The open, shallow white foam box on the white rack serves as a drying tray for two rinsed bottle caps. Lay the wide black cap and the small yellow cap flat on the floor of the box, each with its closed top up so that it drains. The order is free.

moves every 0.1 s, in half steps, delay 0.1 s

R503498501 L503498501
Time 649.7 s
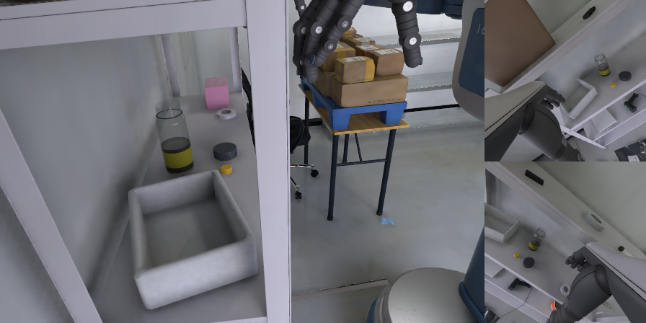C530 R522529498500600500400499493136t521485675i530648677m506649678r482650673l460647646e590518595 L541532373499600500600501507136t521516675i530352677m506351678r482350673l460353646e605507273

Li499500500m500502500
Li497500500m500528498r500515502l500503502
R503498498 L503498498i494500500m500563479r500559491l502532509
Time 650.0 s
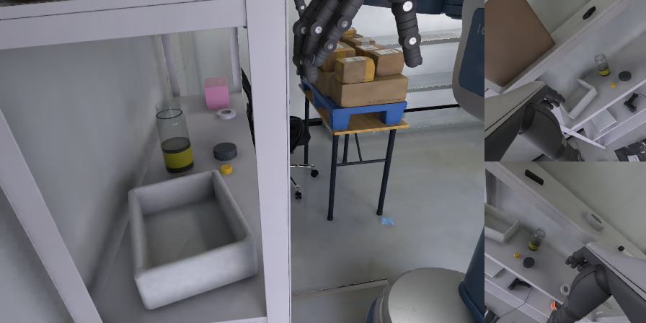C530 R522529498500600500400500493136t521485675i530648677m506649678r482650673l460647646e590518595 L541532373499600500600501507136t521516675i529352677m506359678r482354673l460354646e604507273

Li493500499m502577446r502584458l508576494
Lm503554439r504570425l510586454
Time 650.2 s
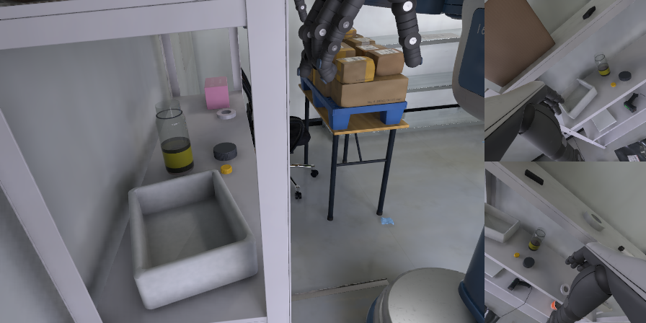C530 R522529498500600500400500493136t521485675i530648677m506649678r482650673l460647646e590518595 L541532373499600500600501507118t521516675i525352677m505401666r482393670l461374654e605507273

Lm502522457r502531434l506551434
Lr501506465l502515452
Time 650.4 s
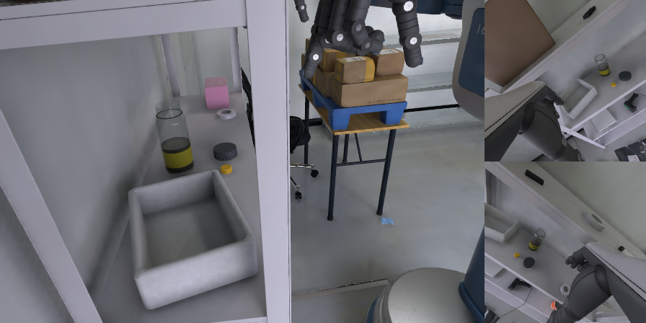C530 R522529498500600500400500493136t521485675i530648677m506649678r482650673l460647646e590518595 L541532373499600500600501507098t521516675i522357678m508437615r485443604l470446607e605507273

Lm501501491l500499479
Li500499500m501500494r501500498l501500494
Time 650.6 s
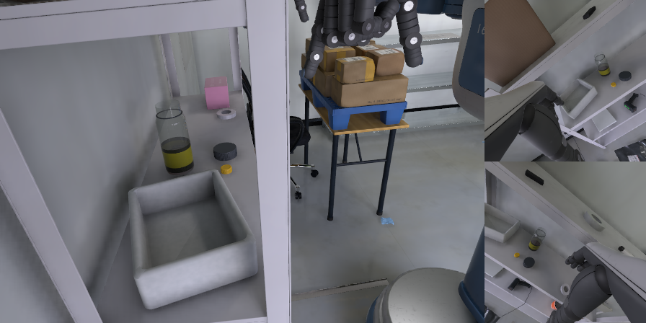C530 R522529498500600500400500493136t521485675i530648677m506649678r482650673l460647646e590518595 L541532373499600500600501507097t521516675i522357678m508438610r485444595l469445589e605507273

L499504505t500497501i500502500l501499495
L491512512500498500500t500493501i500506500
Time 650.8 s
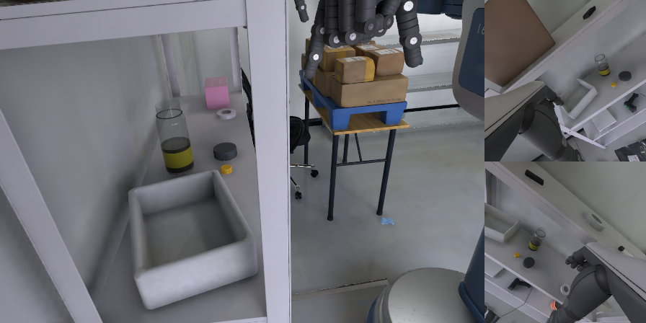C530 R522529498500600500400500493136t521485675i530648677m506649678r482650673l460647646e590518595 L541532373499600500600501507097t522515675i522357678m509438606r486443594l470445586e604507273

L478526526498494501500t500490501i500509500
L466540541498490501500t500489501i500509500
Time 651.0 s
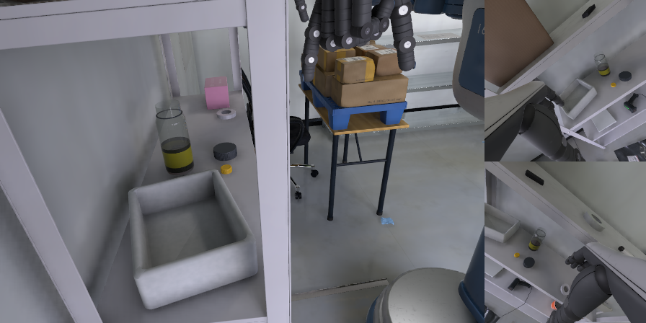C530 R522529498499600500400499493136t521485675i530648677m506649678r482650673l460647646e590518595 L539534375499600500600501508087t522508677i522363678m509438606r486443594l470444585e601508275

L454554552498488501500t500490500i500509500
L447564561499486503500t499490500i499510500
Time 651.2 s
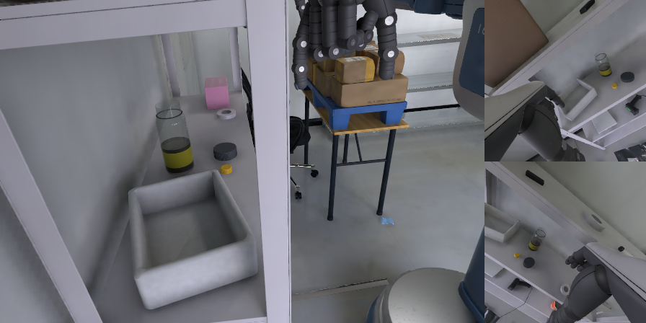C530 R522529498499600500400499493136t521485675i530648677m506649678r482650673l460647646e590518595 L533540381500600499599500513077t522502677i522369678m509438606r486443594l470444584e594509280

R503498501 L445568564498486504500t499489500i499511500
L445568564498486504500t500489500i500511500e423520567
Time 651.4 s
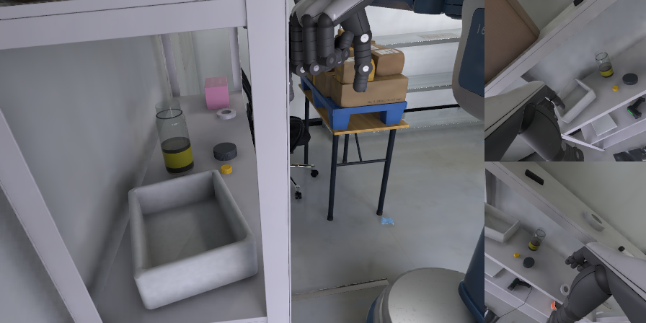C530 R521530498500600500400500493136t521485675i530648677m506649678r482650673l460647646e590518595 L527547387499600499598501518067t521495677i521376678m509438606r486443594l470444584e585511286

L445568564498486504500t500489500i500511500e426520573
L445568564498484504500t500490500i500510500e429526573
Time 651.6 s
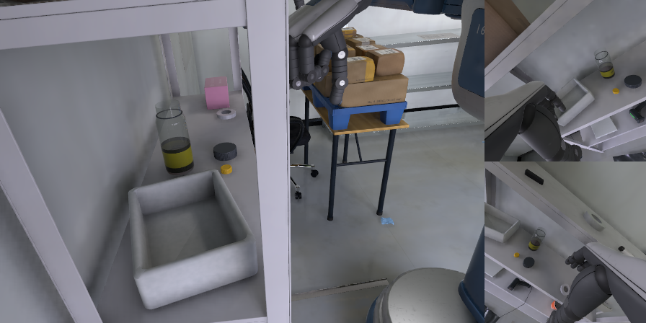C530 R522530498500600500400500493136t521485675i530648677m506649678r482650673l460647646e590518595 L521555394499600498597501523056t521488677i521383678m509438606r486443594l470444584e578513294

L443568565499484505500t500490500i500505500e432528578
L442568564499486505500t500498500i500501500
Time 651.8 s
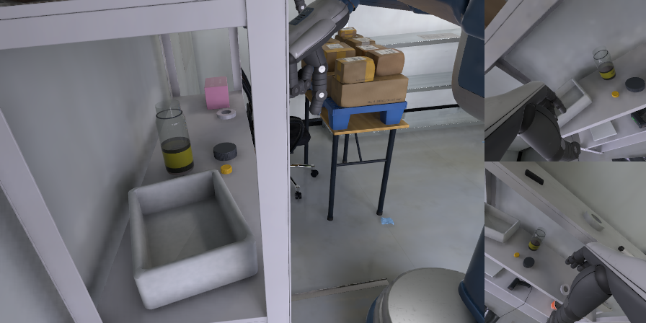C530 R522529498500600500400500493136t521485675i530648677m506649678r482650673l460647646e590518595 L515562401499600497596502529048t521482677i521389678m509438606r486443594l470444584e571515302

L444568563499486503500t501492499i501510499m500500498r500500498l500500499
L444568563499486503500t500501500i500502500m499500500r499500500l501500500
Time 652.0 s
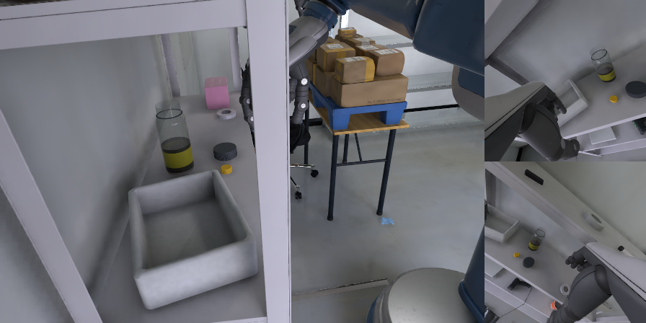C530 R522530498500600500400500493136t521485675i530648677m506649678r482650673l460647646e590518595 L508569408499600496594502534045t521480677i521390678m509438605r486443594l470444584e565519311

L444568563500486504500t500497500i500501500
L444568563500486504500t500498500m500500501r500500501l500500501
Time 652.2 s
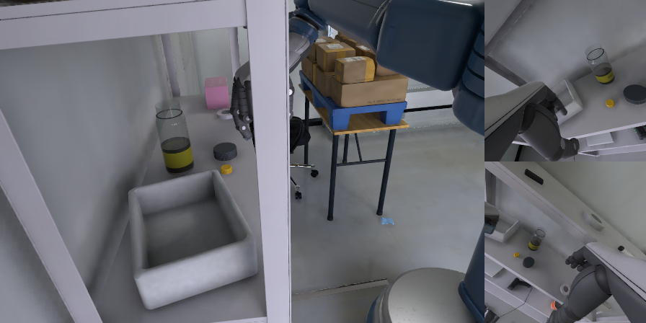C530 R522530498500600500400500493136t521485675i530648677m506649678r482650673l460647646e590518595 L502577415499600495592503538043t521479677i522392678m508438605r486443594l470444584e560523319

L444568563500484504500t500497500e460536590
L444568563501484502500e464532590
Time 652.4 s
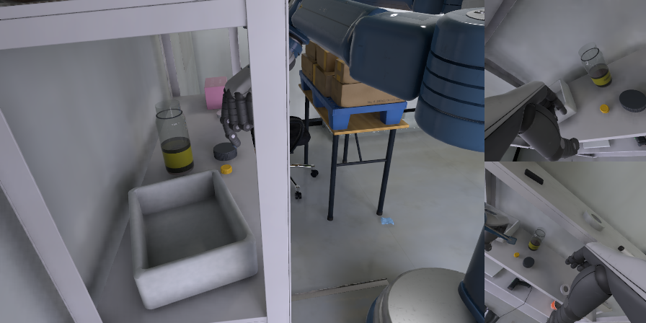C530 R522529498500600500400500493136t521485675i530648677m506649678r482650673l460647646e590518595 L496584421499600495590503544041t522477677i522391678m509438606r486443594l470444585e556527329

L444564560501486502500
L449562555501488502500
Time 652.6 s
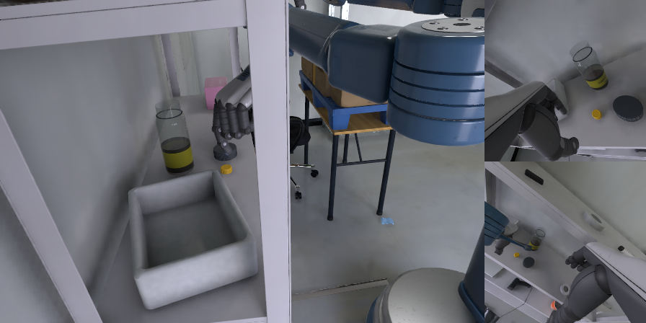C530 R522530498500600500400500493136t521485675i530648677m506649678r482650673l460647646e590518595 L490591428501600495588502548040t522476677i522391678m509438606r486443594l469444585e552530338

L455552547502490503500
L464542537502490503500
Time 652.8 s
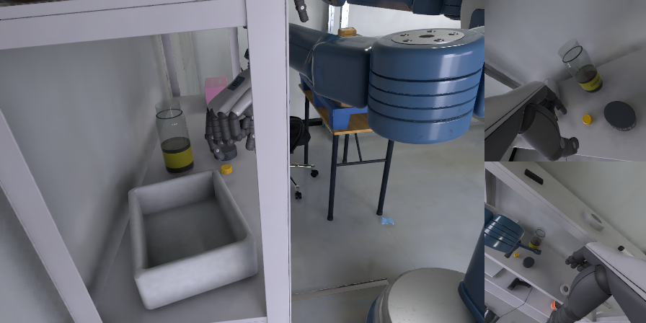C530 R522530498500600500400500493136t521485675i530648677m506649678r482650673l460647646e590518595 L486596432501600495586502551040t522476677i522391678m509438606r486443594l469444585e551532342

L476530526502492503500
L484518516
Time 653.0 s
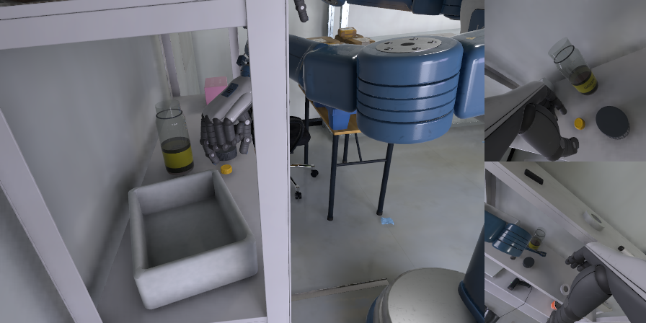C530 R522530498500600500400500493136t521485675i530648677m506649678r482650673l460647646e590518595 L482601436501600495584502554040t522476677i522391678m509438606r486443594l469444585e550535348

L491508508501498502500
L499502503
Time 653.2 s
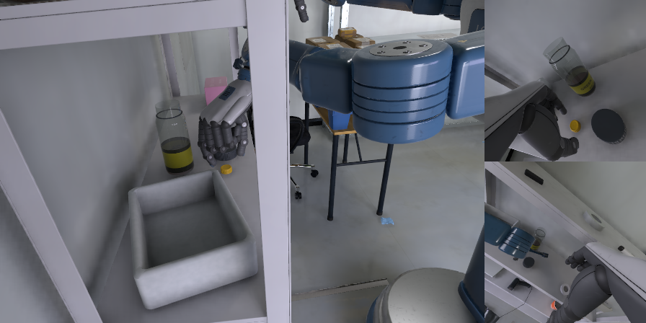C530 R522529498500600500400500493136t521485675i530648677m506649678r482650673l460647646e590518595 L480603438501600495584502555040t522476677i522391678m509438606r486443594l469444585e549537352

hold
hold
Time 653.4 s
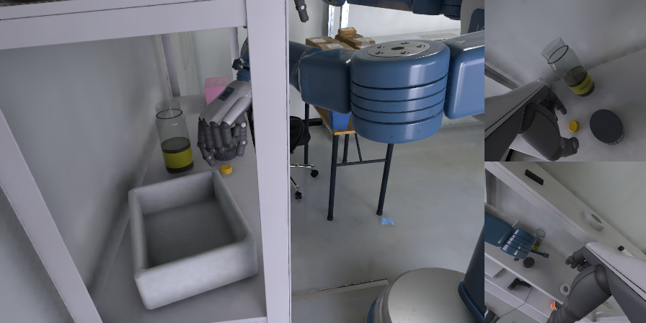C530 R522529498500600500400500493136t521485675i530648677m506649678r482650673l460647646e590518595 L480603438501600495583502555040t522476677i522391678m509438606r486443594l469444585e549537353

hold
hold
hold
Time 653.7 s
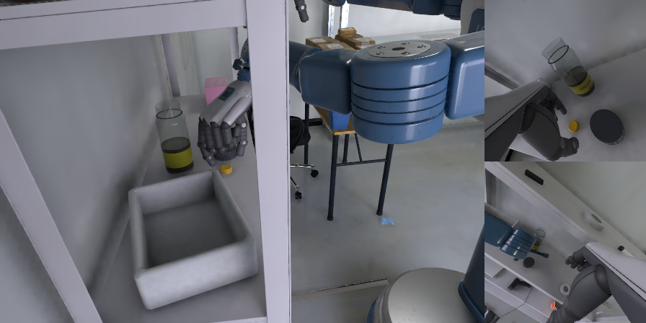C530 R522529498500600500400500493136t521485675i530648677m506649678r482650673l460647646e590518595 L480603438501600496583502555040t522476677i522391678m509438606r486443594l469444585e549537353

L502494496
L504494495
hold
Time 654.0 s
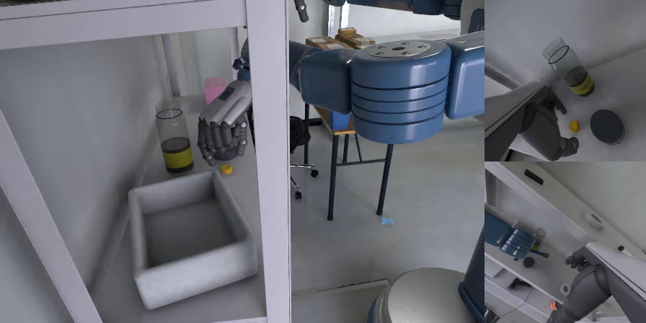C530 R522530498500600500400500493136t521485675i530648677m506649678r482650673l460647646e590518595 L480602438500600496583502555040t522476677i522391678m509438606r486443594l469444585e549537352

hold
Lt500499500
L501500497t500496500i500504500
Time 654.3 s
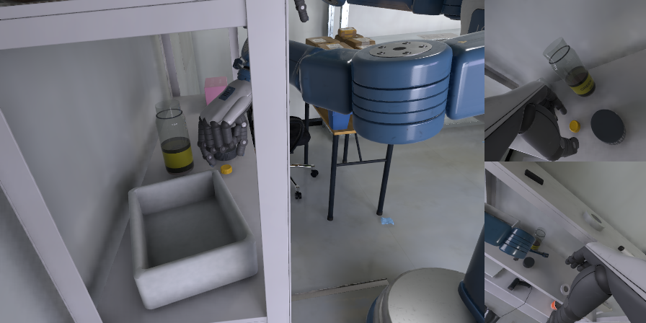C530 R522529498500600500400500493136t521485675i530648677m506649678r482650673l460647646e590518595 L480602438500600496583502555040t522476677i522391678m509438606r486443594l469444585e549537352

L500504496t500495500i500505500
L499508494t500495500i500505500
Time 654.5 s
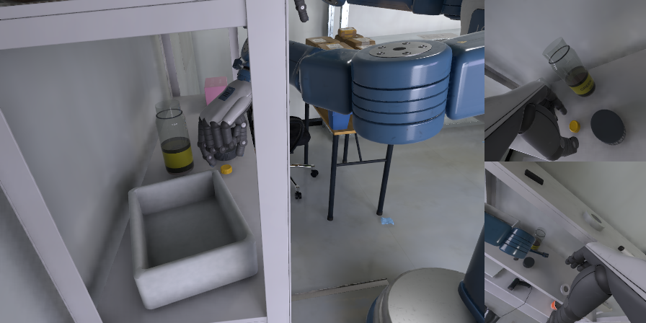C530 R522529498500600500400500493136t521485675i530648677m506649678r482650673l460647646e590518595 L480603438501600496583502555037t522474677i522393678m509438606r486443594l469444585e549537352

L499508494503500501500t500495500i500505500e499500503
L497508495t500496500i500505500e499502505
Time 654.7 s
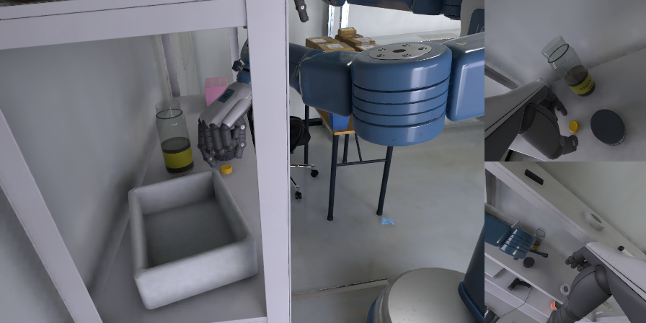C530 R522530498500600500400500493136t521485675i530648677m506649678r482650673l460647646e590518595 L480604437501600496583502555033t522471677i522396678m509438606r486443594l469444585e550537352

L497506495t499500500i500501500
L500510496t500492499i500508499m500500498r500500498l501500498
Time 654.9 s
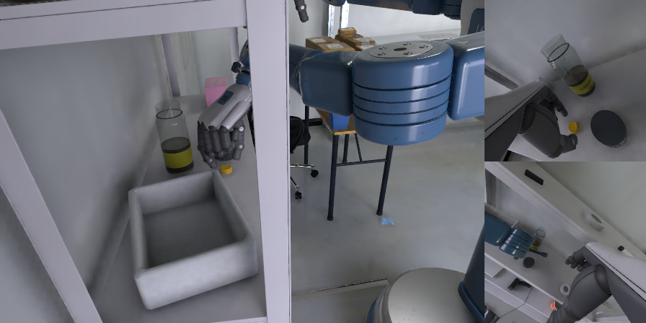C530 R522530498500600500400500493136t521485675i530648677m506649678r482650673l460647646e590518595 L479605437501600497583501555029t521469677i522399678m509438606r486443594l469444585e550538351

L500508496t500499500i499502500m500501500r500500499l501500500
L502508496t500495499i500505499m500500499
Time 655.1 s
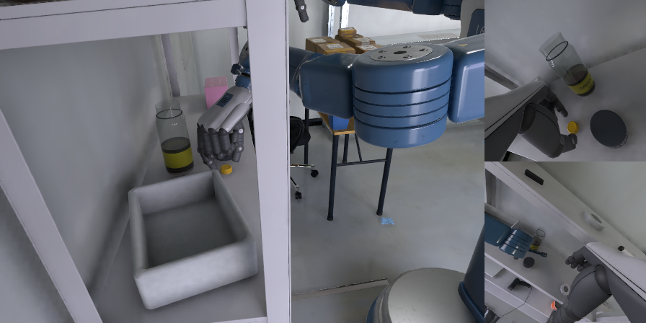C530 R522529498500600500400500493136t521485675i530648677m506649678r482650673l460647646e590518595 L479606437501600497583501555023t521465676i522403678m509438604r486443593l470444584e550538351

L502508496t500502500i500498500m500500501r500500501l500500501
L503510498
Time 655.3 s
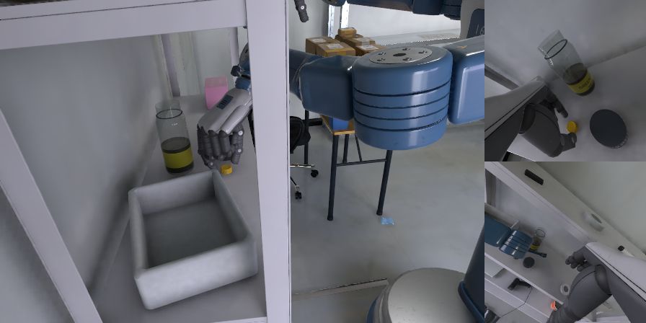C530 R522529498500600500400500493136t521485675i530648677m506649678r482650673l460647646e590518595 L479608436500600497583501555023t521464676i522403677m509438605r486443593l470444585e550539351

L503510498
L502510499
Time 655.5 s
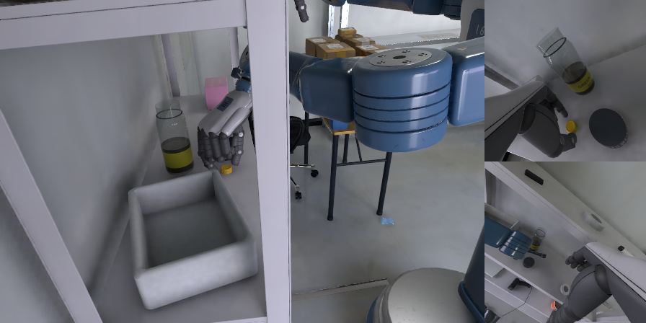C530 R522529498500600500400500493136t521485675i530648677m506649678r482650673l460647646e590518595 L479609436500600497583501555025t521466676i522401678m509438605r486443594l470444585e550540351

L502508499
L503510498
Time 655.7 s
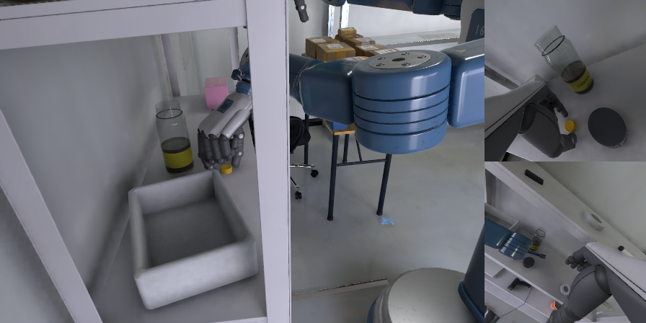C530 R522529498500600500400500493136t521485675i530648677m506649678r482650673l460647646e590518595 L478610437500600497583501555025t521466676i522401678m509438605r486443594l470444585e550540351

L503498498t501499500
Lt501494499i500505499m500500498r500499498l500500498
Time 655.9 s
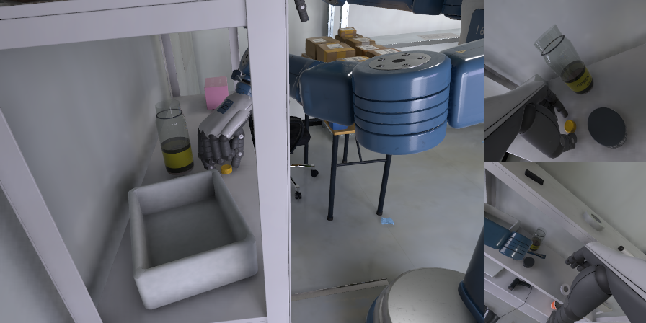C530 R522529498499600500400499493136t521485675i530648677m506649678r482650673l460647646e590518595 L479610436500600497583501555025t521466676i522401678m509438605r486443594l470444585e550540351

Lt501490498i501510498m500501495r500500496l501500496
Lt501489498i501510498r500500496l501499496
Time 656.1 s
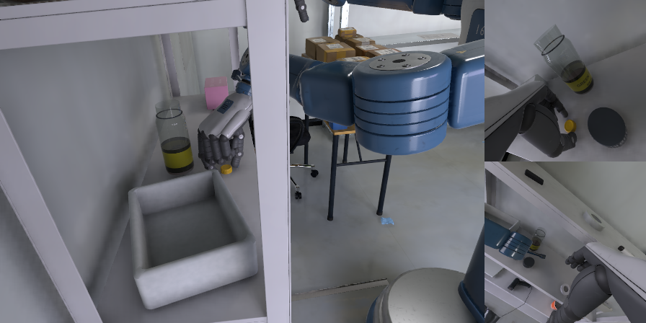C530 R522530498500600500400500493136t521485675i530648677m506649678r482650673l460647646e590518595 L478610437500600497583501555021t522463676i522404677m509438604r486443593l470444584e550540351

Lt500492499i500508499m500500495r500500496l501499496
Lt500494499i500505499m500500495r500500496l501499496
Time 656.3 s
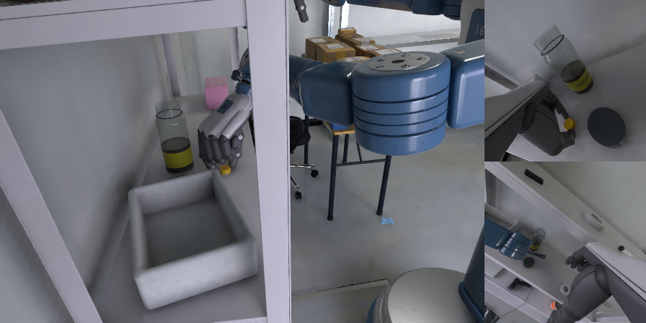C530 R522530498500600500400500493136t521485675i530648677m506649678r482650673l460647646e590518595 L478610437500600497583501555013t522458675i523409676m509439600r486443589l470444580e550540351

Lt500498500i500502500r500500496
Lt500501500i500499500m500500496r500499496l500499497
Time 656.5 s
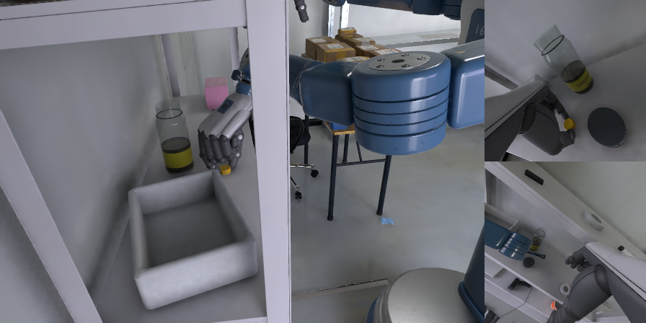C530 R522529498500600500400500493136t521485675i530648677m506649678r482650673l460647646e590518595 L479610437500600497583502555013t522458675i522409677m509439597r486443587l470443578e550540351

Lt500500501i500500501m500500496r500499496l500499497
Lt500498500i500502500m500499496l500499497
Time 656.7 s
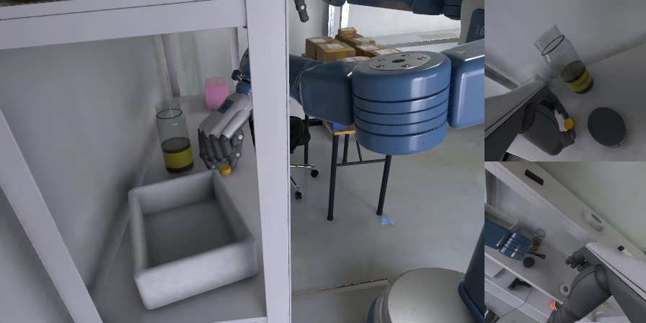C530 R522529498500600500400500493136t521485675i530648677m506649678r482650673l460647646e590518595 L478610436500600497583502555014t522459675i522408677m509439594r486442584l470442576e550540351

Lr499499497l500499498
Lt500496499i500504499m500498498r499498498
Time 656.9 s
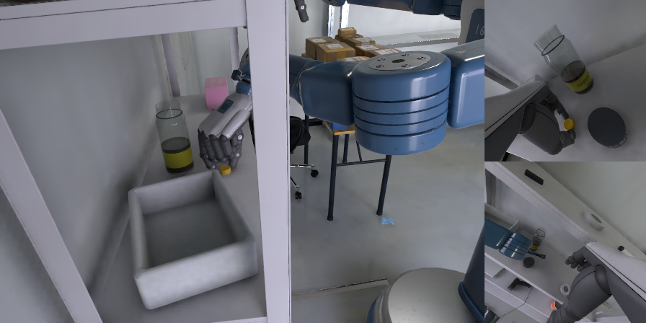C530 R522529498500600500400500493136t521485675i530648677m506649678r482650673l460647646e590518595 L478610436500600497583502555014t522458676i522408677m509438592r486442583l470442575e550540351

hold
Lt500497500r500498499
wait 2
Lt500496499
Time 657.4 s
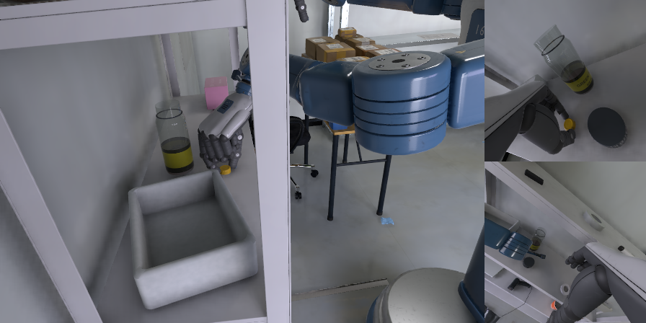C530 R522529498500600500400500493136t521485675i530648677m506649678r482650673l460647646e590518595 L478610437500600497583502555014t522458676i522409677m509437591r486440581l469441574e550540351

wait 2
L503488498
L502476496
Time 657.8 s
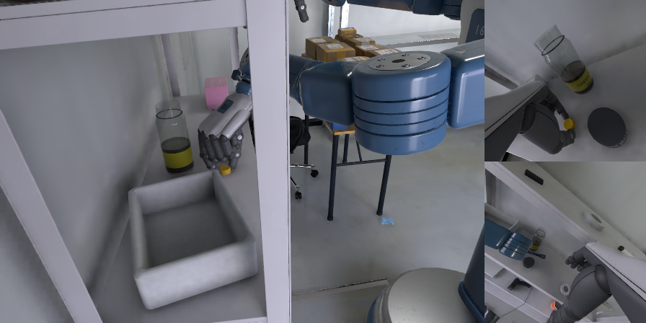C530 R522530498500600500400500493136t521485675i530648677m506649678r482650673l460647646e590518595 L479610437500600497583502555014t522457676i522409677m509437591r486440581l469441574e550540351

L499460487496500505500
L495448475493498508500
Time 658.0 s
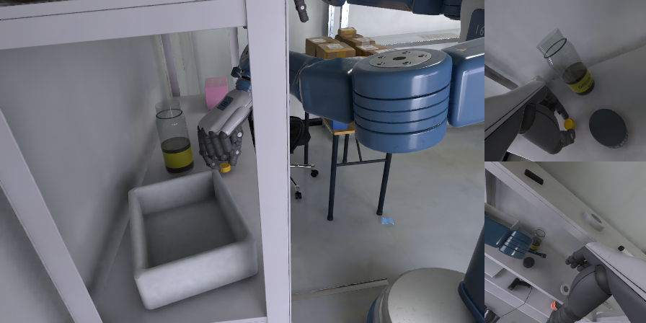C530 R522530498500600500400500493136t521485675i530648677m506649678r482650673l460647646e590518595 L478607436500600496583502555014t522457676i522409677m509437591r486440581l469441574e550539351

L492432463490498515500e499460487
L489422453488498516500e501454481
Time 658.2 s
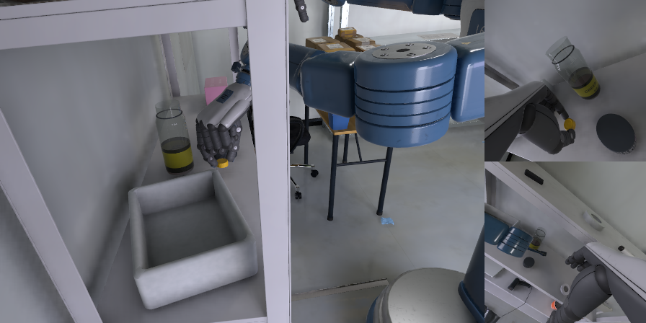C530 R522530498500600500400500493136t521485675i530648677m506649678r482650673l460647646e590518595 L477599432494600492583509556014t522457676i522409677m509437591r486440581l469441574e550534349

L485422442487496517500e504456475
L482430432488496516500e505456469
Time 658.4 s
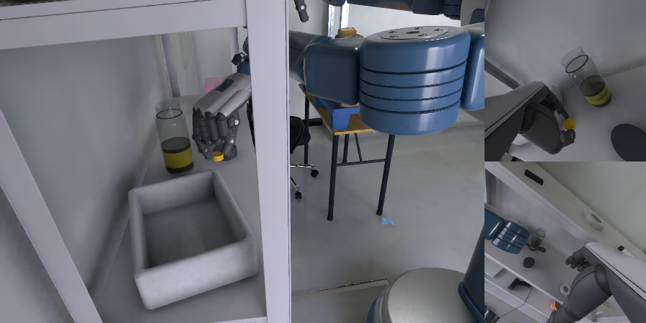C530 R522529498500600500400500493136t521485675i530648677m506649678r482650673l460647646e590518595 L475591426488599488581517556014t522457676i522409677m509437591r486440581l469441574e550529345

L475444417489494513500
L473460409493494508500
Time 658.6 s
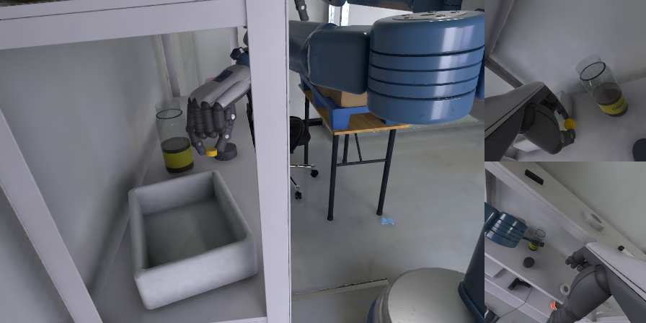C530 R522530498500600500400500493136t521485675i530648677m506649678r482650673l460647646e590518595 L473586420484597485580522556014t522457676i522409677m509437591r486440581l469441574e551527343

L469478402496494505500
L467490399498494501500e518496448
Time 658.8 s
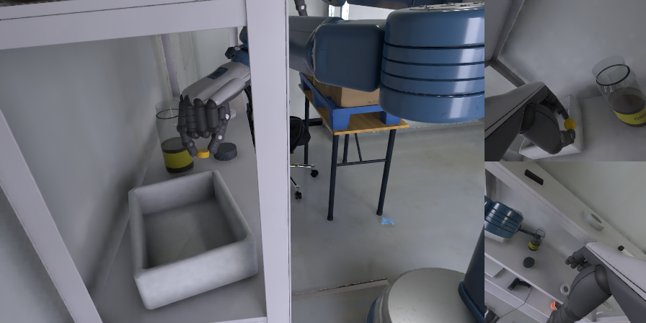C530 R522529498500600499400499493136t521485675i530648677m506649678r482650673l460647646e590518595 L468582408481597482577526558014t522457676i522409677m509437591r486440581l469441574e554524334

L468498401500494500500e519498450
L471502406500494500500e520500451
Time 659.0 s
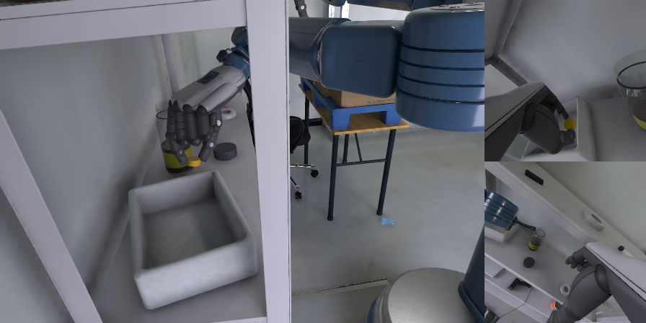C530 R522529498500600500400499493136t521485675i530648677m506649678r482650673l460647646e590518595 L465582397482597482576525559014t522457676i522409677m509437591r486440581l469441574e556523328

L477504421502496499500e516506463
L482502437e511502475
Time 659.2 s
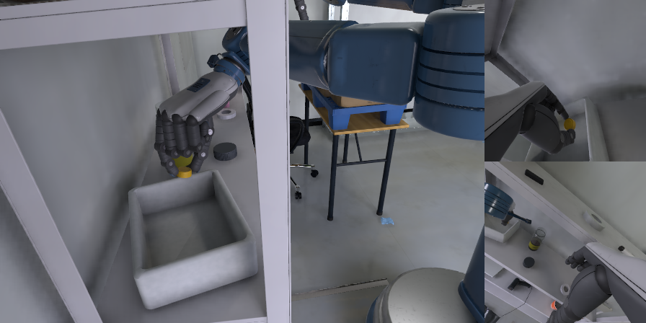C530 R522529498499600500400499493136t521485675i530648677m506649678r482650673l460647646e591517595 L462582389483597482576524561014t522457676i522409677m509437591r486440581l469441574e558523323

L487502454500498500500e507508484
L492498470e503506494
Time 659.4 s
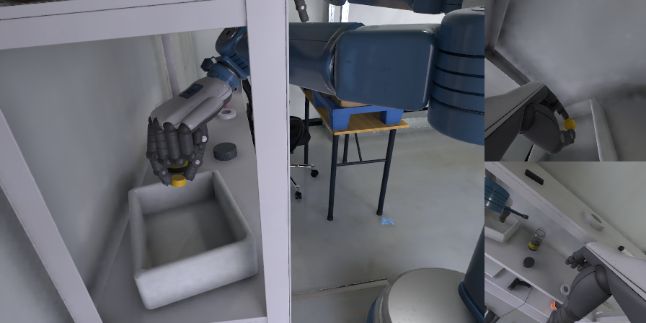C530 R522530498500600500400500493136t521485675i530648677m506649678r482650673l460647646e591518595 L460583384484597482575524561014t522457676i522409677m509437591r486440581l469441574e559524321

L498496485
hold
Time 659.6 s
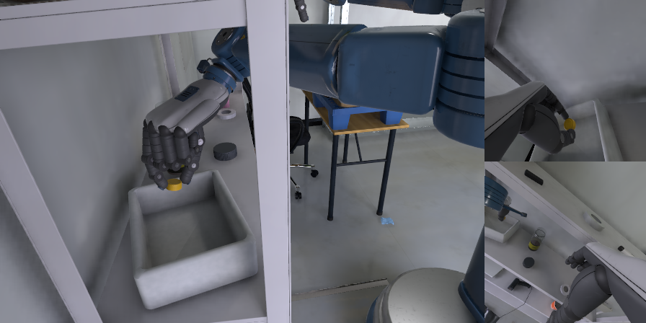C530 R522530498500600500400500493136t521485675i530648677m506649678r482650673l460647646e590518595 L459583382484597482575524561014t522457676i522409677m509437591r486440581l469441574e560524320

hold
hold
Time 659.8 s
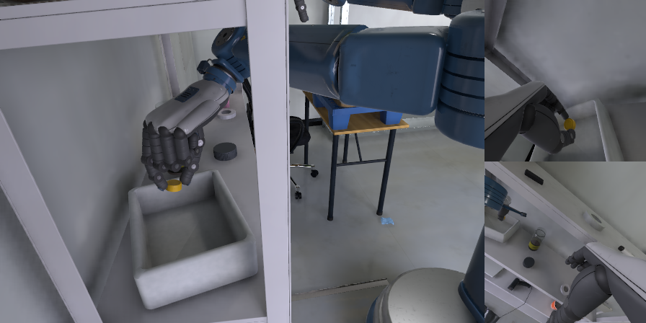C530 R522529498500600500400500493136t521485675i530648677m506649678r482650673l460647646e590518595 L459583382484597482575524561014t522457676i522409677m509437591r486440581l469441574e560523320

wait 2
L501508497503498498500
L499520498506498494500
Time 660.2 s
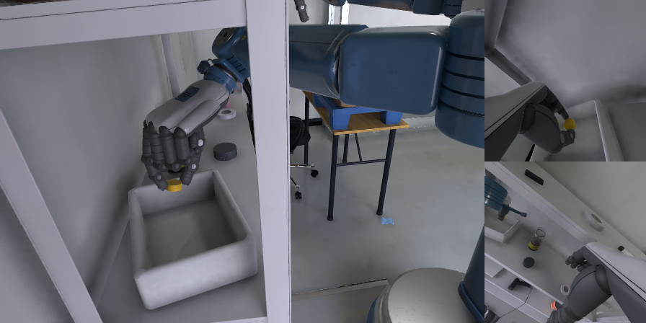C530 R522529498500600500400500493136t521485675i530648677m506649678r482650673l460647646e590518595 L459583382484597482575524562014t522457676i522409677m509437591r486440581l469441574e560524320

L498536497510500490500
L497548495513500486500
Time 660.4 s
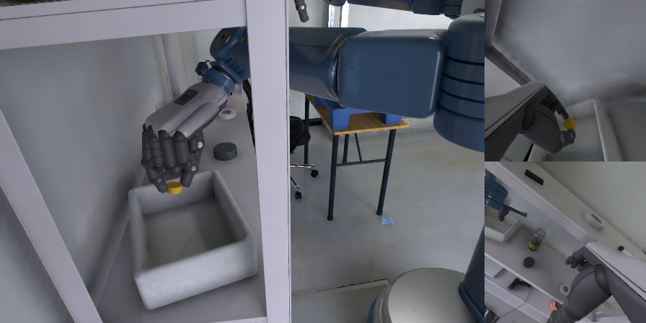C530 R522529498500600500400500493136t521485675i530648677m506649678r482650673l460647646e590518595 L459586382487598484575520563014t522457676i522409677m509437591r486440581l469441574e559526320

L496556493513500483500e496532509
L497554495514500485500e496526509
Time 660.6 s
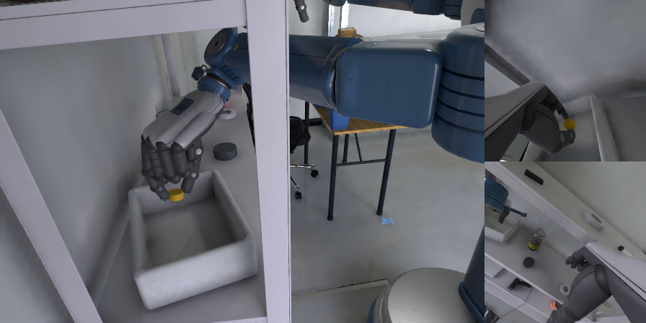C530 R522529498500600500400499493136t521485675i530648677m506649678r482650673l460647646e590518595 L459592382493599489576513564014t522457676i522409677m509437591r486440581l469441574e559529320

L498548497512500489500
L501542497508500493500
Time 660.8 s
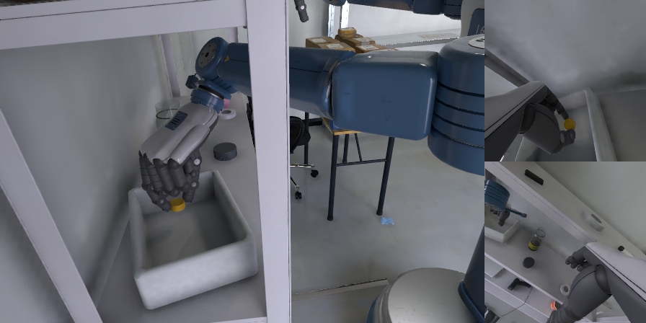C530 R522529498500600500400499493136t521485675i530648677m506649678r482650673l460647646e590518595 L458597382498600493577507564014t522457676i522409677m509437591r486440581l469441574e559530320

L503532498
L503526498
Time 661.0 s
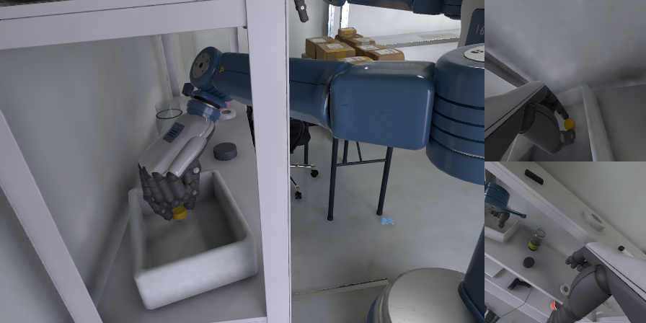C530 R522530498500600500400500493136t521485675i530648677m506649678r482650673l460647646e590518595 L458602382501600496577502564014t522457676i522409677m509437591r486440581l469441574e559534321

L502516496
L503510498
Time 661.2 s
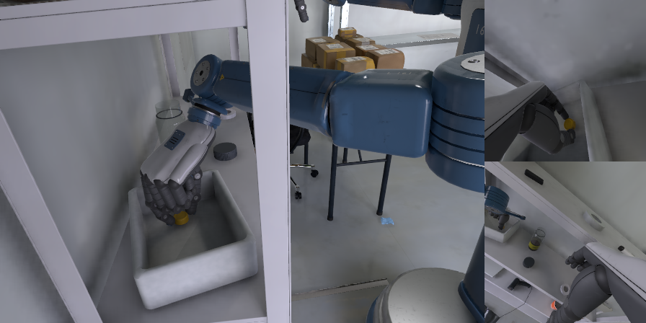C530 R522529498500600500400500493136t521485675i530648677m506649678r482650673l460647646e590518595 L458605382501600496577502564014t522457676i522409677m509437591r486440581l469441574e559535321

L503504498
hold
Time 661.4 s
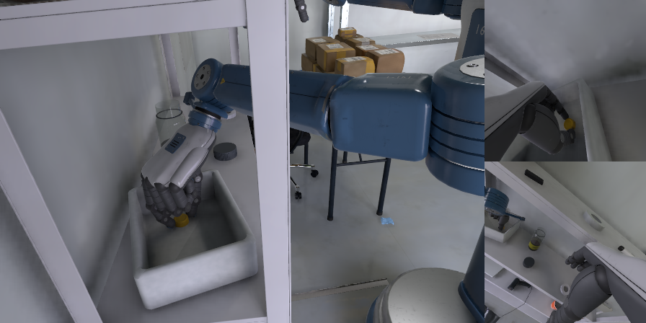C530 R522529498500600500400500493136t521485675i530648677m506649678r482650673l460647646e590518595 L458606382501600496577502564013t522457676i522408677m509437591r486440581l469441574e559535321

hold
L502502496500498500500t500499500i500502500
Lt501500500i500500501
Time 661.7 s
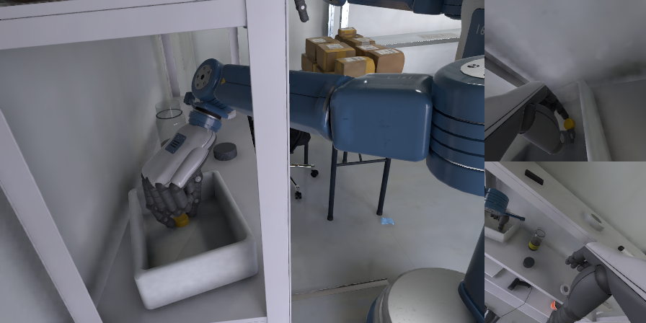C530 R522529498500600500400500493136t521485675i530648677m506649678r482650673l460647646e590518595 L458606382501600496577502564013t522457676i522408677m509437591r486440581l469441574e559535321

L503500498500498500500t500501500i500499500
L503498498500498500500
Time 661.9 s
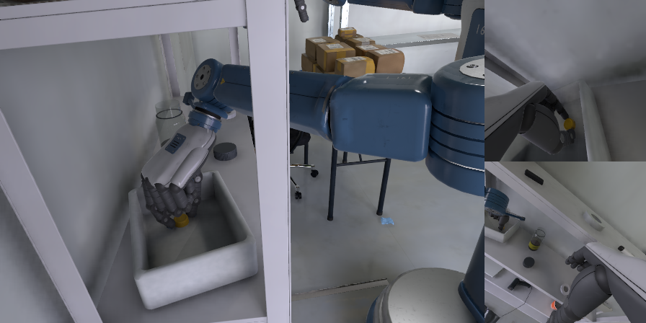C530 R522530498500600500400500493136t521485675i530648677m506649678r482650673l460647646e590518595 L458606382501600496576502565014t522458676i522408678m509437591r486440581l469441574e559535321

L503488498500498500500t500501500i500499499
L503472498498498501500t500502500i500499500
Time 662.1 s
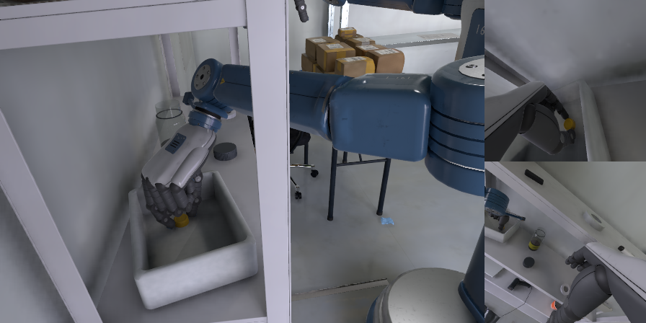C530 R522530498500600500400500493136t521485675i530648677m506649678r482650673l460647646e590518595 L458606382501600496576502565015t522458676i522407677m509437591r486440581l469441574e559535321

L503448498494496506500t500506500i500495500m500500501r500500501l500500501e493476511
L505428501489496513500t500510501i500490501m500503505r500501502l500502505e493466511
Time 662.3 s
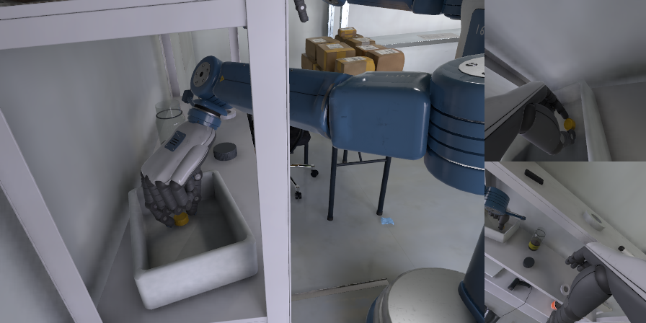C530 R521530498500600500400500493136t521485675i530648677m506649678r482650673l460647646e590518595 L458602382500600495575503566017t522460676i522406677m509437591r486440581l469441574e559533321

L510412513483498519500t500513501i500487501m500502510r500505505l500501505e489458518
L513412527480500521500t500513500i500487500m499501510r500502508l500500505e485458527
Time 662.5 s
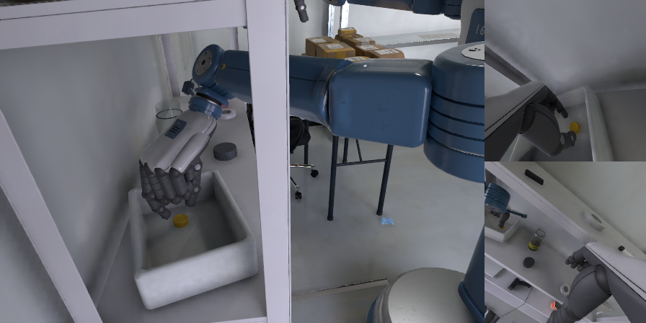C530 R522529498500600500400500493136t521485675i530648677m506649678r482650673l460647646e591517595 L458594382494599491574510567026t521466676i522399678m509439594r486441583l469443577e559528322

L519432556481506515500t500513500i500488500m499499508r500501507l500500504e479470544
L523458584486510508500t500512500i500489500m500499505r500499505e476478558
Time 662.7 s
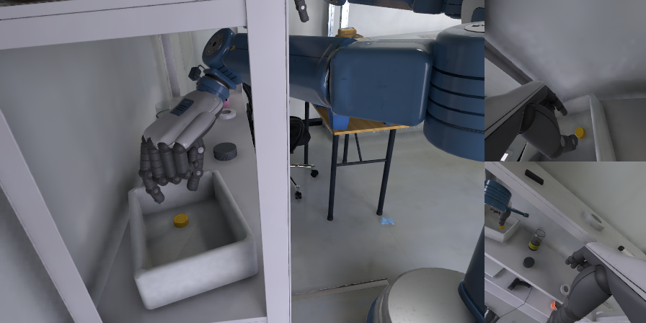C530 R522530498500600500400500493136t521485675i530648677m506649678r482650673l460647646e591518595 L459585385486598484573521565038t521474676i522391678m509439601r486443588l469442580e557524325

L528484600494512501500t500512500i500489500r500500503e474492563
L527492602496514498500t500509500r500500503l501501502e475498568
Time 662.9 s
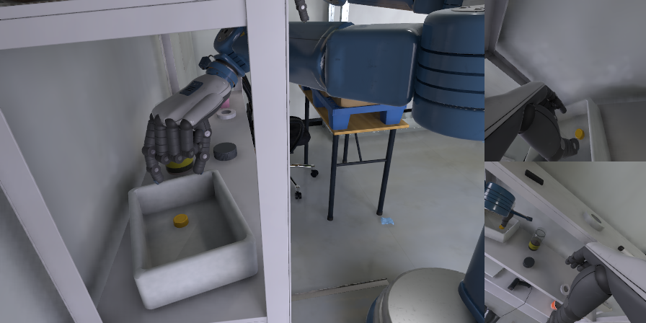C530 R522530498500600500400500493136t521485675i530648677m506649678r482650673l460647646e590518595 L462582395483597481575525561050t521482677i522384678m509438604r486443591l469443582e555523331

L529496601498514497500e476500570
L531500602498514497500e478504570
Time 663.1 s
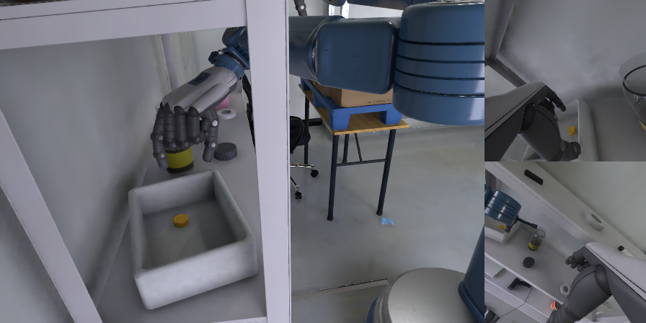C530 R521529498500600500400500493136t521485675i530648677m506649678r482650673l460647646e590518595 L464582403484597480577525558057t521487676i522379678m509438605r486443592l469443582e554522334

L529496601501514497500l501501501e482502566
L529500599500514496500e483506570
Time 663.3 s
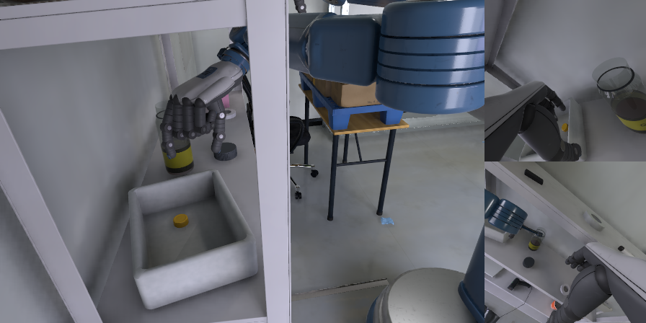C530 R522529498500600500400500493136t521485675i530648677m506649678r482650673l460647646e590518595 L467582417484597480581525553060t521489677i522378678m509438605r486443593l469444583e551522344

L528502600500514496500e485506571
Re497498499 L528506600501514495500e489508573
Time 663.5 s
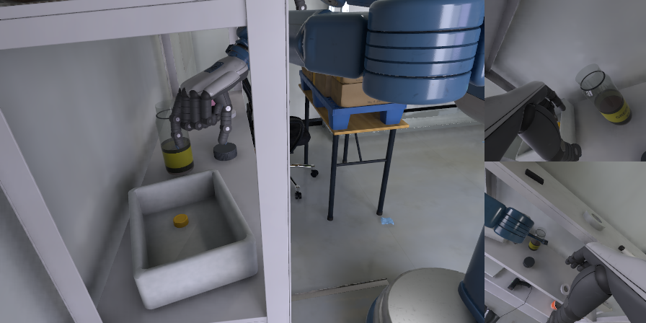C530 R522529498500600500400500493136t521485675i530648677m506649678r482650673l460647646e590518595 L470582428484597481584523549060t521489676i522378678m509438605r486443594l470445584e549522351

L527524595503514489500e488524571
L523532588505512485500e491524568
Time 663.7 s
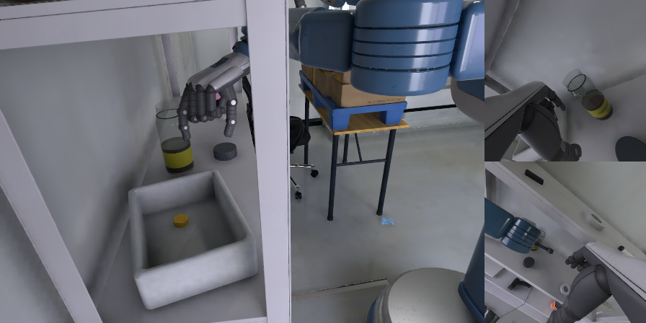C530 R522530498500600500400500493136t521485675i530648677m506649678r482650673l460647646e590519594 L472583436485597481586522545060t521489676i522378678m509438605r486443594l470445584e549523355

L520548574509510483500e495536559
Re496508498 L514552561511508482500e498538545
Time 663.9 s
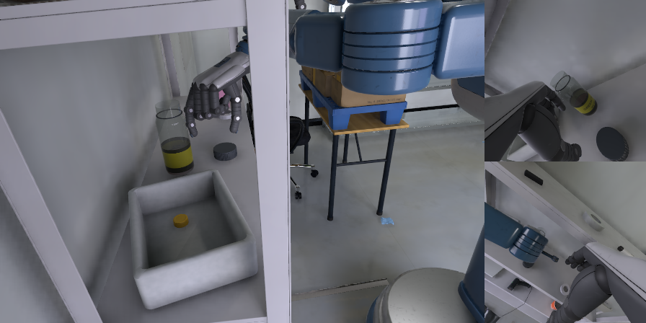C530 R522530498500600500400500493136t521485675i530648677m506649678r482650673l460647646e590517595 L475588448491598483590515541060t521489676i522378678m509438605r486443594l470445584e547527365

L511548542509506483500
L509544532508506486500
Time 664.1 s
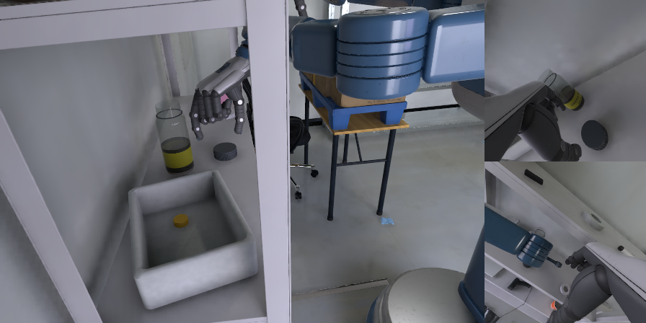C530 R522529498499600500400499493136t521485675i530648677m506649678r482650673l460647646e590517595 L476592453496599486591509540060t521489676i522378678m509438605r486443594l470445584e547528367

L507528519507504492500
L506518510506502494500
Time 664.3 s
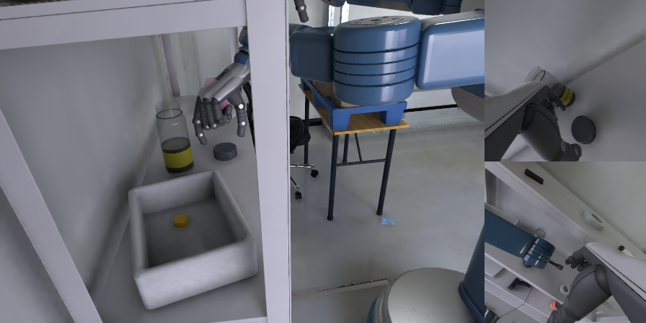C530 R522530498500600500400500493136t521485675i530648677m506649678r482650673l460647646e590518595 L477597457502599488592503538060t521489676i522378678m509438605r486443594l470445584e547531370

L504508502
hold
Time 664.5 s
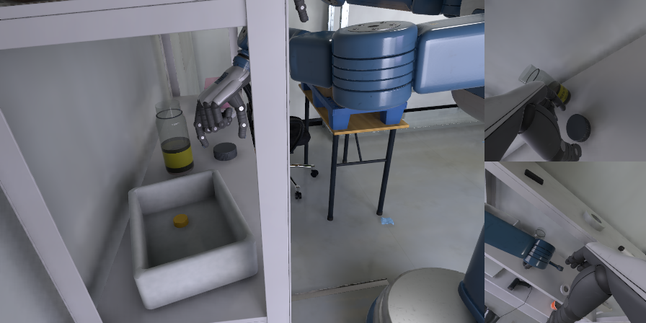C530 R522529498500600500400500493136t521485675i530648677m506649678r482650673l460647646e590518595 L478600459504599490593500537060t521489676i522378678m509438605r486443594l470445584e547533371

hold
hold
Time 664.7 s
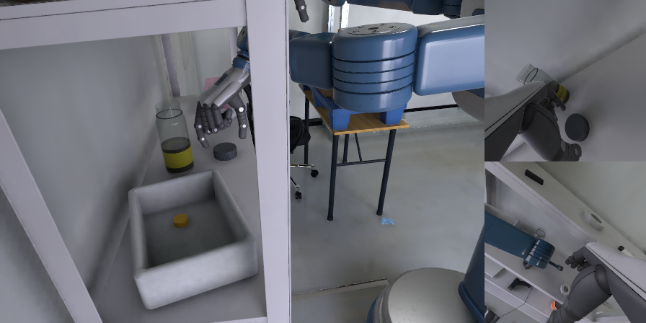C530 R522529498500600500400500493136t521485675i530648677m506649678r482650673l460647646e590518595 L478600459504599490593500537060t521489676i522378678m509438605r486443594l470445584e547534371

L500504500t500496500i500504500
L499510503i500503500
L499522503t500493500i500507500m500500496r500499496l500499497
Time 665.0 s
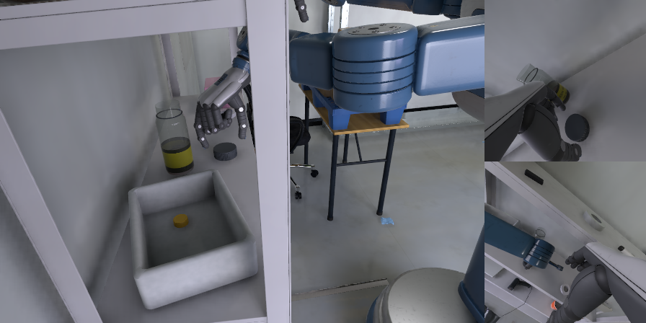C530 R522529498500600500400500493136t521485675i530648677m506649678r482650673l460647646e590518595 L477601459504599491593500537057t521488676i522380678m509438605r486443594l470445584e548534371

L501528502501502502500t500498500i500502500m500500501r499500500l500500501
L502528499t500497500i500503500m500500501l500500501
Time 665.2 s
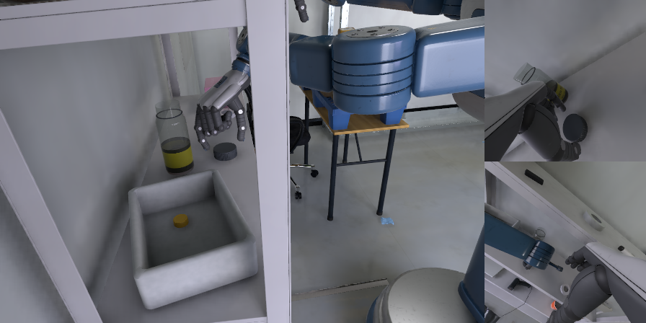C530 R522529498500600500400500493136t521485675i530648677m506649678r482650673l460647646e590518595 L477603460504599490593499537054t521485677i522382678m509438604r486443593l470444583e548535372

L502522496t500501500i500499500r500500502
L502514496e501508509
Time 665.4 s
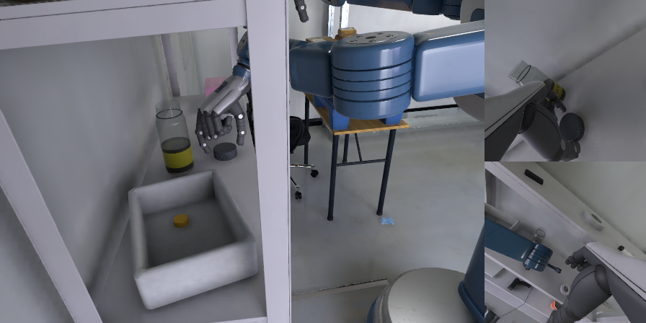C530 R522530498500600500400500493136t521485675i530648677m506649678r482650673l460647646e590518595 L477607460504599491593500536051t521483677i522384678m509438605r486443593l470444584e548538372

L503508498t500501500e498498513
Le499498510
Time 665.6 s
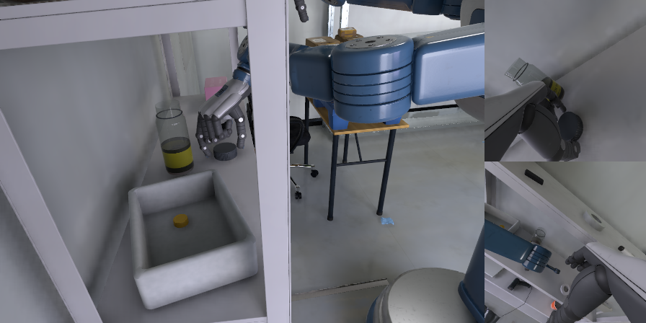C530 R522529498500600500400500493136t521485675i530648677m506649678r482650673l460647646e590518595 L477609460504599491593500536052t521484677i522383678m509438605r486443594l470444584e548537372

hold
hold
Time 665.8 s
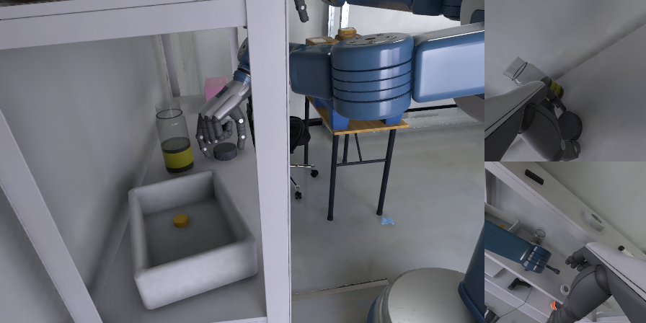C530 R522530498500600500400500493136t521485675i530648677m506649678r482650673l460647646e590518594 L477609460504599491593500536052t521484677i522383678m509438605r486443594l470444584e548537372

hold
Lt500498500i500502500
Lt500495500i500505500
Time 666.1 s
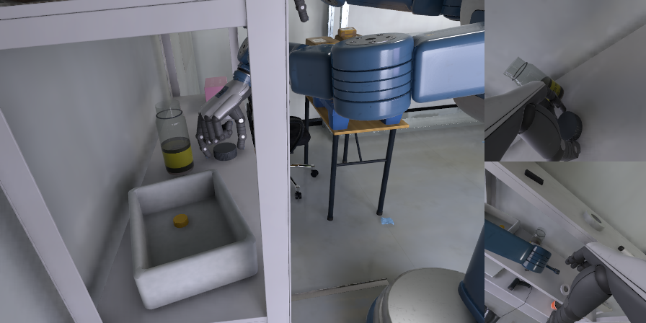C530 R522529498500600500400500493136t521485675i530648677m506649678r482650673l460647646e590518594 L477609460504600491593500536052t522484677i522384678m509438605r486443594l470444584e548537372

Lt500495500
Lt500495500i500505500
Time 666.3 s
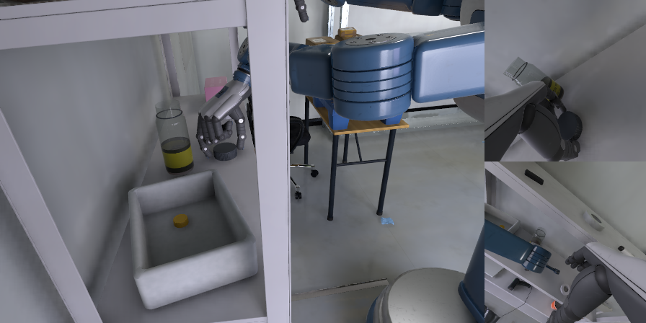C530 R522529498500600500400500493136t521485675i530648677m506649678r482650673l460647646e590518594 L477609460504600491593500536047t522480677i522387678m509438605r486443594l470444584e548537372

Lt500496500i500505500
Lt500496500i500505500
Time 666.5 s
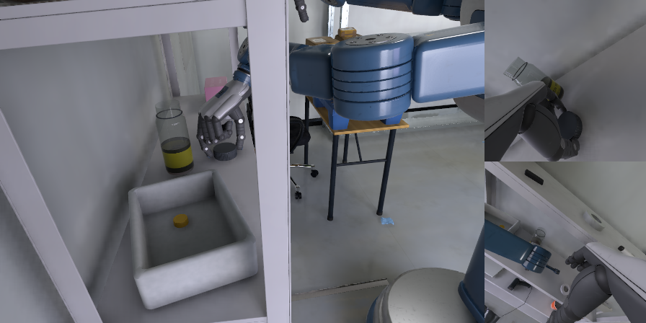C530 R522530498500600500400500493136t521485675i530648677m506649678r482650673l460647646e590518594 L477609460504600491593500536043t522478677i522390678m509438605r486443594l470444584e548537372

Lt500496500i500505500
Lt500499500i500501500
Lt500495499i500504499m500500498r500500498l501500499
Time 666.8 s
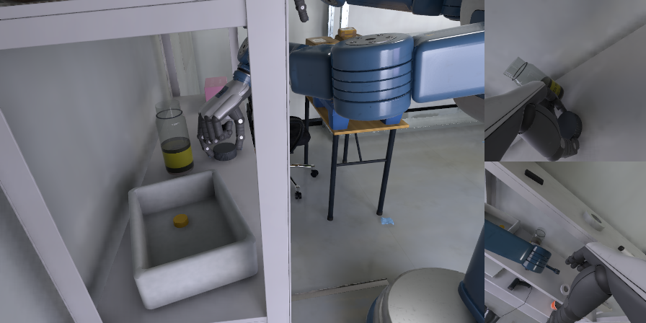C530 R522529498500600500400500493136t521485675i530648677m506649678r482650673l460647646e590518594 L477609460504600491593500536041t522477677i522392678m509438605r486443593l470444584e548537372

Lt500491499i500508499m500501495r500500496l501500496
Lt500490499i500509499r500500496
Lt500490499i501511499m500500495r500500496l501499496
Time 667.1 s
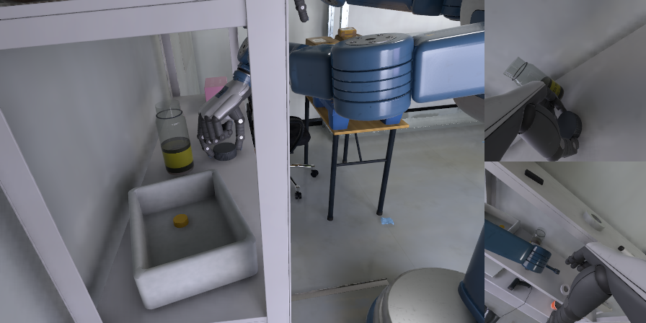C530 R522530498500600500400500493136t521485675i530648677m506649678r482650673l460647646e590518594 L477609460504600491593500536040t521476676i521392678m509438602r486443591l470444582e548537372

Lt500490499m500500495r500500496l501499496
Lr500500496
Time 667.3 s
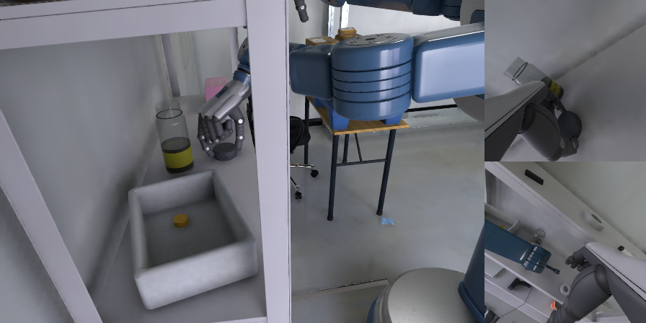C530 R522530498500600500400500493136t521485675i530648677m506649678r482650673l460647646e590518594 L477609460504600491593500536039t521476676i521393678m509439600r486443589l470444580e548537372

Lt501489499m500500496r500499496l500499497
L502496499m500500496r499499496l500499497
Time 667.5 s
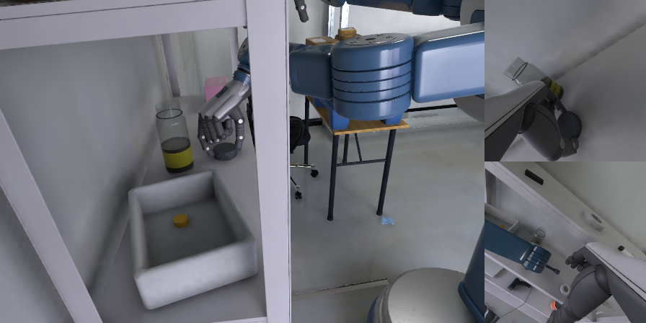C530 R522530498500600500400500493136t521485675i530648677m506649678r482650673l460647646e590518594 L477609460504600491593500536039t521476676i521393678m509439596r486443586l470443578e548537372

L502486496
L502474492499500503500m500499496r499499496l500499497
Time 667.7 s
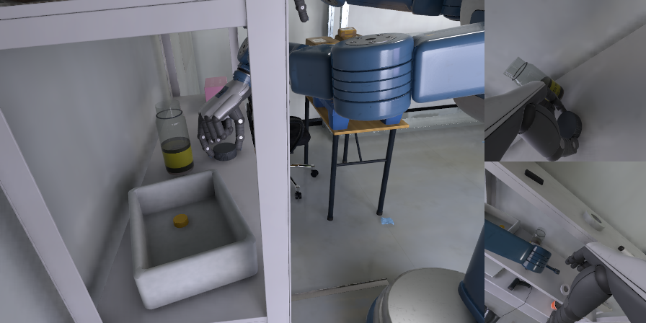C530 R522530498500600500400500493136t521485675i530648677m506649678r482650673l460647646e590518594 L477609460504600491593500536039t521476677i521393678m509438593r486442583l470442575e548537372

L499460475501506509500
L496450454504510514500
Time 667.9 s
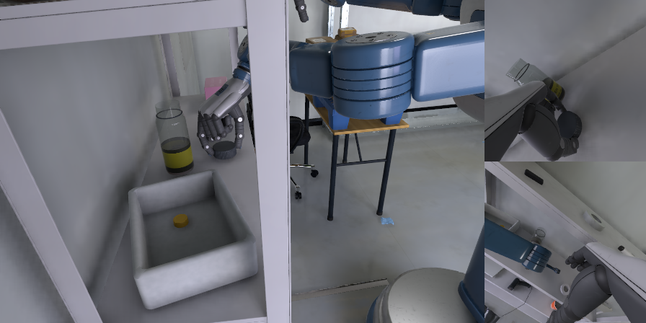C530 R522530498500600500400500493136t521485675i530648677m506649678r482650673l460647646e590518594 L477606459502600490593501536039t521476677i521393678m509438591r486442581l469442574e548535369

L492440431505516520500m500498498r500498499l500499499
L490434415505518525500e514472388
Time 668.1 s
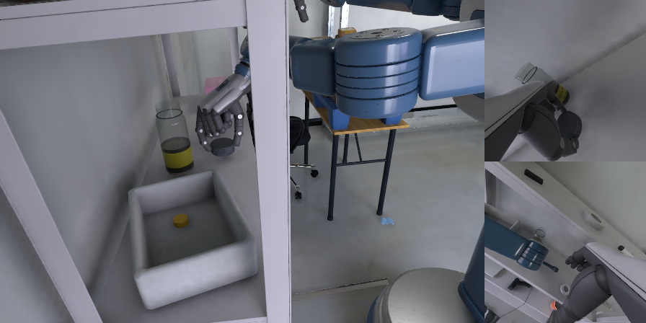C530 R522530498500600499400500493136t521485675i530648677m506649678r482650673l460647646e590518594 L476600454495600492595507532040t522476677i521393678m509437590r486442580l469441573e548533359

L490434407506516527500e522472381
L490436402505512525500t500490499r500498499e528476385
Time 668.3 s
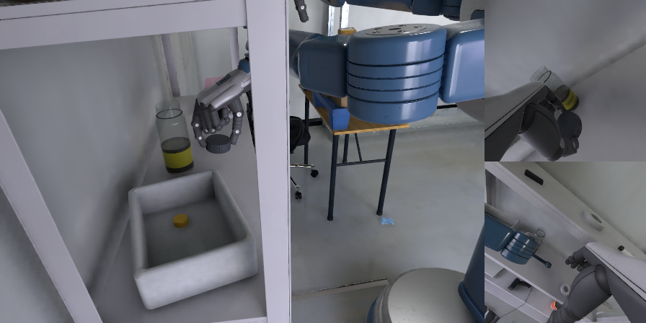C530 R522529498500600499400500493136t521485675i530648677m506649678r482650673l460647646e590518595 L474595447488599493595514527040t522476677i521393678m509436589r486440580l469441573e549531352

L490448399504504519500e530482400
L489458398501494513500e527486419
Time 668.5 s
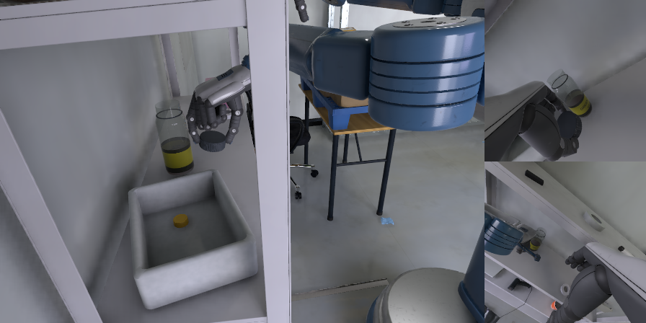C530 R522529498500600500400499493136t521485675i530648677m506649678r482650673l460647646e590518595 L472588437478597496595523522040t521476677i521393678m509436589r486440580l469440572e552528339

L489470393500484507500e524492438
L492480389497474502500e520496454
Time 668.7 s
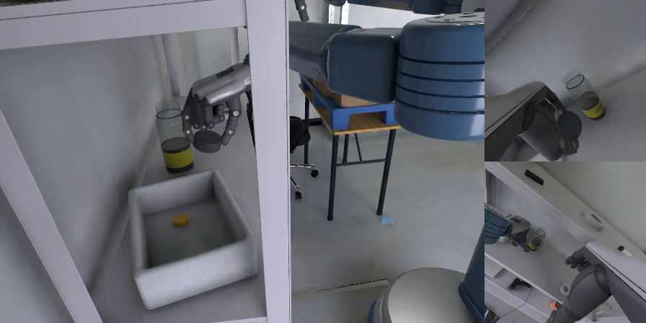C530 R522530498500600499400500493136t521485675i530648677m506649678r482650673l460647646e590518595 L470583424472596496593529525041t521476677i521393678m509436589r486439579l469440572e557525326

L494488393495466496500e514494471
L494496397494462494500e506492487
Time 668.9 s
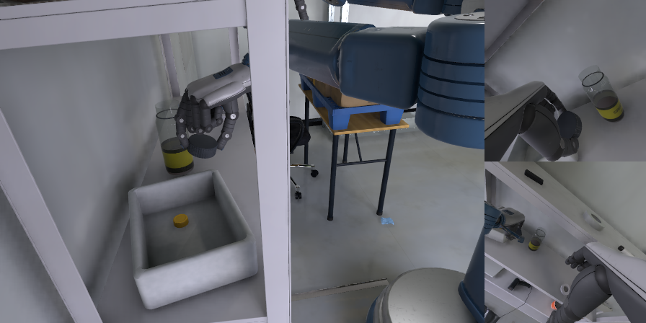C530 R522529498500600499400500493136t521485675i530648677m506649678r482650673l460647646e590518595 L469581412472596493589529534041t521476677i521393678m509436589r486439579l469440572e558524322

L494500402493460492500
L495500404493460492500
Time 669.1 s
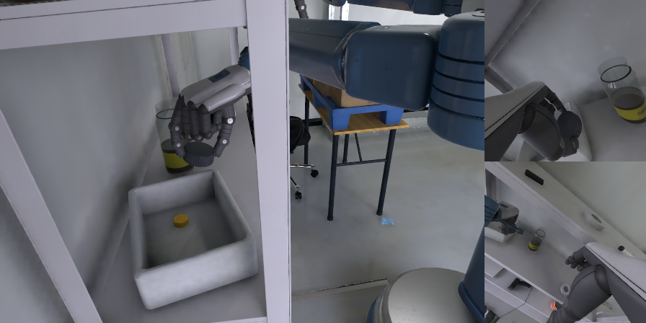C530 R522530498500600500400500493136t521485675i530648677m506649678r482650673l460647646e590518595 L469581404474596489586528543041t521476677i521393678m509436589r486439579l469440572e559524321

L495500404495460491500e500500500
L495502404495460491500e497498506
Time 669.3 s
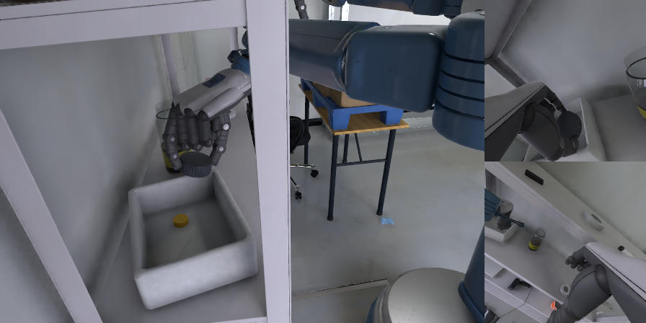C530 R522529498500600500400500493136t521485675i530648677m506649678r482650673l460647646e590518595 L468581392480597483578526557041t521476677i521393678m509436589r486439579l469440572e560524319

L495500404493460492500e497498506
L495502408493462492500
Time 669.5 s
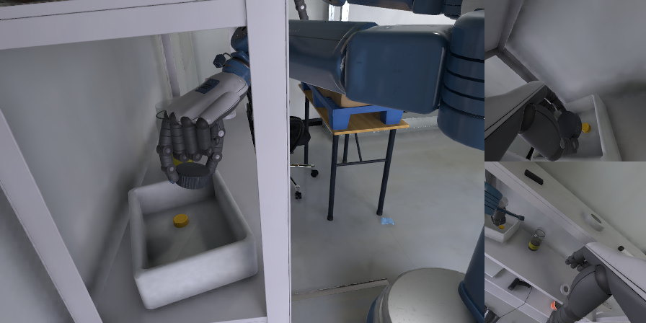C530 R522530498500600500400500493136t521485675i530648677m506649678r482650673l460647646e590519595 L468582381485597480570525567041t521476677i521393678m509436589r486439579l469440572e560524318

L494498418493466492500
L498502432494472494500
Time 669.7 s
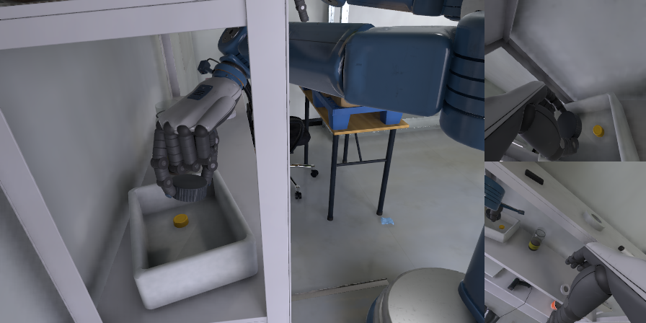C530 R522529498500600500400499493136t521485675i530648677m506649678r482650673l460647646e590518595 L467581374489597478563524574041t521476677i521393678m509436589r486439579l469440572e560524318

L500500452495480496500
L501500469496488498500
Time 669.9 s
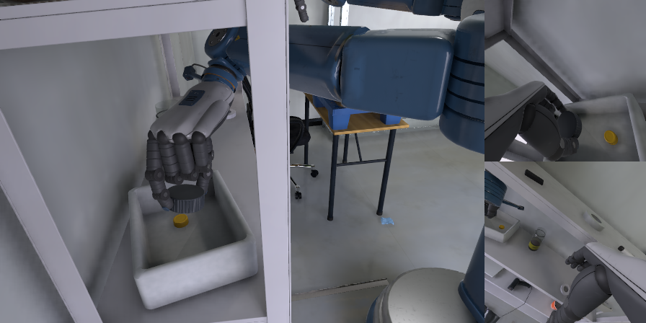C530 R522530498500600500400500493136t521485675i530648677m506649678r482650673l460647646e590518595 L467582365494597475554524580041t521476677i521393678m509436589r486439579l469440572e560525318

L503498485497494499500
hold
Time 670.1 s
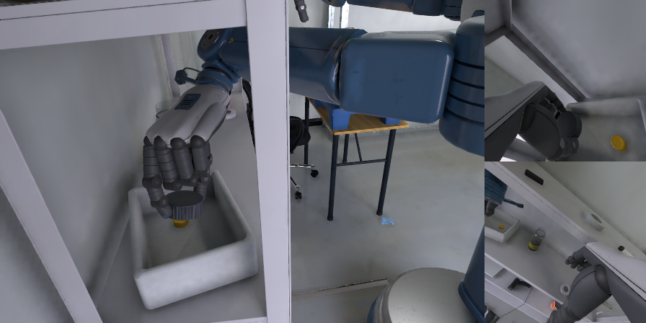C530 R522530498500600500400500493136t521485675i530648677m506649678r482650673l460647646e590518595 L467582363496597474552524582041t521476677i521393678m509436589r486439579l469440572e560525318

hold
L502498499
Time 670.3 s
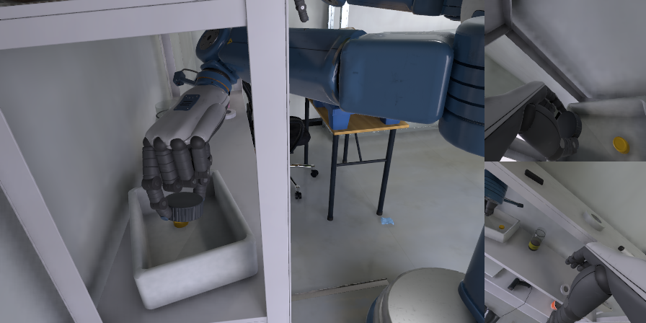C530 R522529498500600500400500493136t521485675i530648677m506649678r482650673l460647646e590518595 L467582363496596474551525582041t521476677i521393678m509436589r486439579l469440572e560525318

L502500499
L501508497503500498500
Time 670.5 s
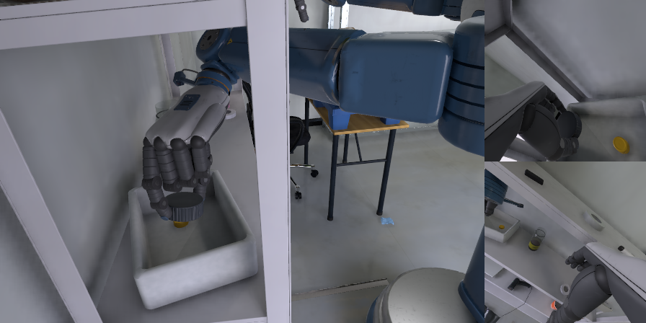C530 R522529498500600500400500493136t521485675i530648677m506649678r482650673l460647646e590518595 L467582363496596473551525582041t521476677i521393678m509436589r486439579l469440572e560525319

L502518496507500496500e498508504
L501534495514500492500e502514496
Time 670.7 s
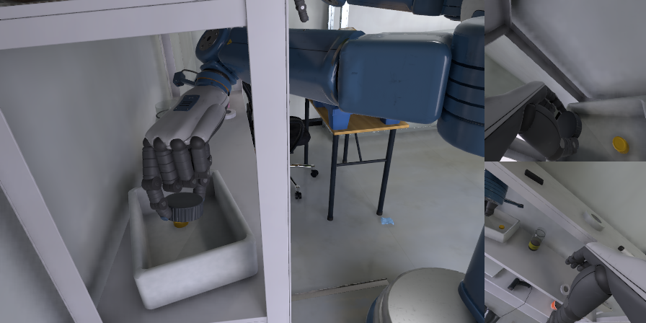C530 R522529498500600500400500493136t521485675i530648677m506649678r482650673l460647646e590518595 L466583363497597475552523582041t521476677i521393678m509436589r486439579l469440572e560526318

L500548493519500489500
L499554491521500488500
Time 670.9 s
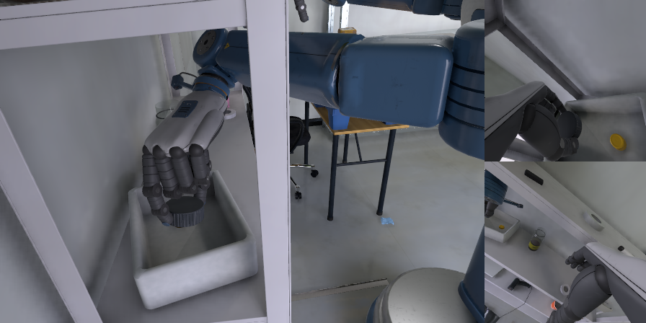C530 R522529498500600500400500493136t521485675i530648677m506649678r482650673l460647646e590518595 L466588363500598480552517584041t521476677i521393678m509436589r486439579l469440572e561528317

L499550494520500491500
L501548497517500493500
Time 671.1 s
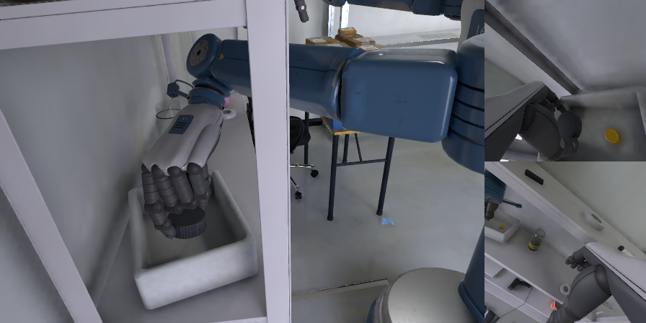C530 R522530498500600500400500493136t521485675i530648677m506649678r482650673l460647646e590518595 L466594362505599487553508584041t521476677i521393678m509436589r486439579l469440572e561531316

L503544498510500494500
L503536498505500497500
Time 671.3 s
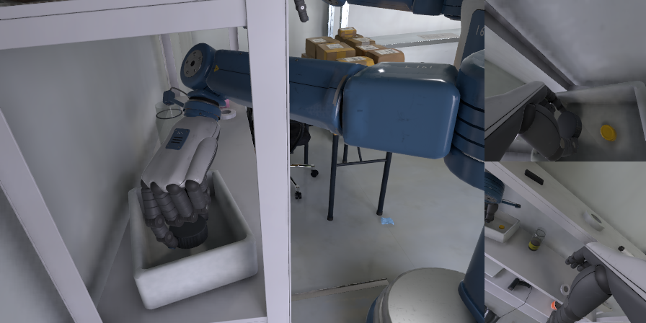C530 R522529498500600500400500493136t521485675i530648677m506649678r482650673l460647646e590518595 L466599362508599493553502585041t521476677i521393678m509436589r486439579l469440572e562534316

L502528499503500501500
L502518499e499508505
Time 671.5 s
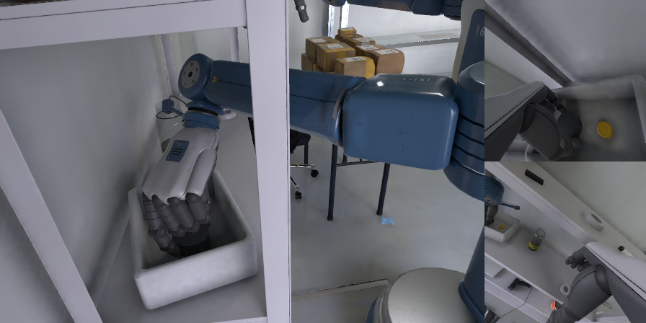C530 R522529498500600500400500493136t521485675i530648677m506649678r482650673l460647646e590518595 L466603362509599494553500585041t521476677i521393678m509436589r486439579l469440572e562536316

L503512498
hold
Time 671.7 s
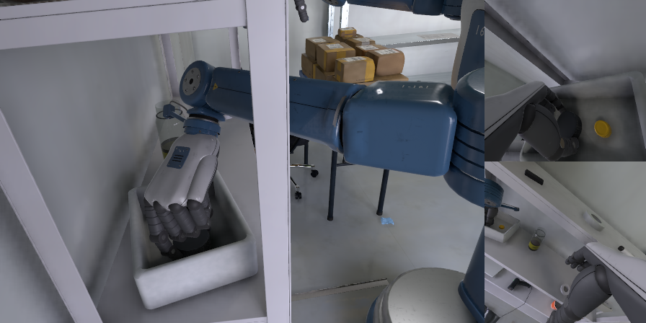C530 R522529498500600500400500493136t521485675i530648677m506649678r482650673l460647646e590518595 L466605363509599494553500585040t521476677i521393678m509436589r486439579l469440572e562536316

hold
hold
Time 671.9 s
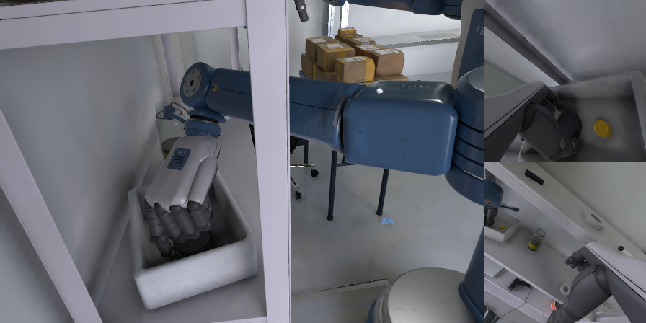C530 R522529498500600500400500493136t521485675i530648677m506649678r482650673l460647646e590518595 L466605363509599494553500585040t521476677i521393678m509436589r486439579l469440572e562536316

Lt500492499i501508499
Lt500497500i500503500
L503500498500498500500t500501500i500499500
L503498498
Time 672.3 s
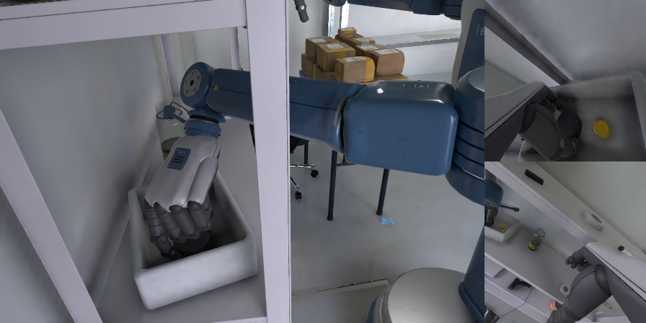C530 R522530498500600500400500493136t521485675i530648677m506649678r482650673l460647646e590518595 L466605363509599494553500585042t521477677i521392678m509436589r486439579l469440572e562536316

L503488498500498500500t500501500i500499500
L503474498498498501500t500501500i500499500
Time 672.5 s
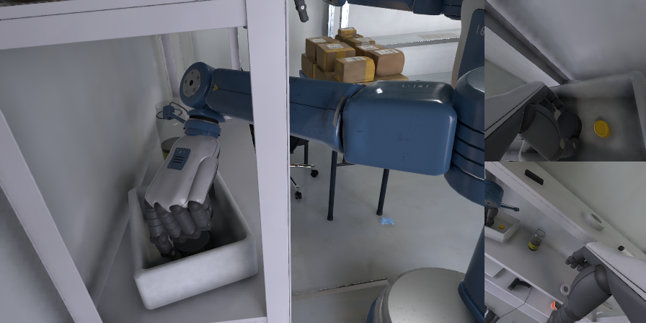C530 R522530498500600500400500493136t521485675i530648677m506649678r482650673l460647646e590518595 L466604363509599494552500585043t521477677i521391678m509436589r486439579l469440572e562536316

L503452498493496504500t500503500i500497500
L505434501484498509500t500506500i500494500m500501505r500502503l501502503
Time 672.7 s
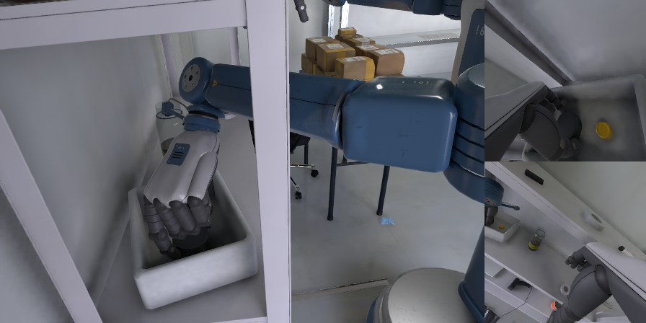C530 R522530498500600500400500493136t521485675i530648677m506649678r482650673l460647646e590518595 L466600362508599493551503586044t521478677i521390678m509436589r486439579l469440572e562534316

L510422506477500513500t500508500i500491500m500503510r500501505l501503504e488460519
L518422508471502514500t500508500i500491500m500503510r500503510l501503508e488450519
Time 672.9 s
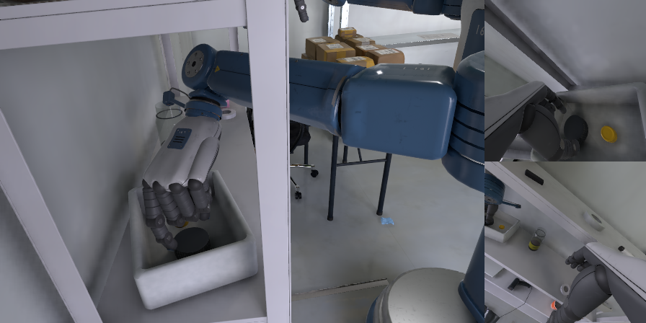C530 R522529498500600500400500493136t521485675i530648677m506649678r482650673l460647646e590518595 L466594362504599487551509586049t521482677i521386678m509437591r486440581l469442574e561533316

L549434509475504512500m500501510l500501505e498432504
L580452507482508508500m500500507r499500505l500501503e514418480
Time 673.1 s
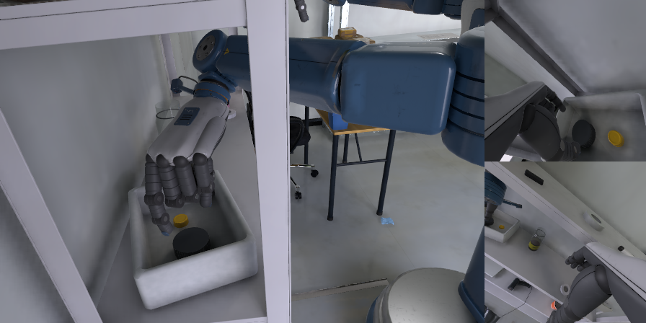C530 R522530498500600500400500493136t521485675i530648677m506649678r482650673l460647646e590518595 L470585363497597476551522583057t521487677i521379678m509439600r486442589l469444580e561523317

L599470503491512505500r500500503l500500502e526404469
L608490500497514499500r500500503l501500502e531406470
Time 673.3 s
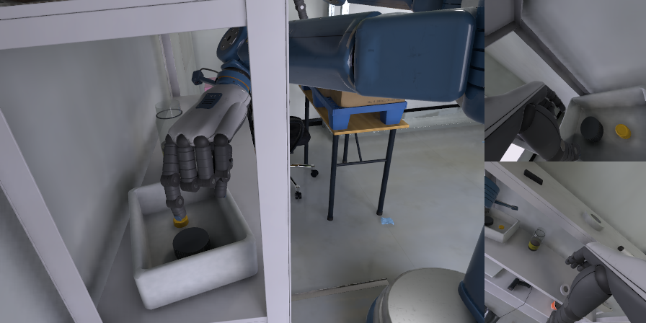C530 R522530498500600499400500493136t521485675i530648677m506649678r482650673l460647646e590518595 L480582364492596472554528580058t521488677i521379678m509439604r486442590l469444580e564513313

L608496500500514496500m500500501l501500502e533406477
L608498500501512495500r500501502l501500502e533414481
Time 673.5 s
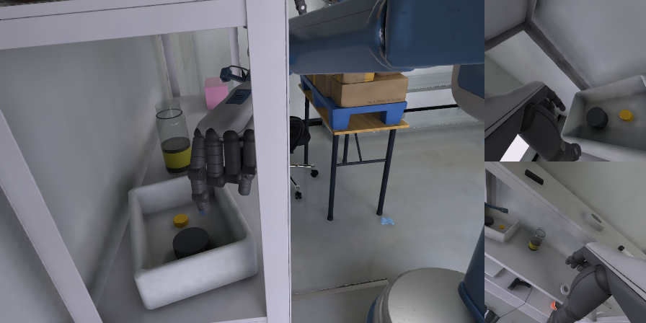C530 R522529498500600499400500493136t521485675i530648677m506649678r482650673l460647646e590518595 L488581364491595472557529577058t521488677i521379678m509439605r486442592l469444582e566508311

L608498502501512495500l500500502e533442477
L606498503501512495500r500501501l500500502e531468473
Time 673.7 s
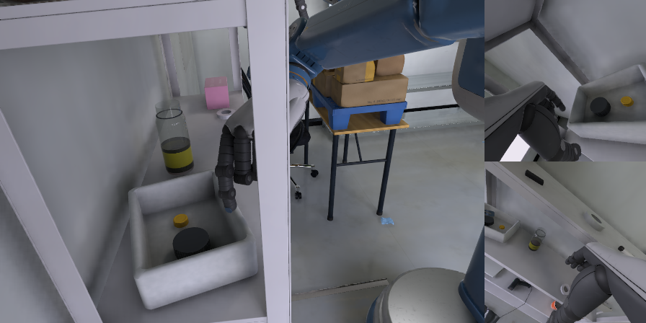C530 R522529498500600499400500493136t521485675i530648677m506649678r482650673l460647646e590518595 L502581365489596473561528574058t521488677i521379678m509439605r486443593l470444583e572496306

L599498503500512493500e527464482
L589498502501510495500e524462486
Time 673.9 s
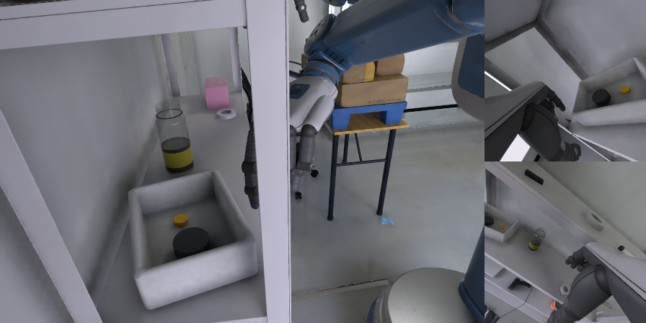C530 R522530498500600499400500493136t521485675i530648677m506649678r482650673l460647646e590518595 L512581365488596473565528571058t521488677i521379678m509439605r486443594l469444584e575493303

L574498501501508495500e518478487
L561500502501506495500e514494488
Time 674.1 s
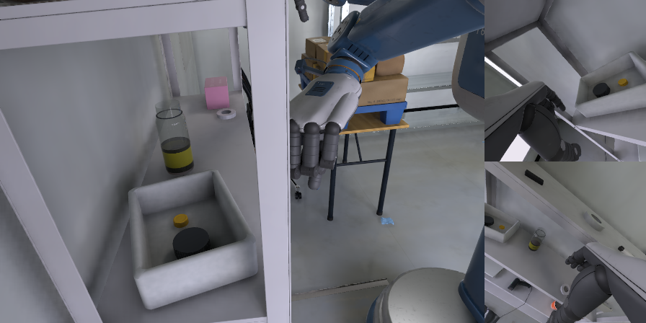C530 R522529498500600500400500493136t521485675i530648677m506649678r482650673l460647646e590518595 L520581365488596474568527568058t521488677i521379678m509439605r486443594l469444584e578489302

L542500501500504496500
L528500500
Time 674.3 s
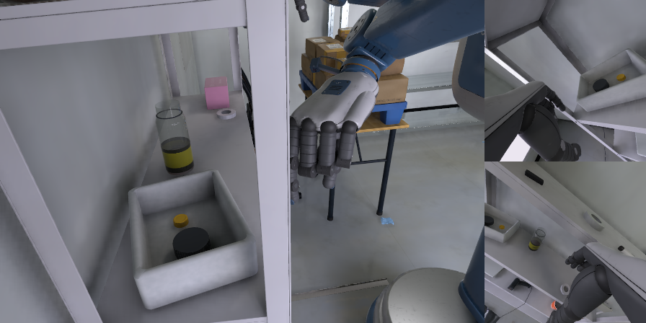C530 R522530498500600500400500493136t521485675i530648677m506649678r482650673l460647646e590518595 L525581366488596474569527567058t521488677i521379678m509439605r486443594l469444584e579489301

L513500499501500497500
hold
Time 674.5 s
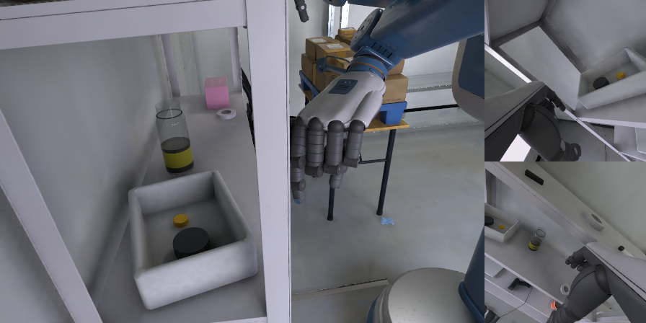C530 R522529498500600500400500493136t521485675i530648677m506649678r482650673l460647646e590518595 L526581366488596474569526567058t521488677i521379678m509439605r486443594l469444584e579489300

hold
hold
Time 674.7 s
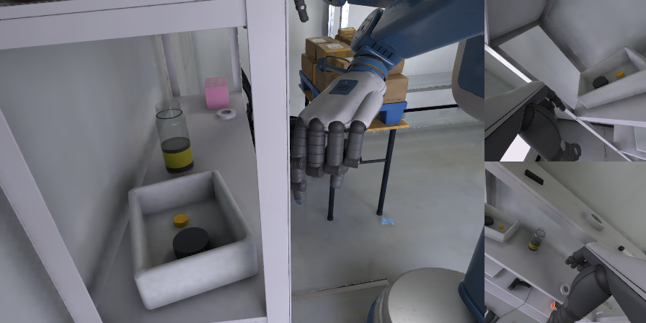C530 R522529498500600500400500493136t521485675i530648677m506649678r482650673l460647646e590518595 L526581366489596474569526567058t521488677i521379678m509439605r486443594l469444584e579489300

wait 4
L504498500
hold
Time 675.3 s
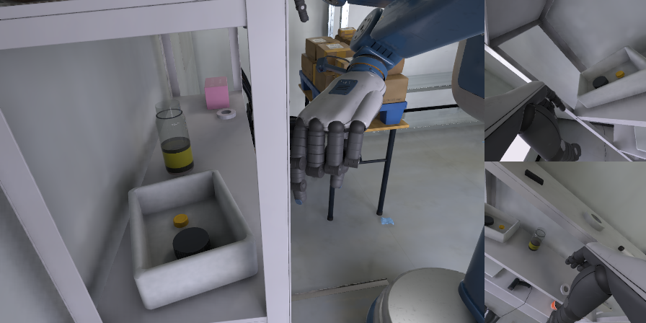C530 R522529498500600500400500493136t521485675i530648677m506649678r482650673l460647646e590518595 L526581366489596475569526567058t521488677i521379678m509439605r486443594l469444584e579489300

hold
hold
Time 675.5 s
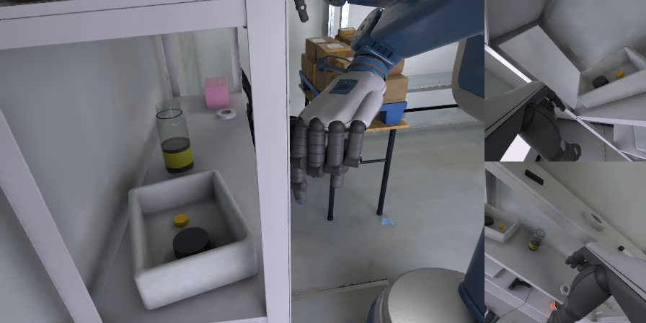C530 R522529498500600500400500493136t521485675i530648677m506649678r482650673l460647646e590518595 L527581366489596475569526567058t521488677i521379678m509439605r486443594l469444584e579489300

hold
hold
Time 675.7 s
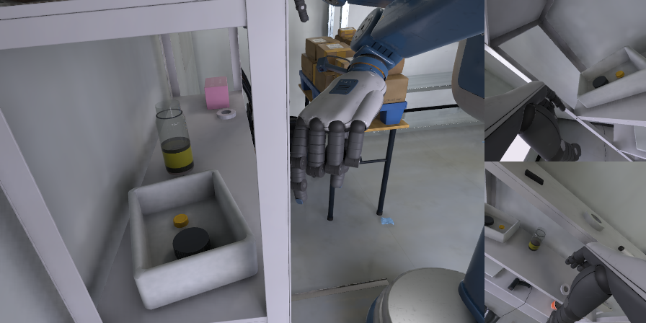C530 R522529498500600500400500493136t521485675i530648677m506649678r482650673l460647646e590518595 L527581366489596475569526567058t521488677i521379678m509439605r486443594l469444584e579489300

hold
hold
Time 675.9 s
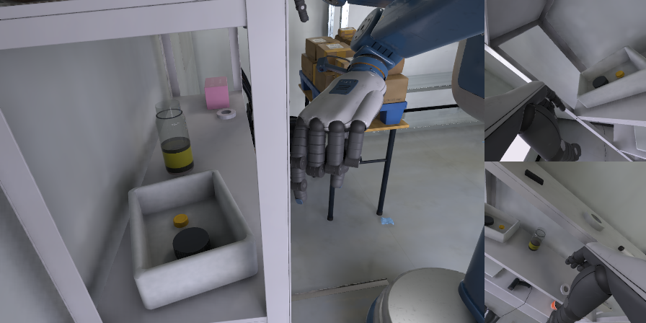C530 R522529498500600500400500493136t521485675i530648677m506649678r482650673l460647646e590518595 L527581366489596475569526567058t521488677i521379678m509439605r486443594l469444584e579489300

hold
hold
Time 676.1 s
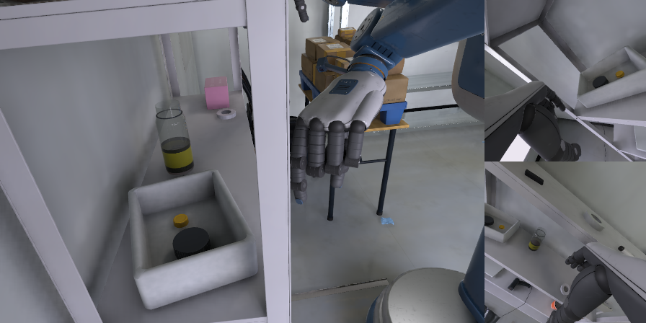C530 R522529498500600500400500493136t521485675i530648677m506649678r482650673l460647646e590518595 L527581366489596475569526567058t521488677i521379678m509439605r486443594l469444584e579489300

done
